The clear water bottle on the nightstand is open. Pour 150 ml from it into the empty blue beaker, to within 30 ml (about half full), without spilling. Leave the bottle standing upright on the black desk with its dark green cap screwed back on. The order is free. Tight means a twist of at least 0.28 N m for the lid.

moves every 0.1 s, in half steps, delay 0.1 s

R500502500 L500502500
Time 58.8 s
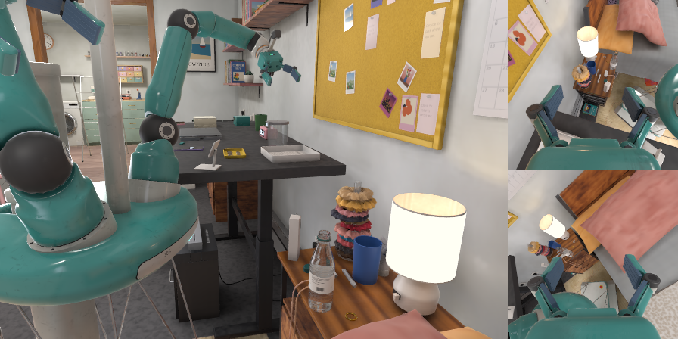C515 R454490335578563496469533411096e379454402 L526496524541558429411510456096e447457519

hold
L500510494
L501528477
L500546460497500501500
L501562446496500501500
L503572438
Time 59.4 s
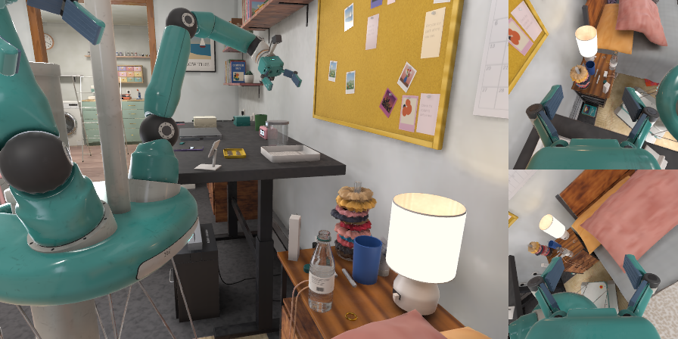C515 R454490335578563496469533411096e379454402 L526502519541557429411509456096e445456518

L502578434497500501500
L503580432496500501500
L503580432496502501500
L501580431496502501500
L501580431496500501500
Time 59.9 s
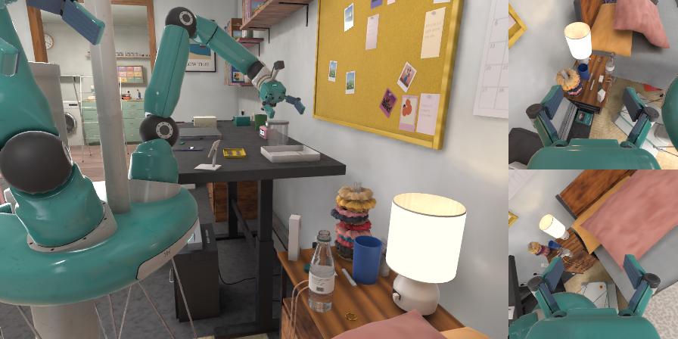C515 R454490335578563496469533411096e379454402 L527522501540555426410507456096e446456518

L503580432
L503580432497500501500
L503582432496500501500
L503580432496500501500
L503580432496500501500
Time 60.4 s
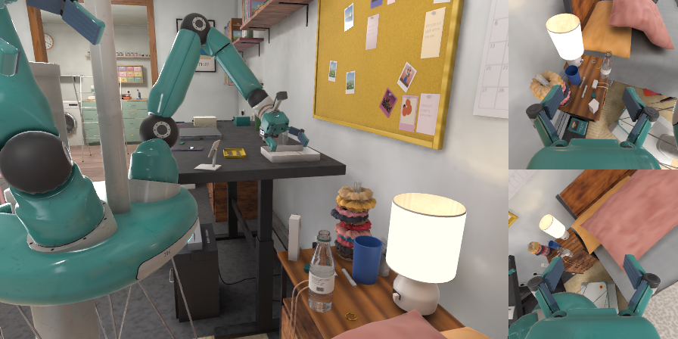C515 R454490335578563496469533411096e379454402 L528544482539552424410505457096e458461521

L503580432496500501500
L503580432
L505580432496500499500
L505580430496500501500
L505580430496500501500
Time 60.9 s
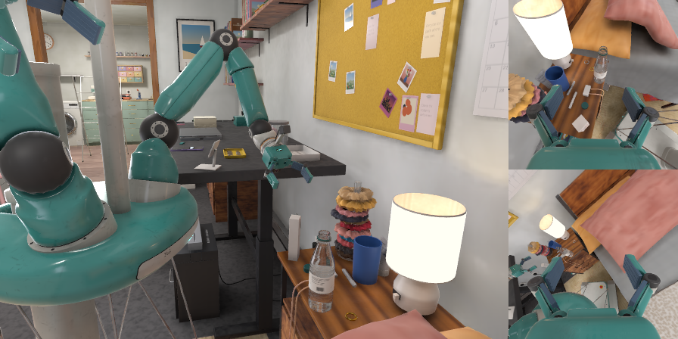C515 R454490335578563496469533411096e379454402 L528566462538550422410502457096e479472521

L506576435496498499500
L506568443496498499500
L504554453496500499500
L504538468
L504524480
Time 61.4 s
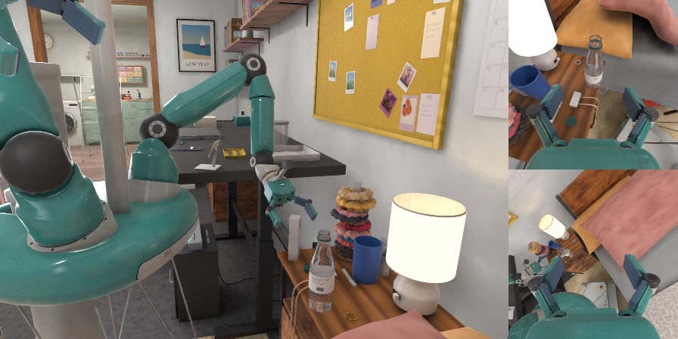C515 R454490335578563496469533411096e379454402 L529585445538547420410500457096e499490513

L502510492
hold
hold
hold
L507518485
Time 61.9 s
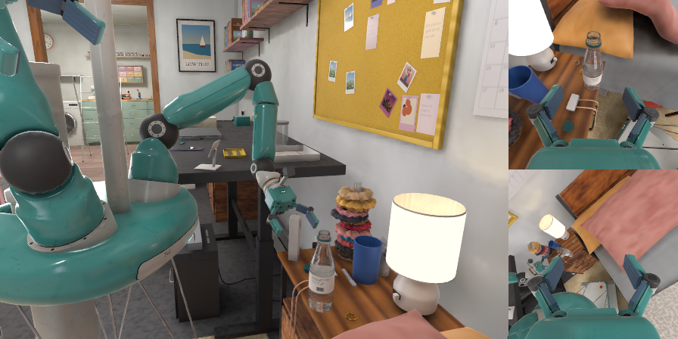C515 R454490335578563496469533411096e379454402 L529588443538547420410500457096e502493511

L516538469
L522552457
L524556451
L525552449
L524544451
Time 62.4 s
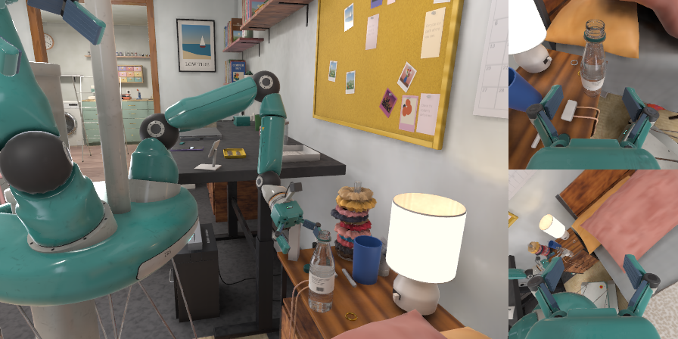C515 R454490335578563496469533411096e379454402 L534598434538547420410500457096e509503504

L523532455
L520522458
L516514463
L514510471
L511506480
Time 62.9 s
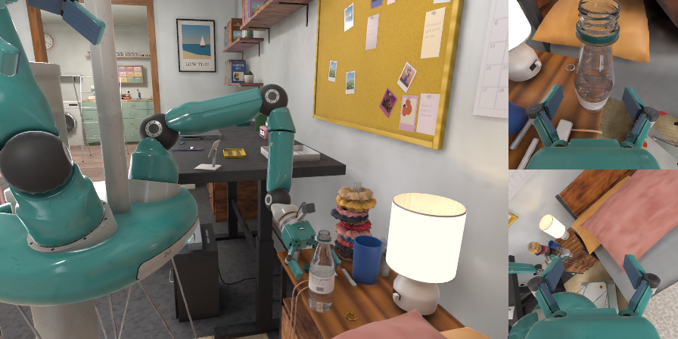C515 R454490335578563496469533411096e379454402 L540606422538547420410500457096e513511492

L506504487
L502504494
hold
hold
L500502500500500500460
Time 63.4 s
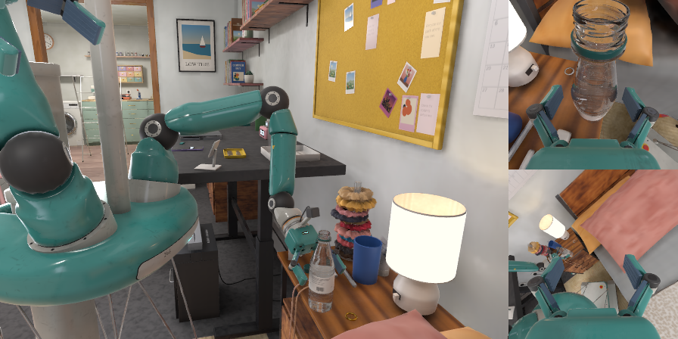C515 R454490335578563496469533411096e379454402 L542607418538547420410500457096e514512489

L500502500500500500460
L500502500500500500460
hold
L500500500500500500462
hold
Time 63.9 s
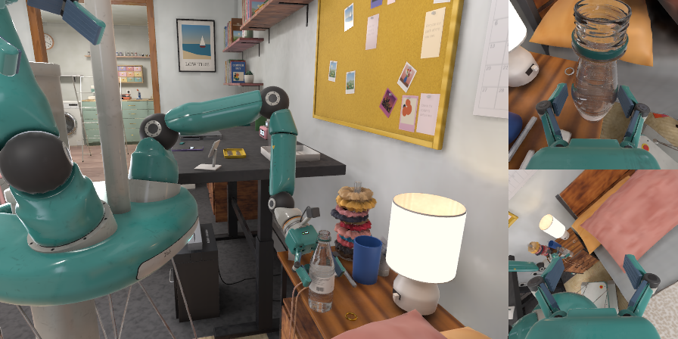C515 R454490335578563496469533411096e379454402 L542607418538547420410500457077e514513489

hold
hold
hold
L499502502500500500495
hold
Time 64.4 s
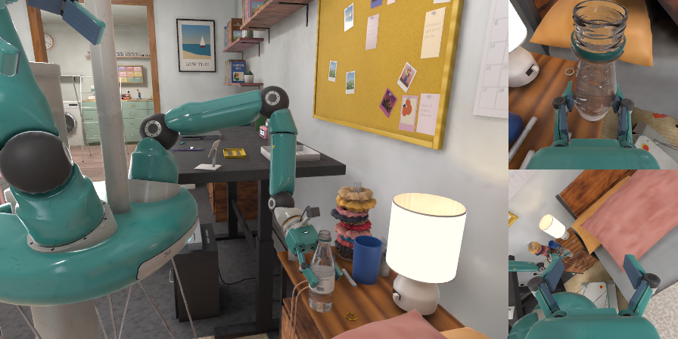C515 R454490335578563496469533411096e379454402 L542606418538547420410500457054e514512489

hold
hold
hold
hold
hold
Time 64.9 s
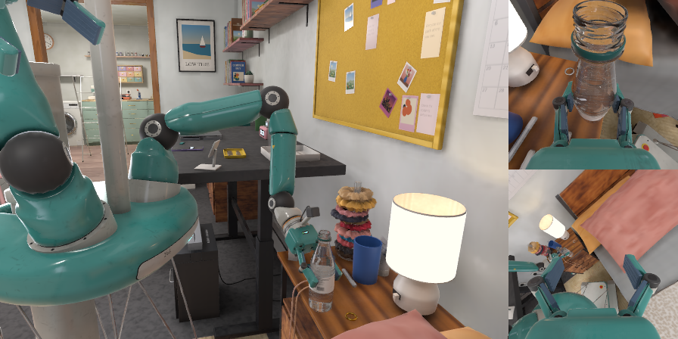C515 R454490335578563496469533411096e379454402 L542606419538547420410500457054e514512489

hold
hold
L500504500
hold
hold
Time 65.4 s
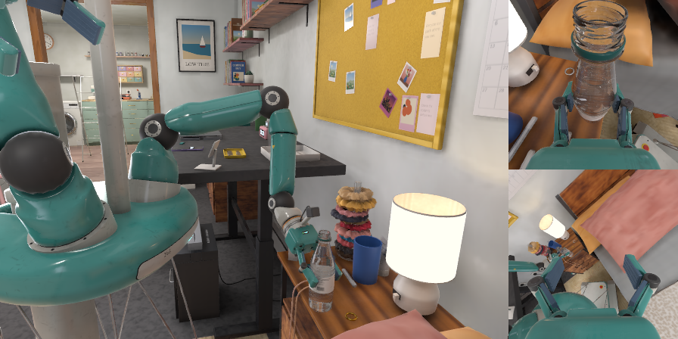C515 R454490335578563496469533411096e379454402 L542606419538547420410500457054e514512489

L500490500
L499474502497498501500
L504462501495494503500
L509462505494490506500
L514470509491486510500
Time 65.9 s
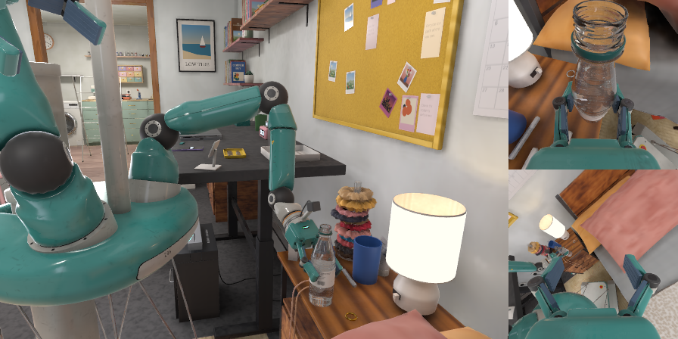C515 R454490335578563496469533411096e379454402 L542602419539546420411498455054e513508490

L520480511486482512500
L524488512482478515500
L525494514483476520500
L525496514485474520500
L525498514485476520500
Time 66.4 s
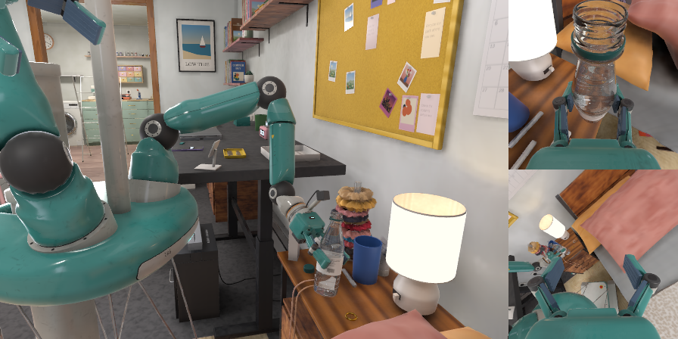C515 R454490335578563496469533411096e379454402 L548597422547542423422480441054e512506491

L525500514485476520500
L527502515486476523500
L525502514488476524500
L525504514488476524500
L525506514488478524500
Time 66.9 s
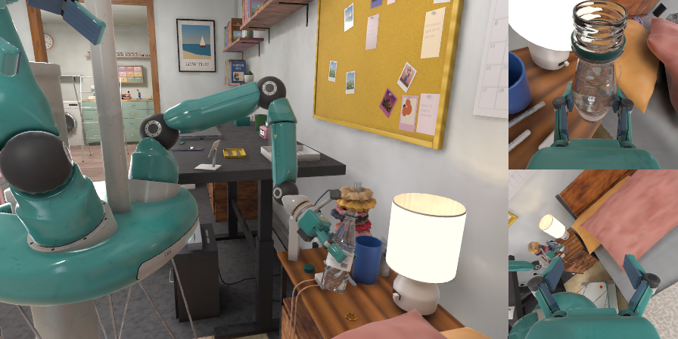C515 R454490335578563496469533411096e379454402 L555597426555543429444457430054e512506492

L525508514490478526500
L522508516490480526500
L521510513490482526500
L518510510490484526500
L511510506488486524500
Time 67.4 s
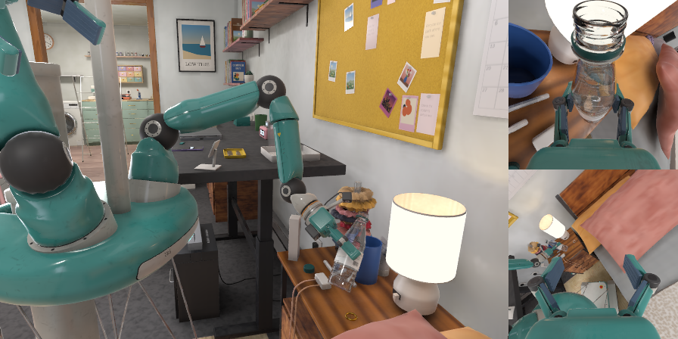C515 R454490335578563496469533411096e379454402 L562599429557550435471438427054e511505492

L503510503488492519500
L500508500489496515500
L498504499490498512500
L498502499494498506500
hold
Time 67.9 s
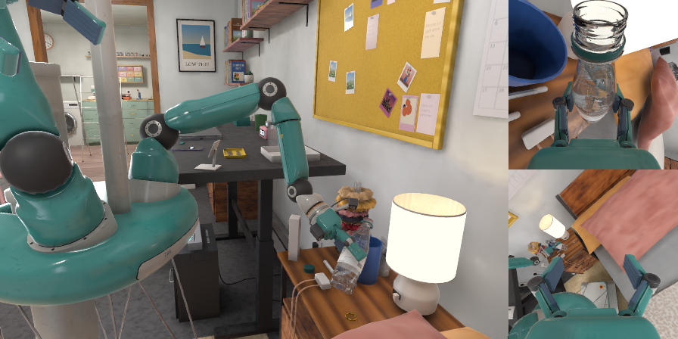C515 R454490335578563496469533411096e379454402 L563601430553553434488427433054e512507492

hold
hold
hold
hold
hold
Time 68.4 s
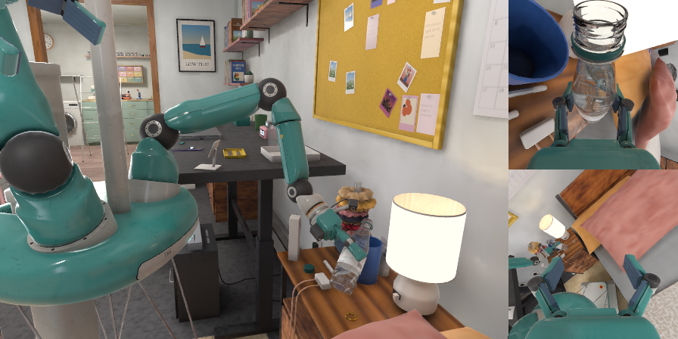C515 R454490335578563496469533411096e379454402 L563601430553553433489426433054e512507493

hold
hold
hold
hold
hold
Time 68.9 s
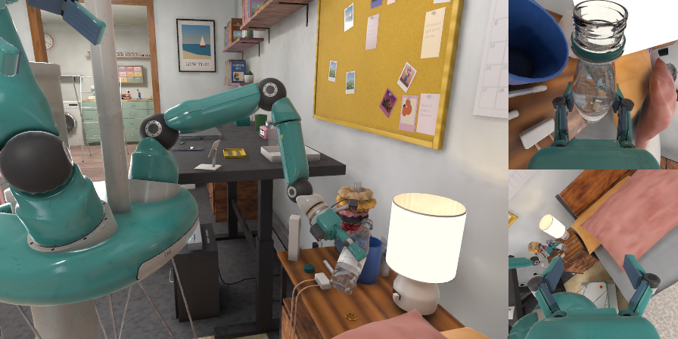C515 R454490335578563496469533411096e379454402 L563601430553553433489426433054e512507493

L495502496494500506500
L492506493488500513500
L490510491481500515500
L490508491477500518500
L492500493475500519500
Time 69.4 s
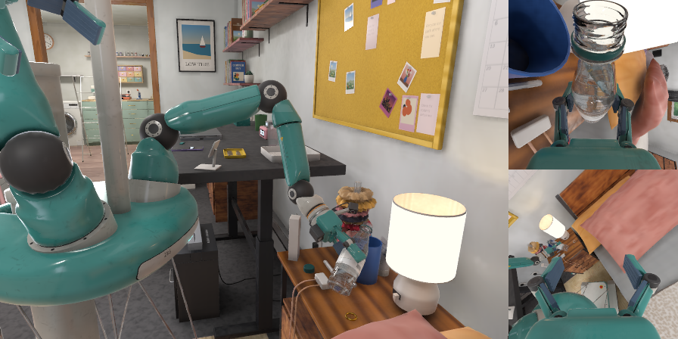C515 R454490335578563496469533411096e379454402 L562603428549551429495420440054e513509493

L494490494475500519500
L494484494475500519500
L493484496477500520500
L497486497482500515500
L499490497486500510500
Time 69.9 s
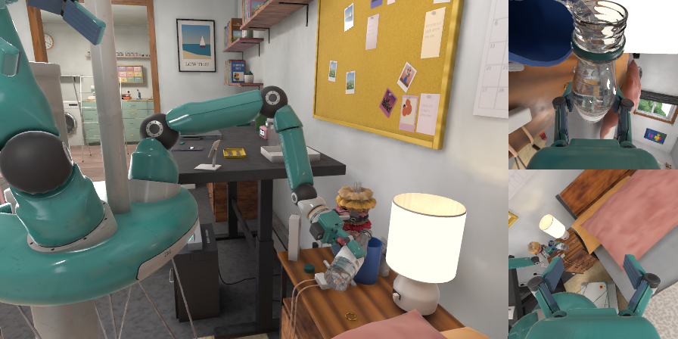C515 R454490335578563496469533411096e379454402 L560600426540541418511409460054e513513496

L498494499491500508500
L497496501494500504500
L499494502495500503500
L500496500495500503500
L500498500495500503500
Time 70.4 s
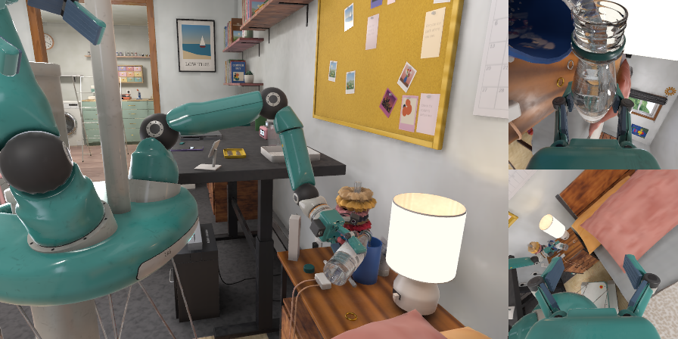C515 R454490335578563496469533411096e379454402 L560598426537537415517407467054e513513497

L498498499497500503500
L498496499497500503500
L498496499497500503500
L499498502497500503500
L499498502497500501500
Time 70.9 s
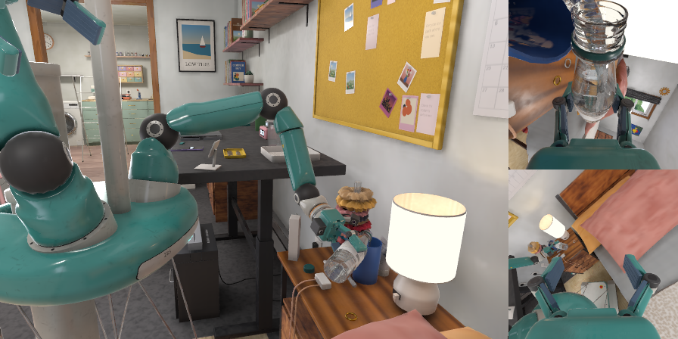C515 R454490335578563496469533411096e379454402 L560597426536535414520407470054e513514497

L500498500497500501500
L498498499497500503500
L498496499
L499496502497500501500
L499496502496500501500
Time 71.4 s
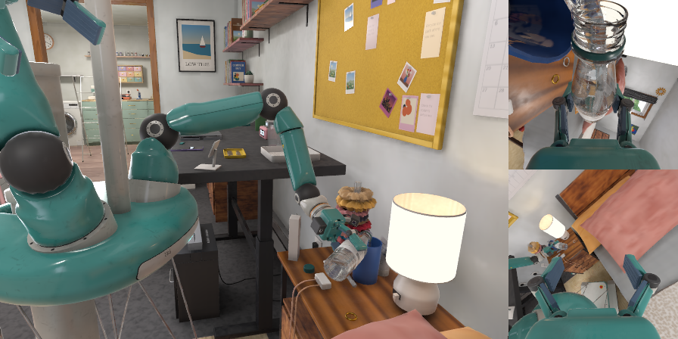C515 R454490335578563496469533411096e379454402 L560597426536534413522406472054e513514497

L500498500497500503500
L498498499497500503500
L498496499
L499498502497500501500
L500498500497500501500
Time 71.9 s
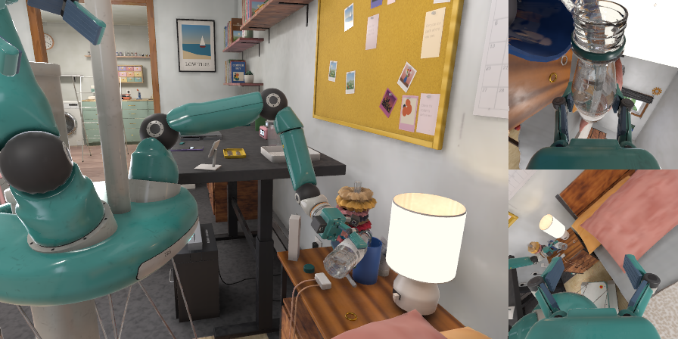C515 R454490335578563496469533411096e379454402 L560596426535532412524406475054e513514498

L500498500497500501500
L498496499497500503500
hold
hold
L499506502506500496500
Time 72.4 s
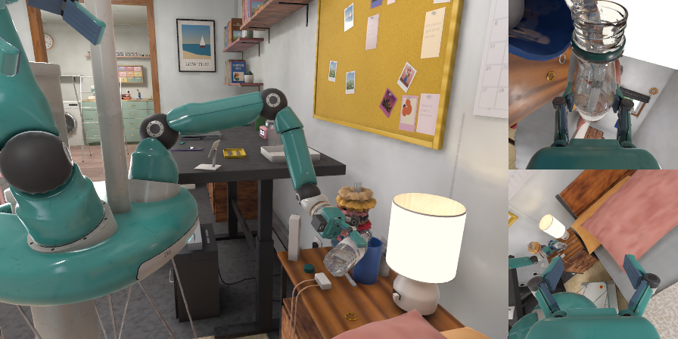C515 R454490335578563496469533411096e379454402 L560595426534531411526406477054e513514498

L499514502514500488500
L500518500520500483500
L500518500523500482500
L501520503523500482500
L501520504523500482500
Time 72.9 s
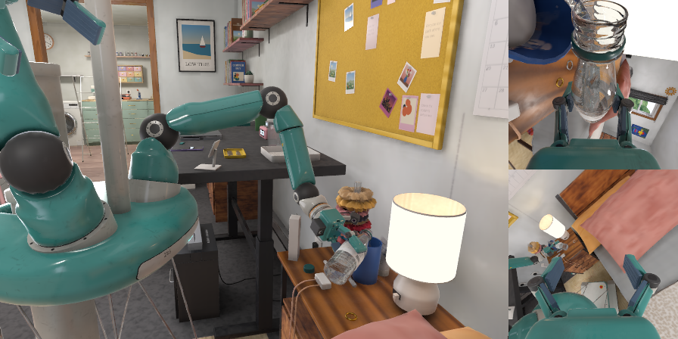C515 R454490335578563496469533411096e379454402 L560598426538539416515408464054e513512496

L500518506523500482500
L504514508523500480500
L506510508523500480500
L506504508523500482500
L504498506518500485500
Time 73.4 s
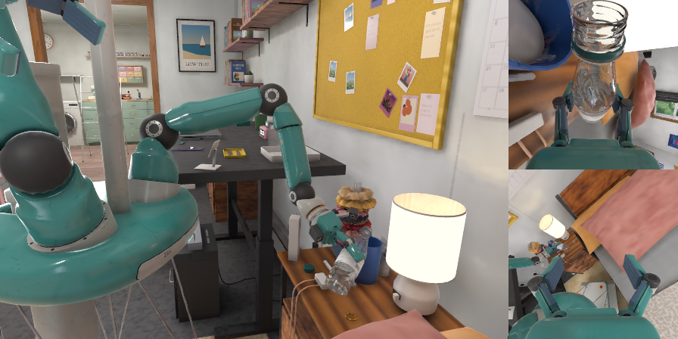C515 R454490335578563496469533411096e379454402 L561603428546549426499417444054e513510494

L501494503514500488500
hold
L500498500503500499500
hold
hold
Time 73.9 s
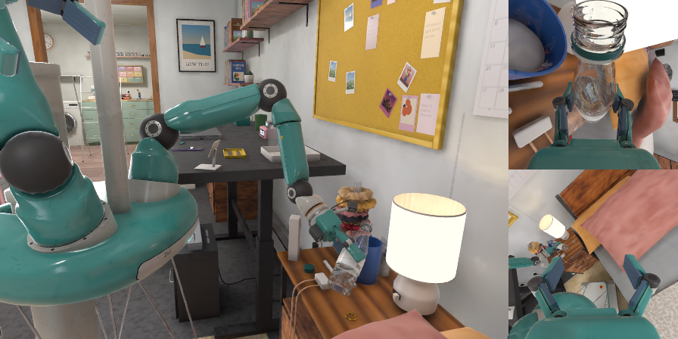C515 R454490335578563496469533411096e379454402 L562602428551552432492424435054e512507492

hold
hold
hold
hold
hold
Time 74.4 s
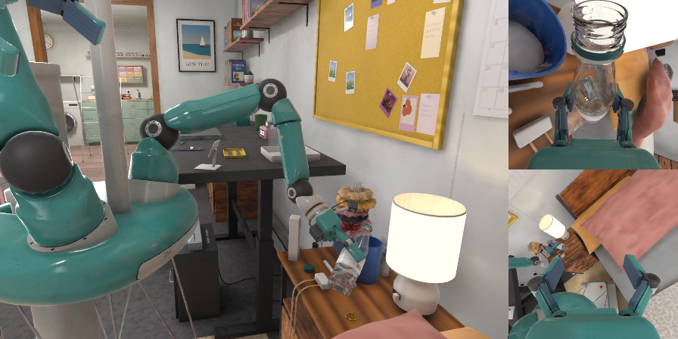C515 R454490335578563496469533411096e379454402 L562602428551552432492424435054e512507492

hold
hold
hold
hold
hold
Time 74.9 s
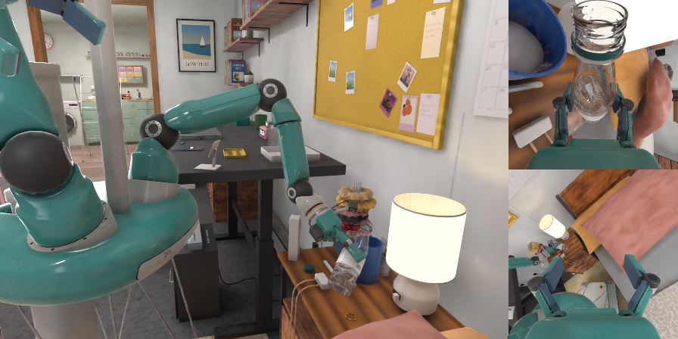C515 R454490335578563496469533411096e379454402 L562602428551552432492424435054e512507492

hold
hold
hold
hold
hold
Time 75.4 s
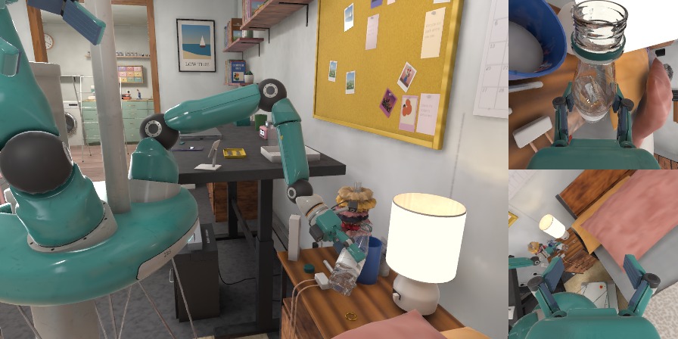C515 R454490335578563496469533411096e379454402 L562602428551552432492424435054e512507492

hold
hold
hold
hold
hold
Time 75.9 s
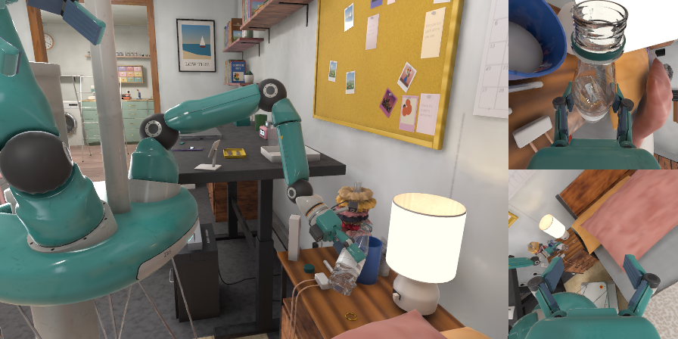C515 R454490335578563496469533411096e379454402 L562602428551552432492424435054e512507492

hold
hold
hold
hold
hold
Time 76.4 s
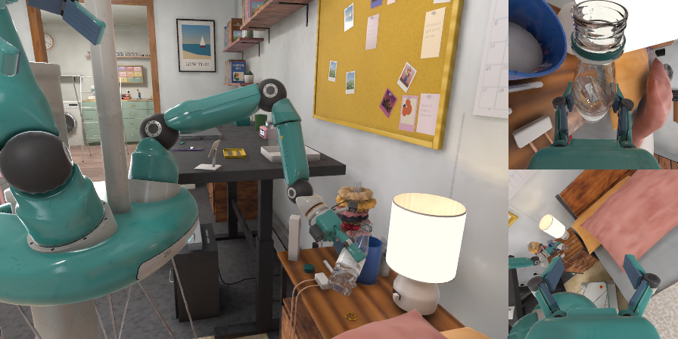C515 R454490335578563496469533411096e379454402 L562602428551552432492424435054e512507492

hold
hold
hold
hold
hold
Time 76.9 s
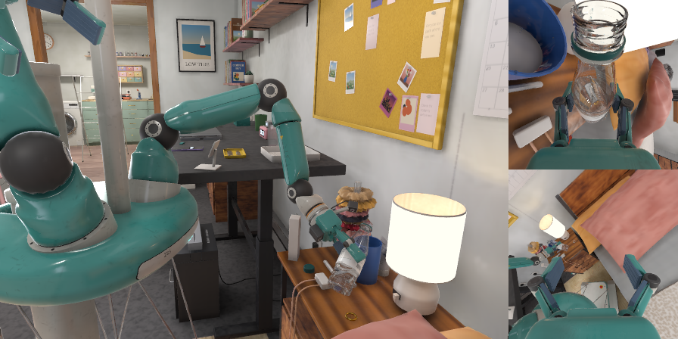C515 R454490335578563496469533411096e379454402 L562602428551552432492424435054e512507492

hold
hold
hold
hold
hold
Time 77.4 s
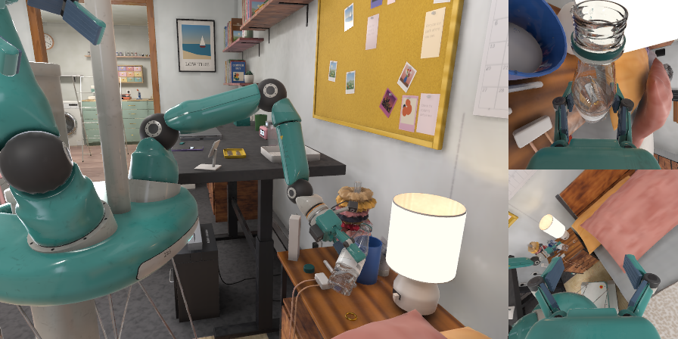C515 R454490335578563496469533411096e379454402 L562602428551552432492424435054e512507492

hold
hold
hold
hold
hold
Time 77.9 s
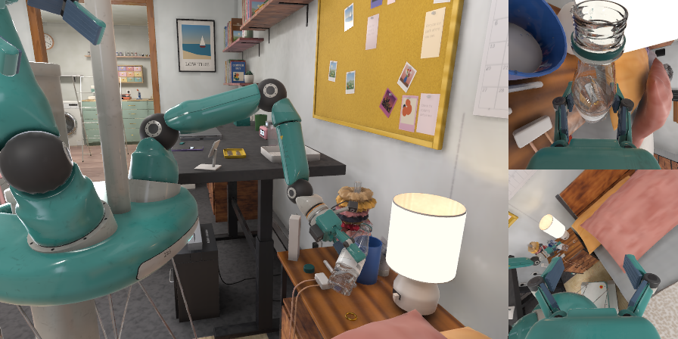C515 R454490335578563496469533411096e379454402 L562602428551552432492424435054e512507492

hold
hold
hold
hold
hold
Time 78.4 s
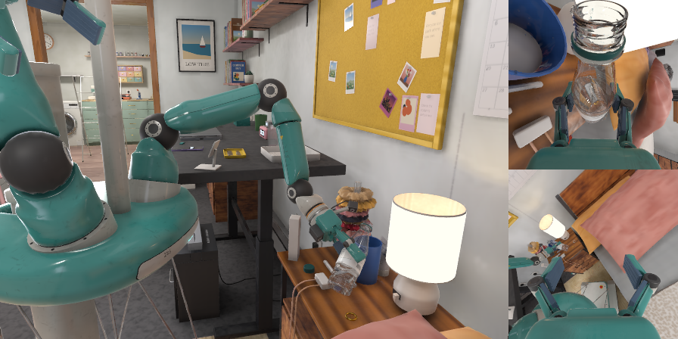C515 R454490335578563496469533411096e379454402 L562602428551552432492424435054e512507492

hold
hold
R515512500499492497500 L496496499501504492500
R534522500500482494500 L494492494504508482500
R549530499501474492500 L491492489507512477500
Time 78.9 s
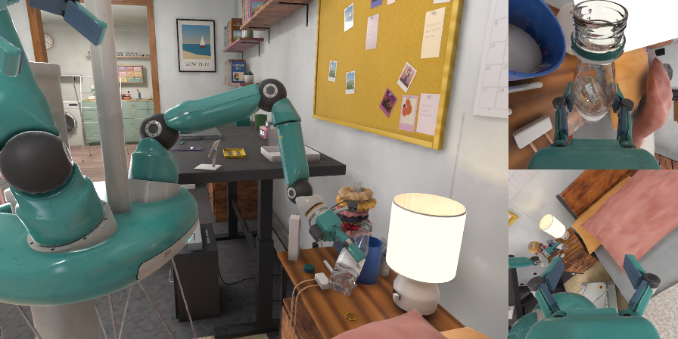C515 R455491335578562498472533410096e379454401 L562601428552551431489425435054e512507492

R557536499499470489500 L489490488510514474500
R564540504500468487500 L485492489510516470500
R567544507498468487500 L483494488510518470500
R572550510499468485500 L480498489511518472500
R575554516499468483500 L480500491513520473500
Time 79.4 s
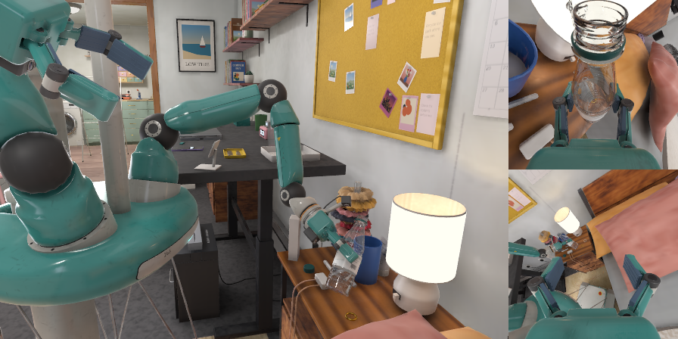C515 R472501336581555520501533406096e386452382 L559599425554544428462437432054e512508491

R574558519500468481500 L480502491513520473500
R574560524500470481500 L480504491513520473500
R572564529498474480500 L478504491515522473500
R569568535498476480500 L477504493516522476500
R565570540499478483500 L477502493516522476500
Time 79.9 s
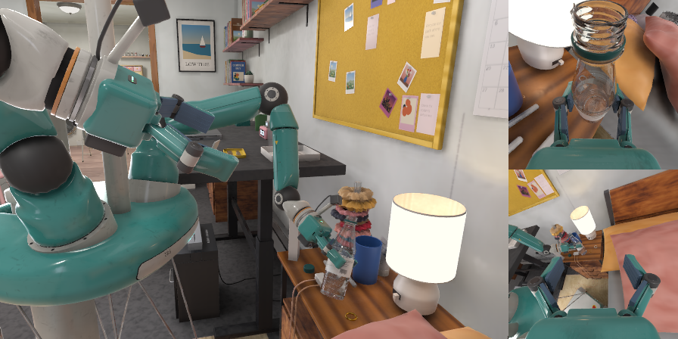C515 R493517341580541544533530411096e401456358 L553599423551540424435460435054e513510491

R562570543499480483500 L478502491516524476500
R559572546497484484500 L478504491517524478500
R553574551497486484500 L477504493519524481500
R547576555498486487500 L475508492516522482500
R543578556497486489500 L477514493516518484500
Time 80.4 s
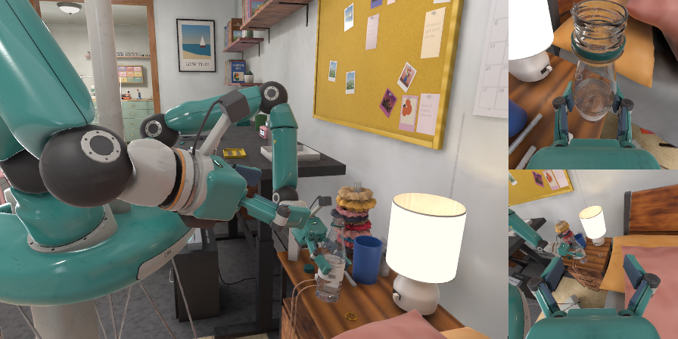C515 R510536354576530558553521418096e422467343 L547600420543543420416487448054e513509491

R538578558495488488500 L483520495512514489500
R532578563495490488500 L489522496507508492500
R525578565495490490500 L492520498504504495500
R519578565494490492500 L496518501
R514578568494490494500 L499512502
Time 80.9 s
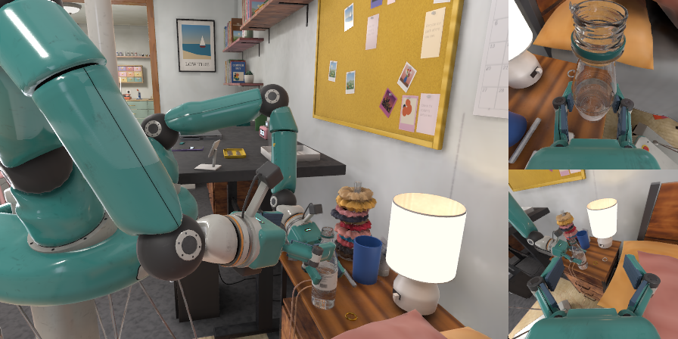C515 R521557370571525565565512425096e442482337 L543605419538547420410500457054e513511490

R510580568493490496500
R505578569491490495500 L498504499
R501576570491492495500
R496570564493492496500
R494558553494492498500
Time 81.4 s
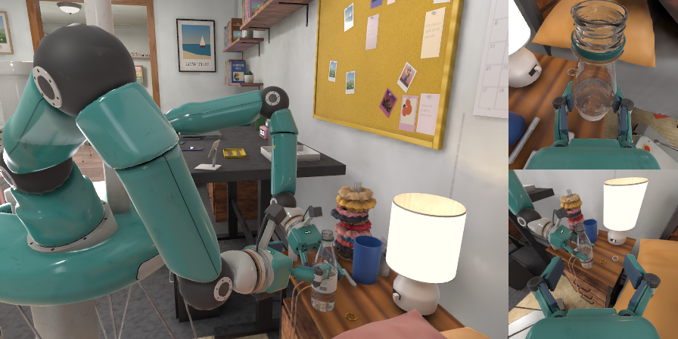C515 R523579389566526570572504431096e459498339 L543606419538547420410501457054e514513490

R495542536494496498500
R496526524496498499500
R498514512
hold
hold
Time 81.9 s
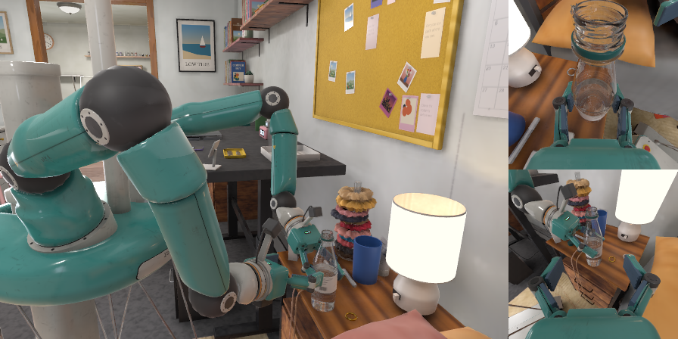C515 R523589399564527572575500434096e466506342 L543606419538547420410500457054e514513490

R498500499
L498504499499500502540
L498504499499500502540
L498504499500500500540
L498504499500500500540
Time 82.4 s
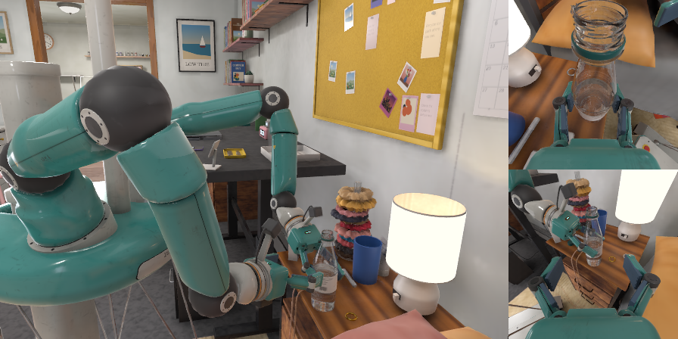C515 R522589399564527572575500433096e466506342 L543606419538547420410500457055e514513490

hold
hold
hold
hold
hold
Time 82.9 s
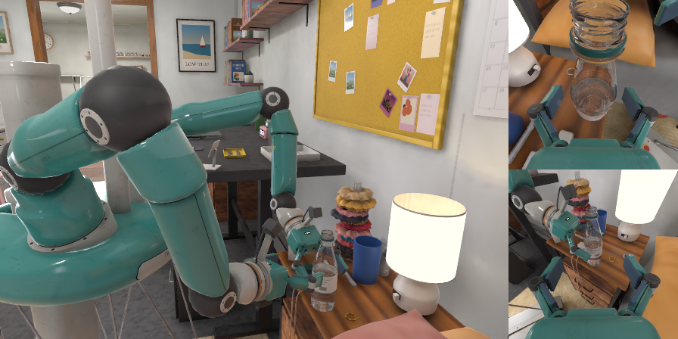C515 R522589399564527572575500433096e466506342 L543607419538547420410500457095e514513490

hold
hold
hold
L499500504
L489492520
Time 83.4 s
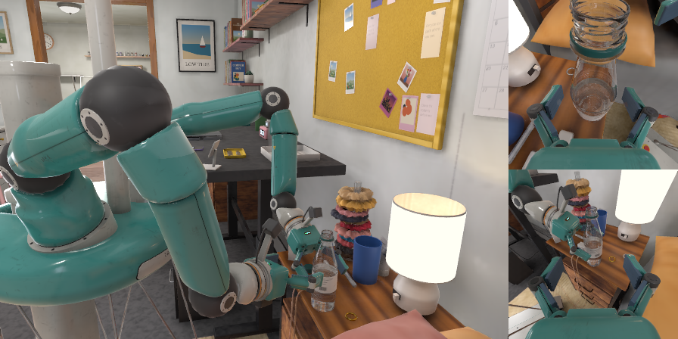C515 R522589399564527572575500433096e466506341 L543607419538547420410500457095e514513490

L481486538
L475478551502500501500
L473472559504500501500
L477464558509500505500
L484458551517502507500
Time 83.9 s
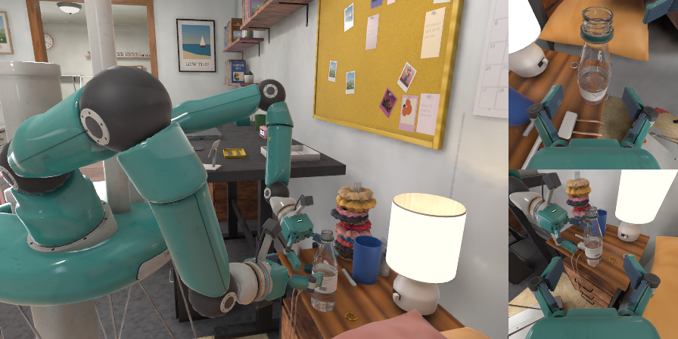C515 R522589399564527572575500434096e466506341 L538602429538548421410500457095e511506499

L492452539524502512500
L498450531529502514500
L502454526529502514500
L503460524527502513500
L504468520525500512500
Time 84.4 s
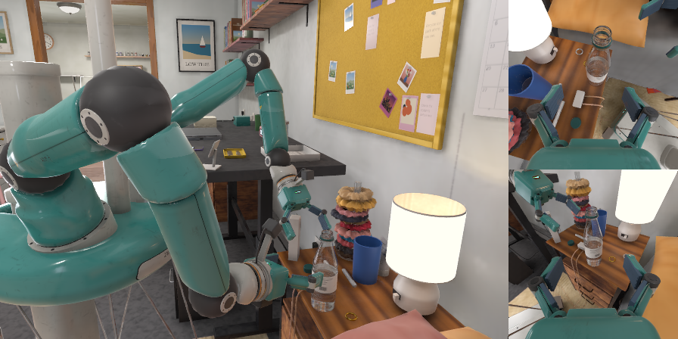C515 R522589399564527572575500434096e466506341 L536589440531568433409500458095e499485503

L503476518522500509460
L502484513517500507460
L501490511513500506460
L499494510513500506460
L499494510513500506463
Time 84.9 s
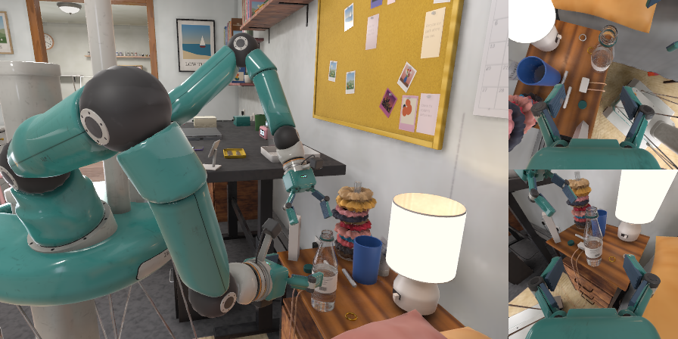C515 R522589399564527572575500433096e466506341 L538582445524581447409500459085e492476501

L499496508511500506500
L501496511513500506500
L500498515517500507500
L500500519518500508500
L502502521522500511500
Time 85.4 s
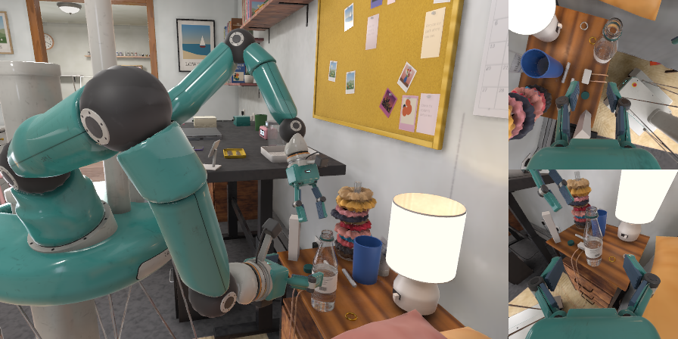C515 R522589399564527572575500433096e466506342 L538580448519589458409500459048e490473499

L503506524525500512500
L504512527530500512500
L504516528533500515500
L504524528533500515500
L505534525530502512500
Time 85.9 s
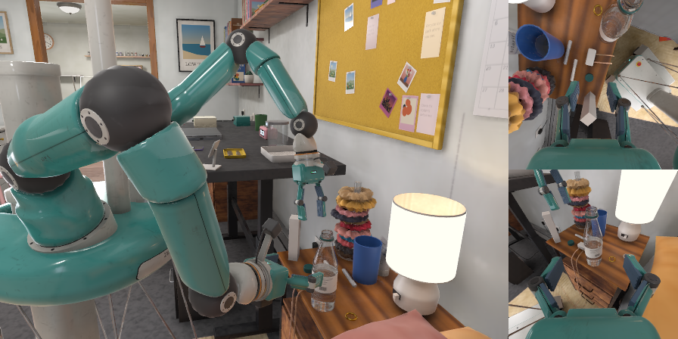C515 R522589399564527572575500433096e466506342 L539582454508598482409500459048e492475494

L503550518522502509500
L500560513515500507500
L499564508
L499562504502500501500
L500548500
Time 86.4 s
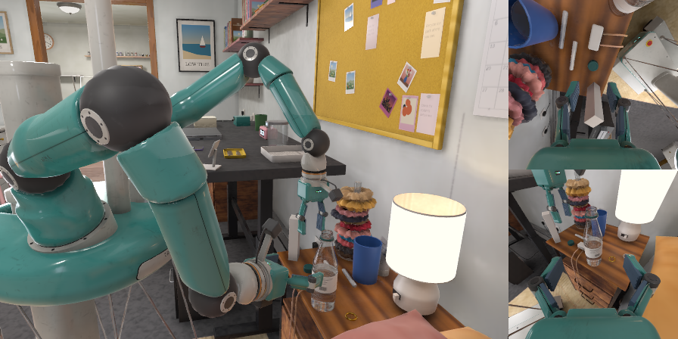C515 R522589399564527572575500433096e466506342 L540595459500600500408500460048e501485489

L498530499
L498514499
hold
hold
R512520516 L500516500
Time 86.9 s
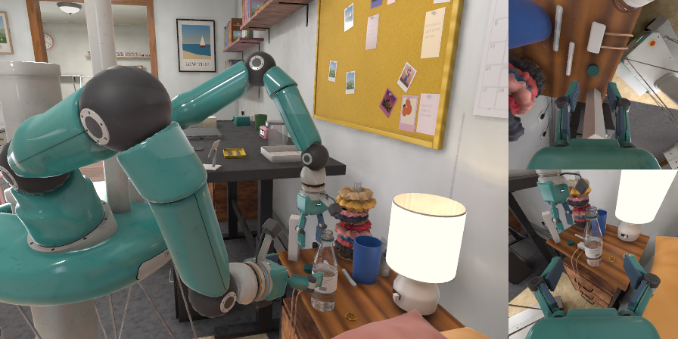C515 R522589399564527572575500433096e466506342 L540603459500600500408500460048e504490488

R526540531 L499534502
R537558543 L499550502
R541566549 L499556502
R542564553 L497554501
R542558551 L497548501
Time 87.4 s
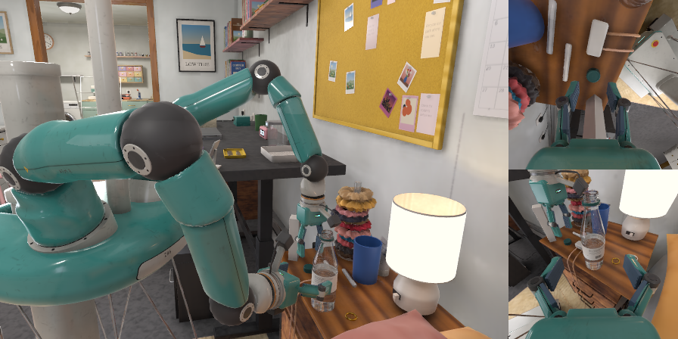C515 R530600407564527572575500434096e474518348 L540612459500600500408500460048e508496487

R539546548 L498538499
R537534543 L498530499
R530522537 L500522500
R524514529 L500518500
R517508520 L500512500
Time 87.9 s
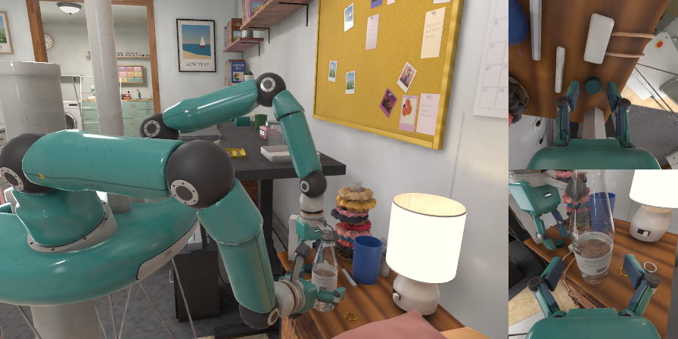C515 R541611420564527572575500434096e482530361 L540622459500600500408500460048e511504486

R508506513 L497508501
R504502506 L497504501
hold
hold
R498502499500500500460 L498500499500500500472
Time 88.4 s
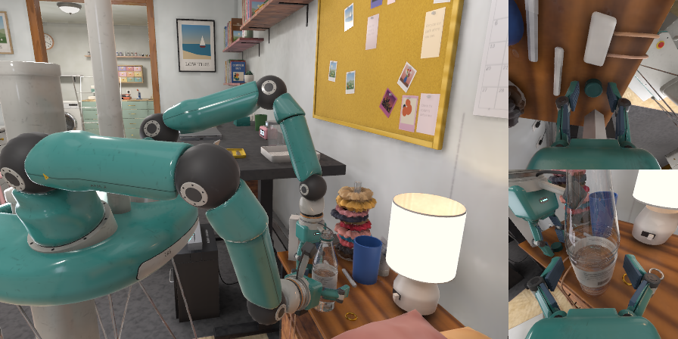C515 R544612423564527572575500433096e483531364 L540623459500600500408500460048e512505486

R498502499500500500460
R498502499500500500460
R500502500500500500460 L500502500
hold
hold
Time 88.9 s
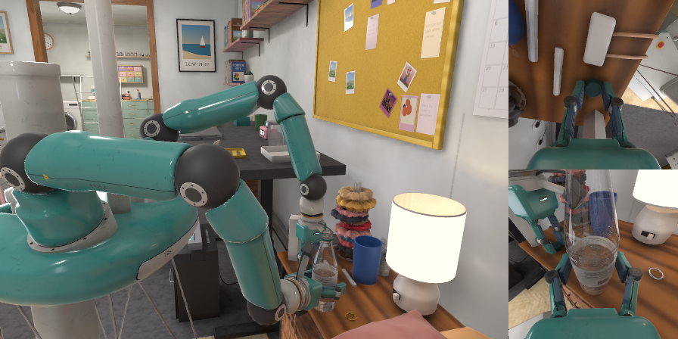C515 R543612423564527572575500433063e483531364 L540623459500600500408500460030e512505486

hold
hold
R497500501500500500492
hold
hold
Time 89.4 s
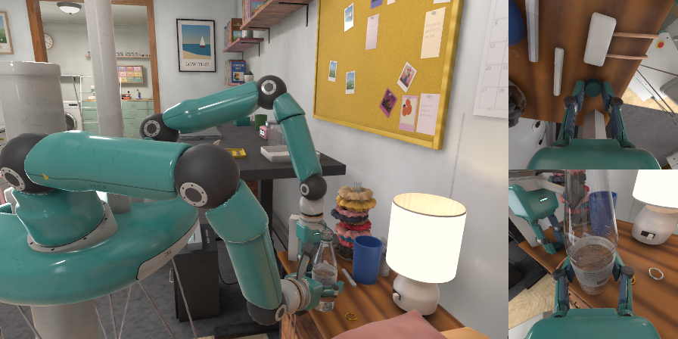C515 R543612423564528572575500433055e483531364 L540623459500600500408500460030e512505486

hold
hold
hold
L497486501
L497466501
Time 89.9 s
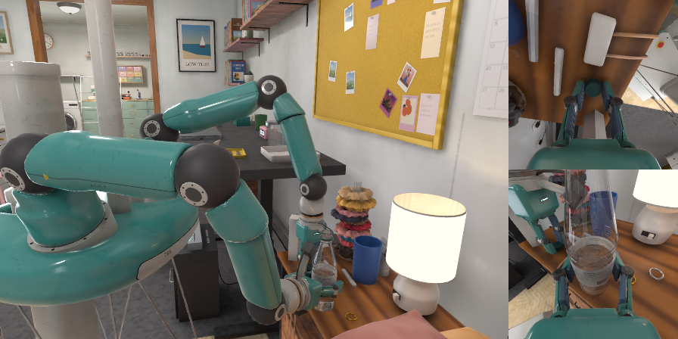C515 R543612423564528572575500433054e483531364 L540623459500600500408500460030e512505486

L500442500
L498426499
L498412499
L499402496
L500398487
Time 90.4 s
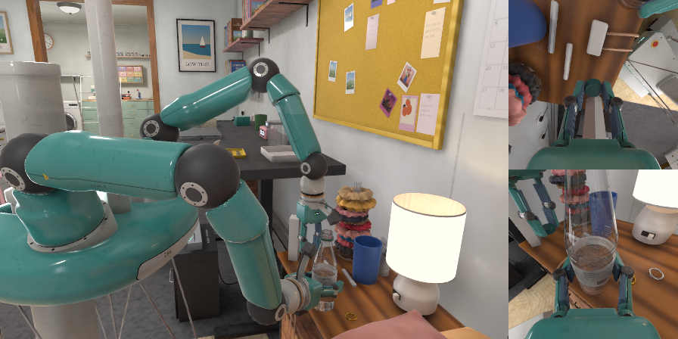C515 R543612423564528572575500433054e483531364 L540606459500600500408500460030e505492488

L499398477
L500406462502498501500
L503414446
L503426432500496500500
L502438421
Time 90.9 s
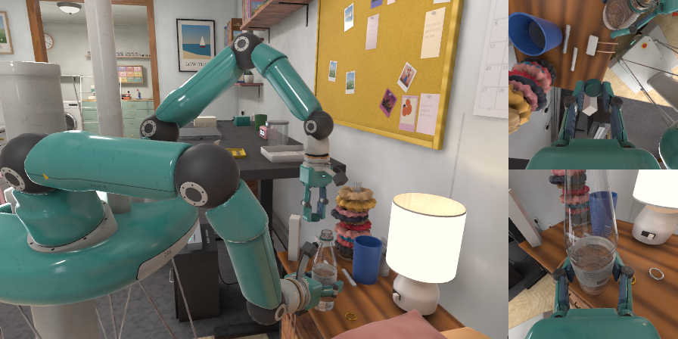C515 R543612423564528572575500433054e483531364 L540579451500600500409500459030e495477485

L502458415500498500500
L503476413500498500500
R500502500 L502492421498498499500
L502504435498498499500
L501508456
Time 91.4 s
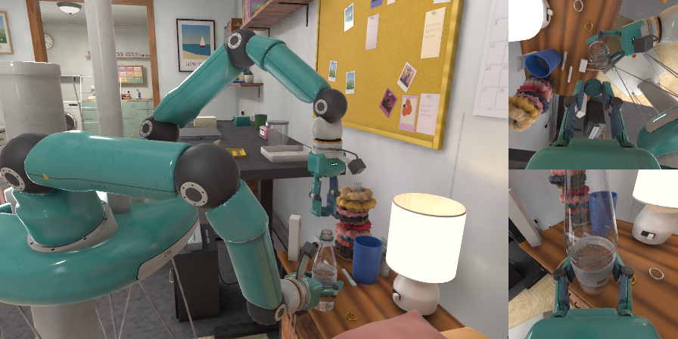C515 R543612423564527572575500433054e483531364 L541568428500600500410500457030e494478471

L500508473500498500500
L498506487
hold
hold
hold
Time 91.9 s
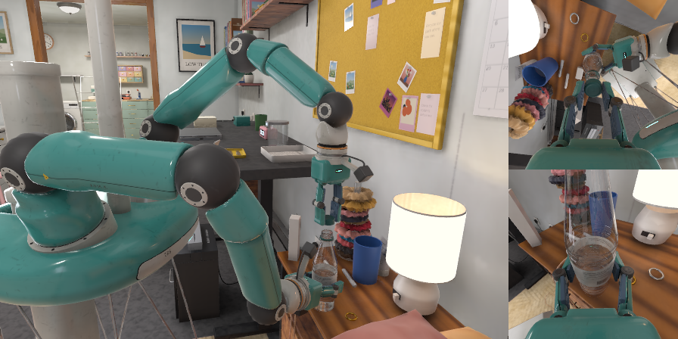C515 R543612423564527572575500433054e483531364 L541570421500600500410500456030e495481466

L499502502
hold
L499502502
L499502502
hold
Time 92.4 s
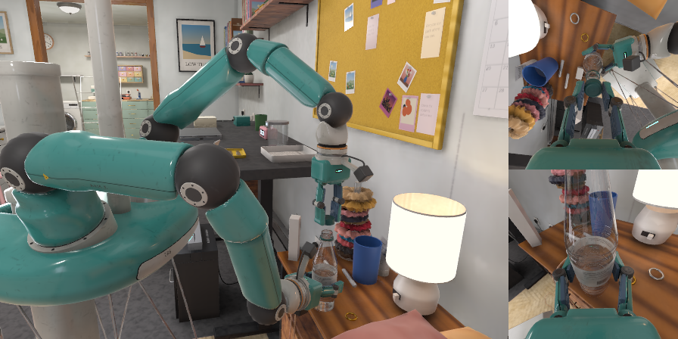C515 R543612423564527572575500433054e483531364 L542570421500600500410500456030e495481466

hold
L499508502
L499516502
L497522501
L497522501
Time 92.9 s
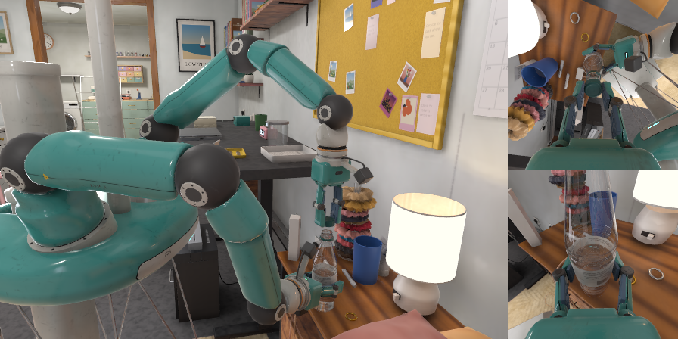C515 R543612423564528572575500433054e483531364 L542571421500600500410500456030e495482466

L500520500
L500516500
L498514499
L498512499
L499510502
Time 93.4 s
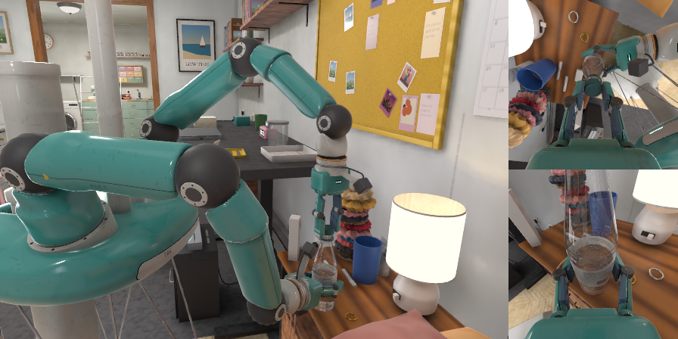C515 R543612423564527572575500433054e483531364 L542576421500600500410500456030e497484465

L499506502500508500500
L497504501500544500500
L497504501501582498500
L497504501501600498500
L499504502500604500500
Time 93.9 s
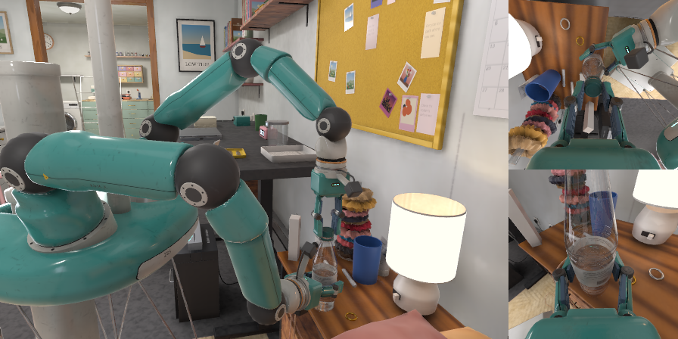C515 R543612423564527572575500433054e483531364 L542577421500600500401500486030e497484466

L500504500500604500500
L500504500501604498500
L498504499501604498500
L497504501501604498500
L499504502500604500500
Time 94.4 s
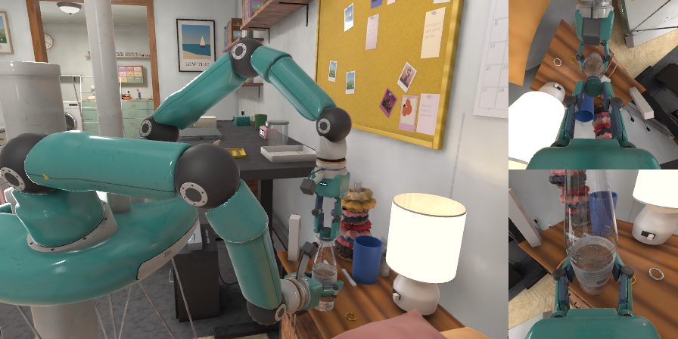C515 R543612423564527572575500433054e483531364 L542577421500600500433500575030e497484465

L499504502500604500500
L500504500501602498500
L498504499501602498500
L500504500500604500500
L499504502500604500500
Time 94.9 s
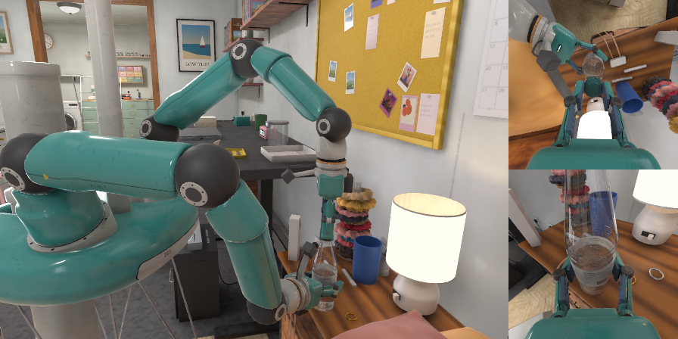C515 R543612423564528572575500433054e483531364 L542577421500600500525500597030e497484465

L499504502501604498500
L497504501501604498500
L500504500500602500500
L500504500500602500500
L499504502500604500500
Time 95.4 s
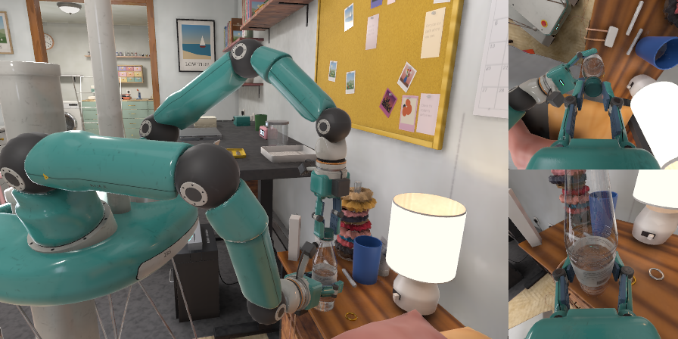C515 R543612423564528572575500433054e483531364 L542578421500600500594500533030e497484465

L497504501501604498500
L497504501501602498500
L500504500500602500500
L500504500500604500500
L500504500500604500500
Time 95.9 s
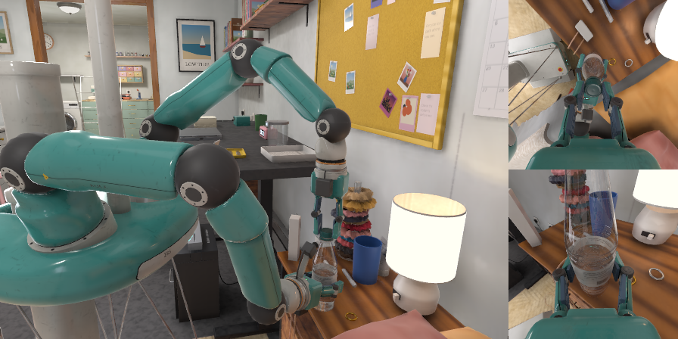C515 R543612423564528572575500433054e483531364 L542578421500600500580500440030e497484465

L497504501500604500500
L497504501501596498500
R498502499500496500504 L499504502501562498500
L501504503503528499500
R496502501
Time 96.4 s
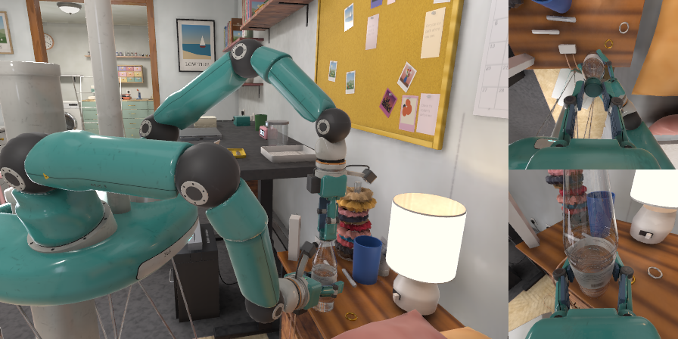C515 R544612423566528570572500431054e484531364 L542578421500600499513499401030e497484465

hold
L499504504
hold
hold
R496502501502492501540
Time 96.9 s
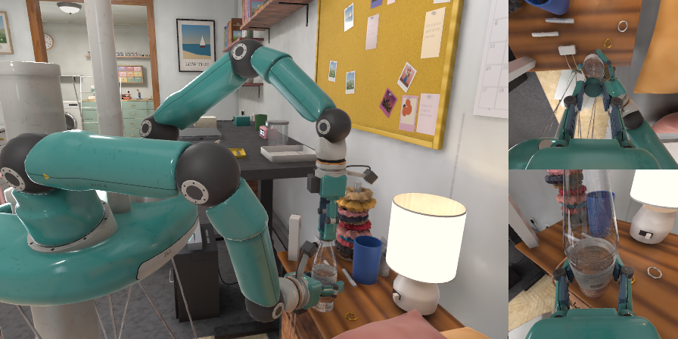C515 R544612423566528570573500431054e484531365 L542578421500600499511499401030e497484465

R496502501502492501540
R496502499501492498540
R498500499501496498535
hold
L500504500500498500500
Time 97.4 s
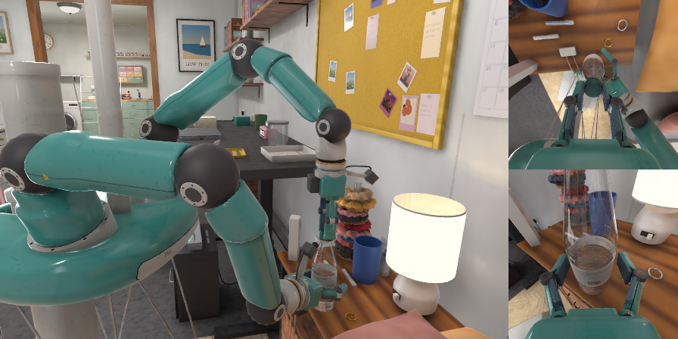C515 R543612423564527571574500433086e483531364 L542578421500600500506500400030e497484465

R500502500500498500500
R500502500
hold
hold
hold
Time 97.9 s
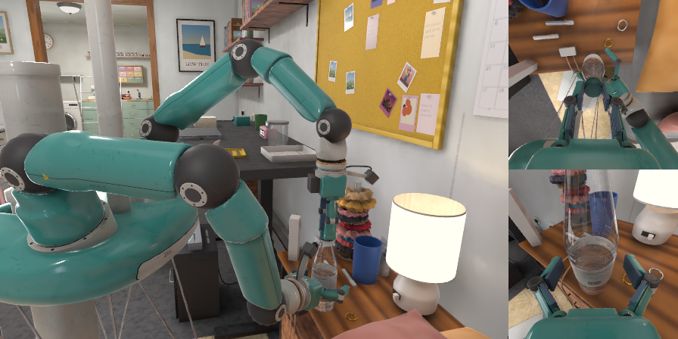C515 R543612423564527572575500434096e483531364 L542578421500600500507500400030e497485465

hold
hold
hold
R487498488
R475490473 L497500501
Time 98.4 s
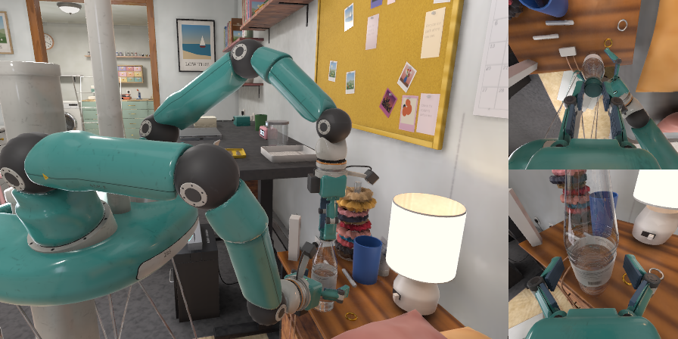C515 R543612423564527572575500434096e483531364 L542578421500600500507500400030e497485465

R467484460 L497478501
R458482455 L500450500
R453480451 L497426501
R453480449 L496412505500498500500
R458482453 L493408517500492500500
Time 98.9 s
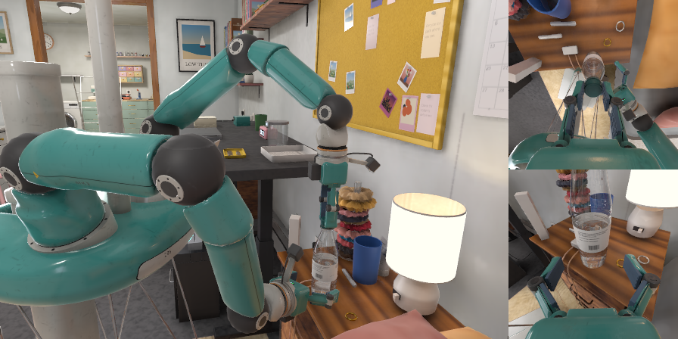C515 R534608412564528572575500434096e478526353 L542568421500600500507500400030e494480467

R466484462 L489412528500488500500
R475488473 L482418543500484500500
R482494484 L479422554500478500500
R492498493 L477424560502476501500
L478424562502476501500
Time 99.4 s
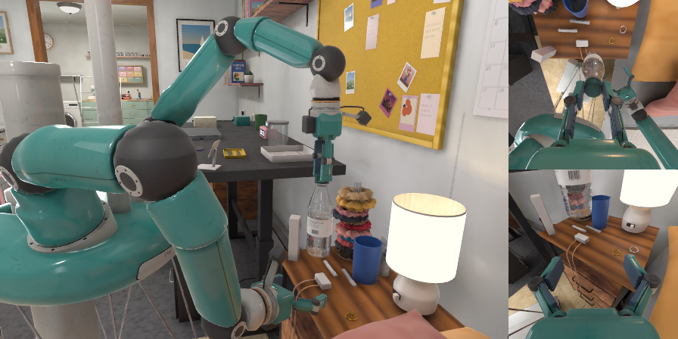C515 R525604403564527572575500434096e472521343 L538545430501600499520499402030e485469477

L477428566500474500500
L474434567500474500500
L471444572501476503500
L471452579501476503500
L469464585500474500500
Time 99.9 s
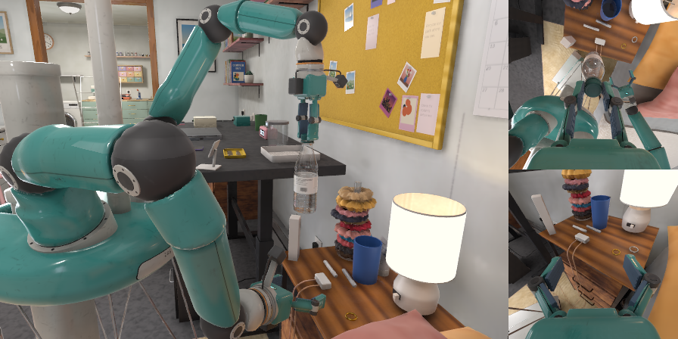C515 R525604402564527572575500434096e471521343 L532526449500600500543500410030e473460491

L468472588500474500500
L464474592502476501500
L464476592502476501500
L464478592502476501500
L466478592500474500500
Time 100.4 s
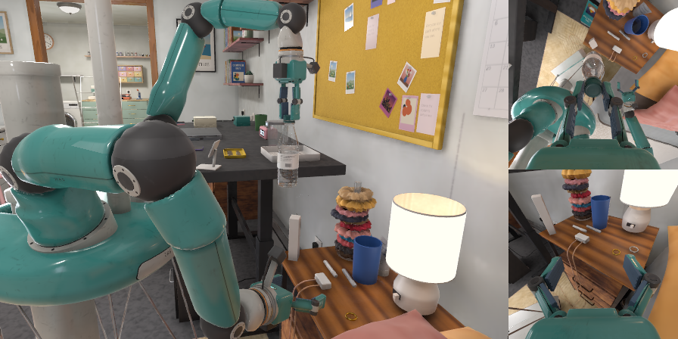C515 R525604403564527572575500434096e471521343 L523517473500600500563500422030e458456506

L466480592500474500500
L464486592502476501500
L466492592502476501500
L466496594502476501500
L466500594502474501500
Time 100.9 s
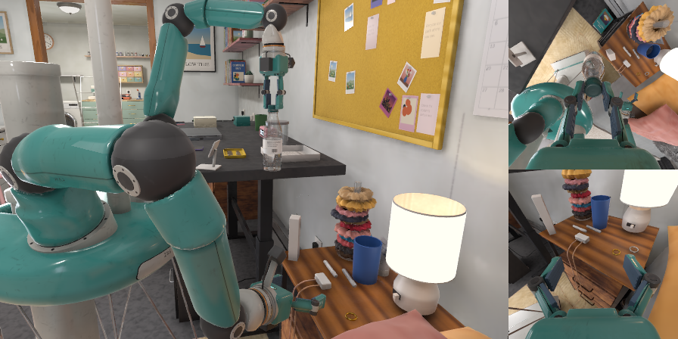C515 R525604403564527572575500434096e471521343 L514513499500600499580499440030e443454514

L466504594502474501500
L466506594502476501500
L466504594502476501500
L465504596502476501500
L465504596502476501500
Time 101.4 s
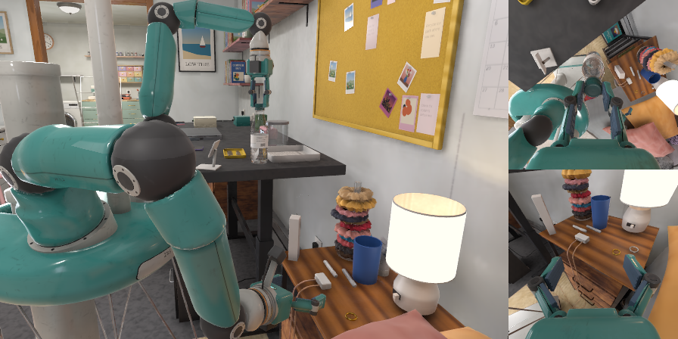C515 R525604403564527572575500434096e471521343 L504513525500600499592500461030e433454514

L466508592502476501500
L471510585502478501500
L476518570502482501500
L483526553502486501500
L490532532500492500500
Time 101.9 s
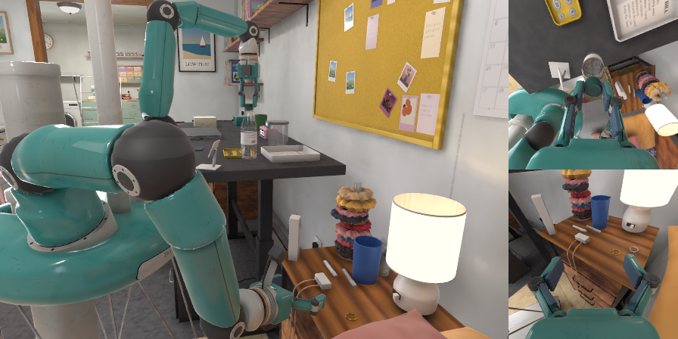C515 R525604403564527572575500434096e471521343 L496516548500600500598500481030e434453511

L495532515
L498528506502498501500
L499520502
L500512500
L500510500
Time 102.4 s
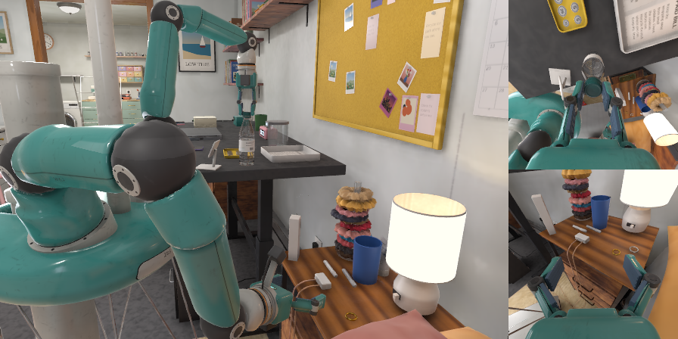C515 R525604403564527572575500434096e471521343 L494523553500600500599500486030e436453512

L500510500
R500502500
hold
hold
L500512500498500499530
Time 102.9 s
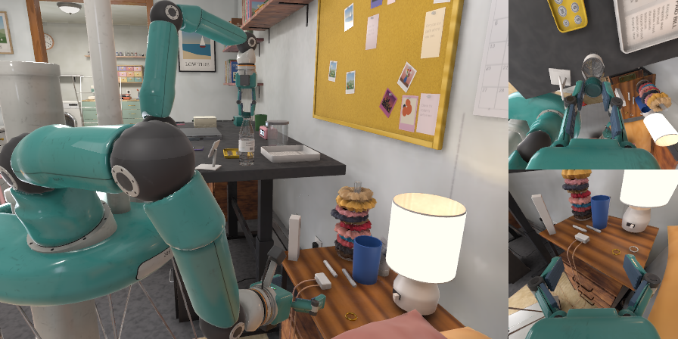C515 R525604402564527572575500434096e471521343 L494523553500600500599500486030e436453512

hold
hold
L502506501
hold
hold
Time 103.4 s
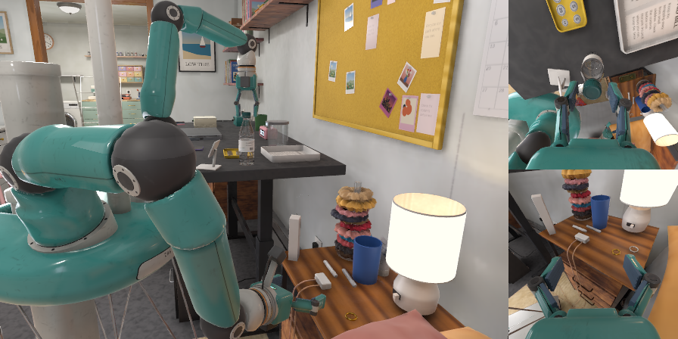C515 R525604402564528572575500434096e471521343 L495524553500600500599500486057e437453512

hold
hold
L498492499
L498476499
L500460500
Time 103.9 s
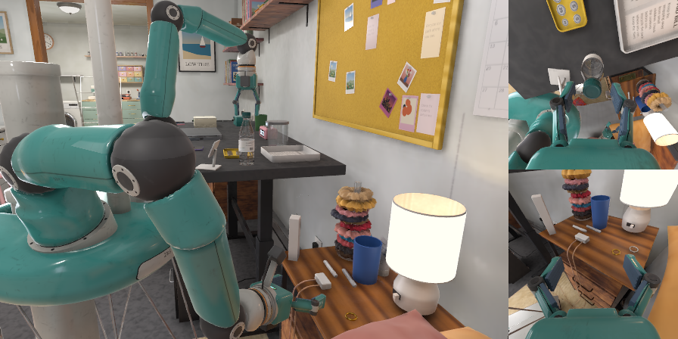C515 R525604402564527572575500434096e471521343 L494523553500600500599500486060e436453512

L500448500
L499446502
L497450501
L498460499
L500472500
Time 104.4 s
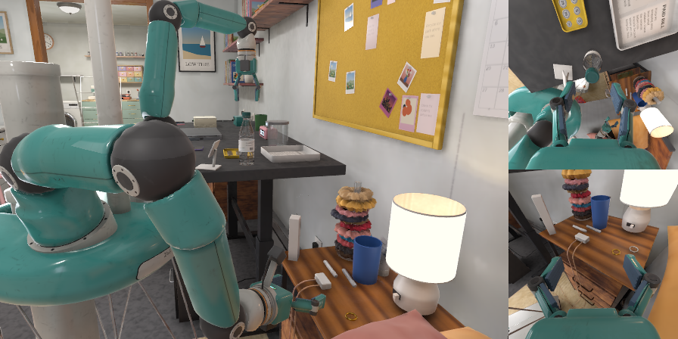C515 R525604402564527572575500434096e471521343 L494509553500600500599500486060e435453511

L500486500
hold
hold
hold
hold
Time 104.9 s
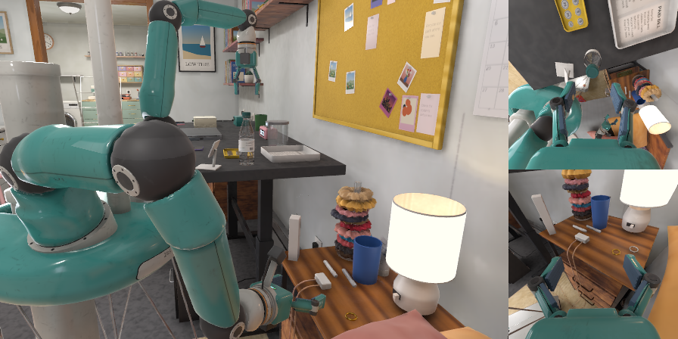C515 R525604402564527572575500434096e471521343 L494505553500600500599500486060e435453512

hold
hold
hold
hold
hold
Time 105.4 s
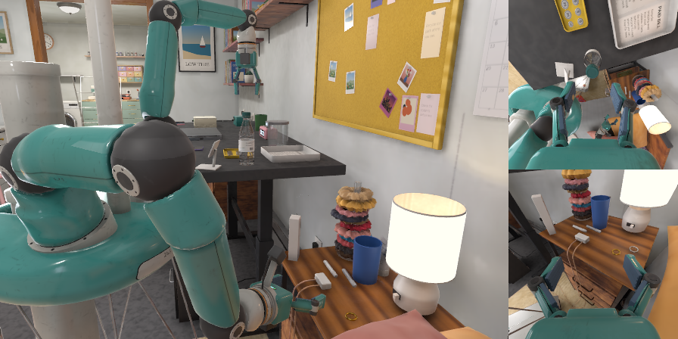C515 R525604402564527572575500434096e471521343 L495505553500600500599500486060e435453512

hold
hold
hold
hold
hold
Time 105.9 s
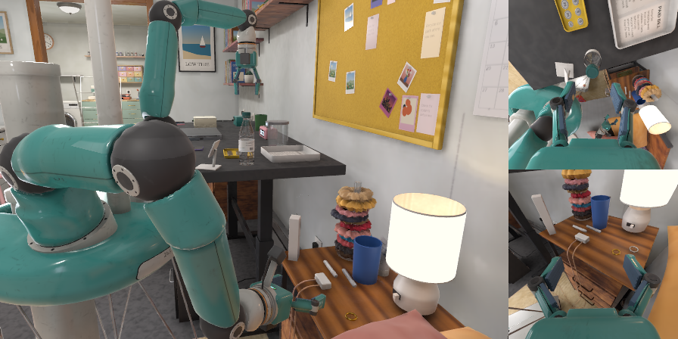C515 R525604402564527572575500434096e471521343 L495505553500600500599500486060e435453512

hold
hold
hold
hold
hold
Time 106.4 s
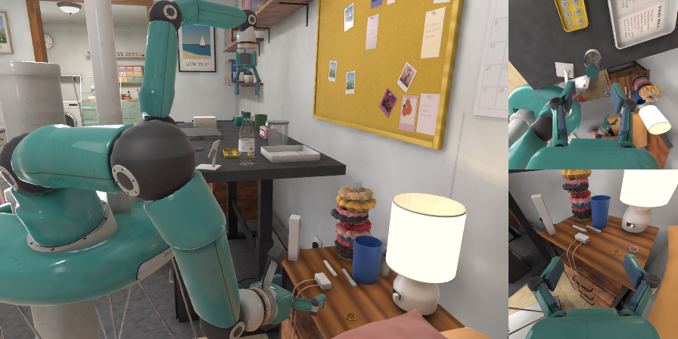C515 R525604402564527572575500434096e471521343 L495505553500600500599500486060e435453512

done
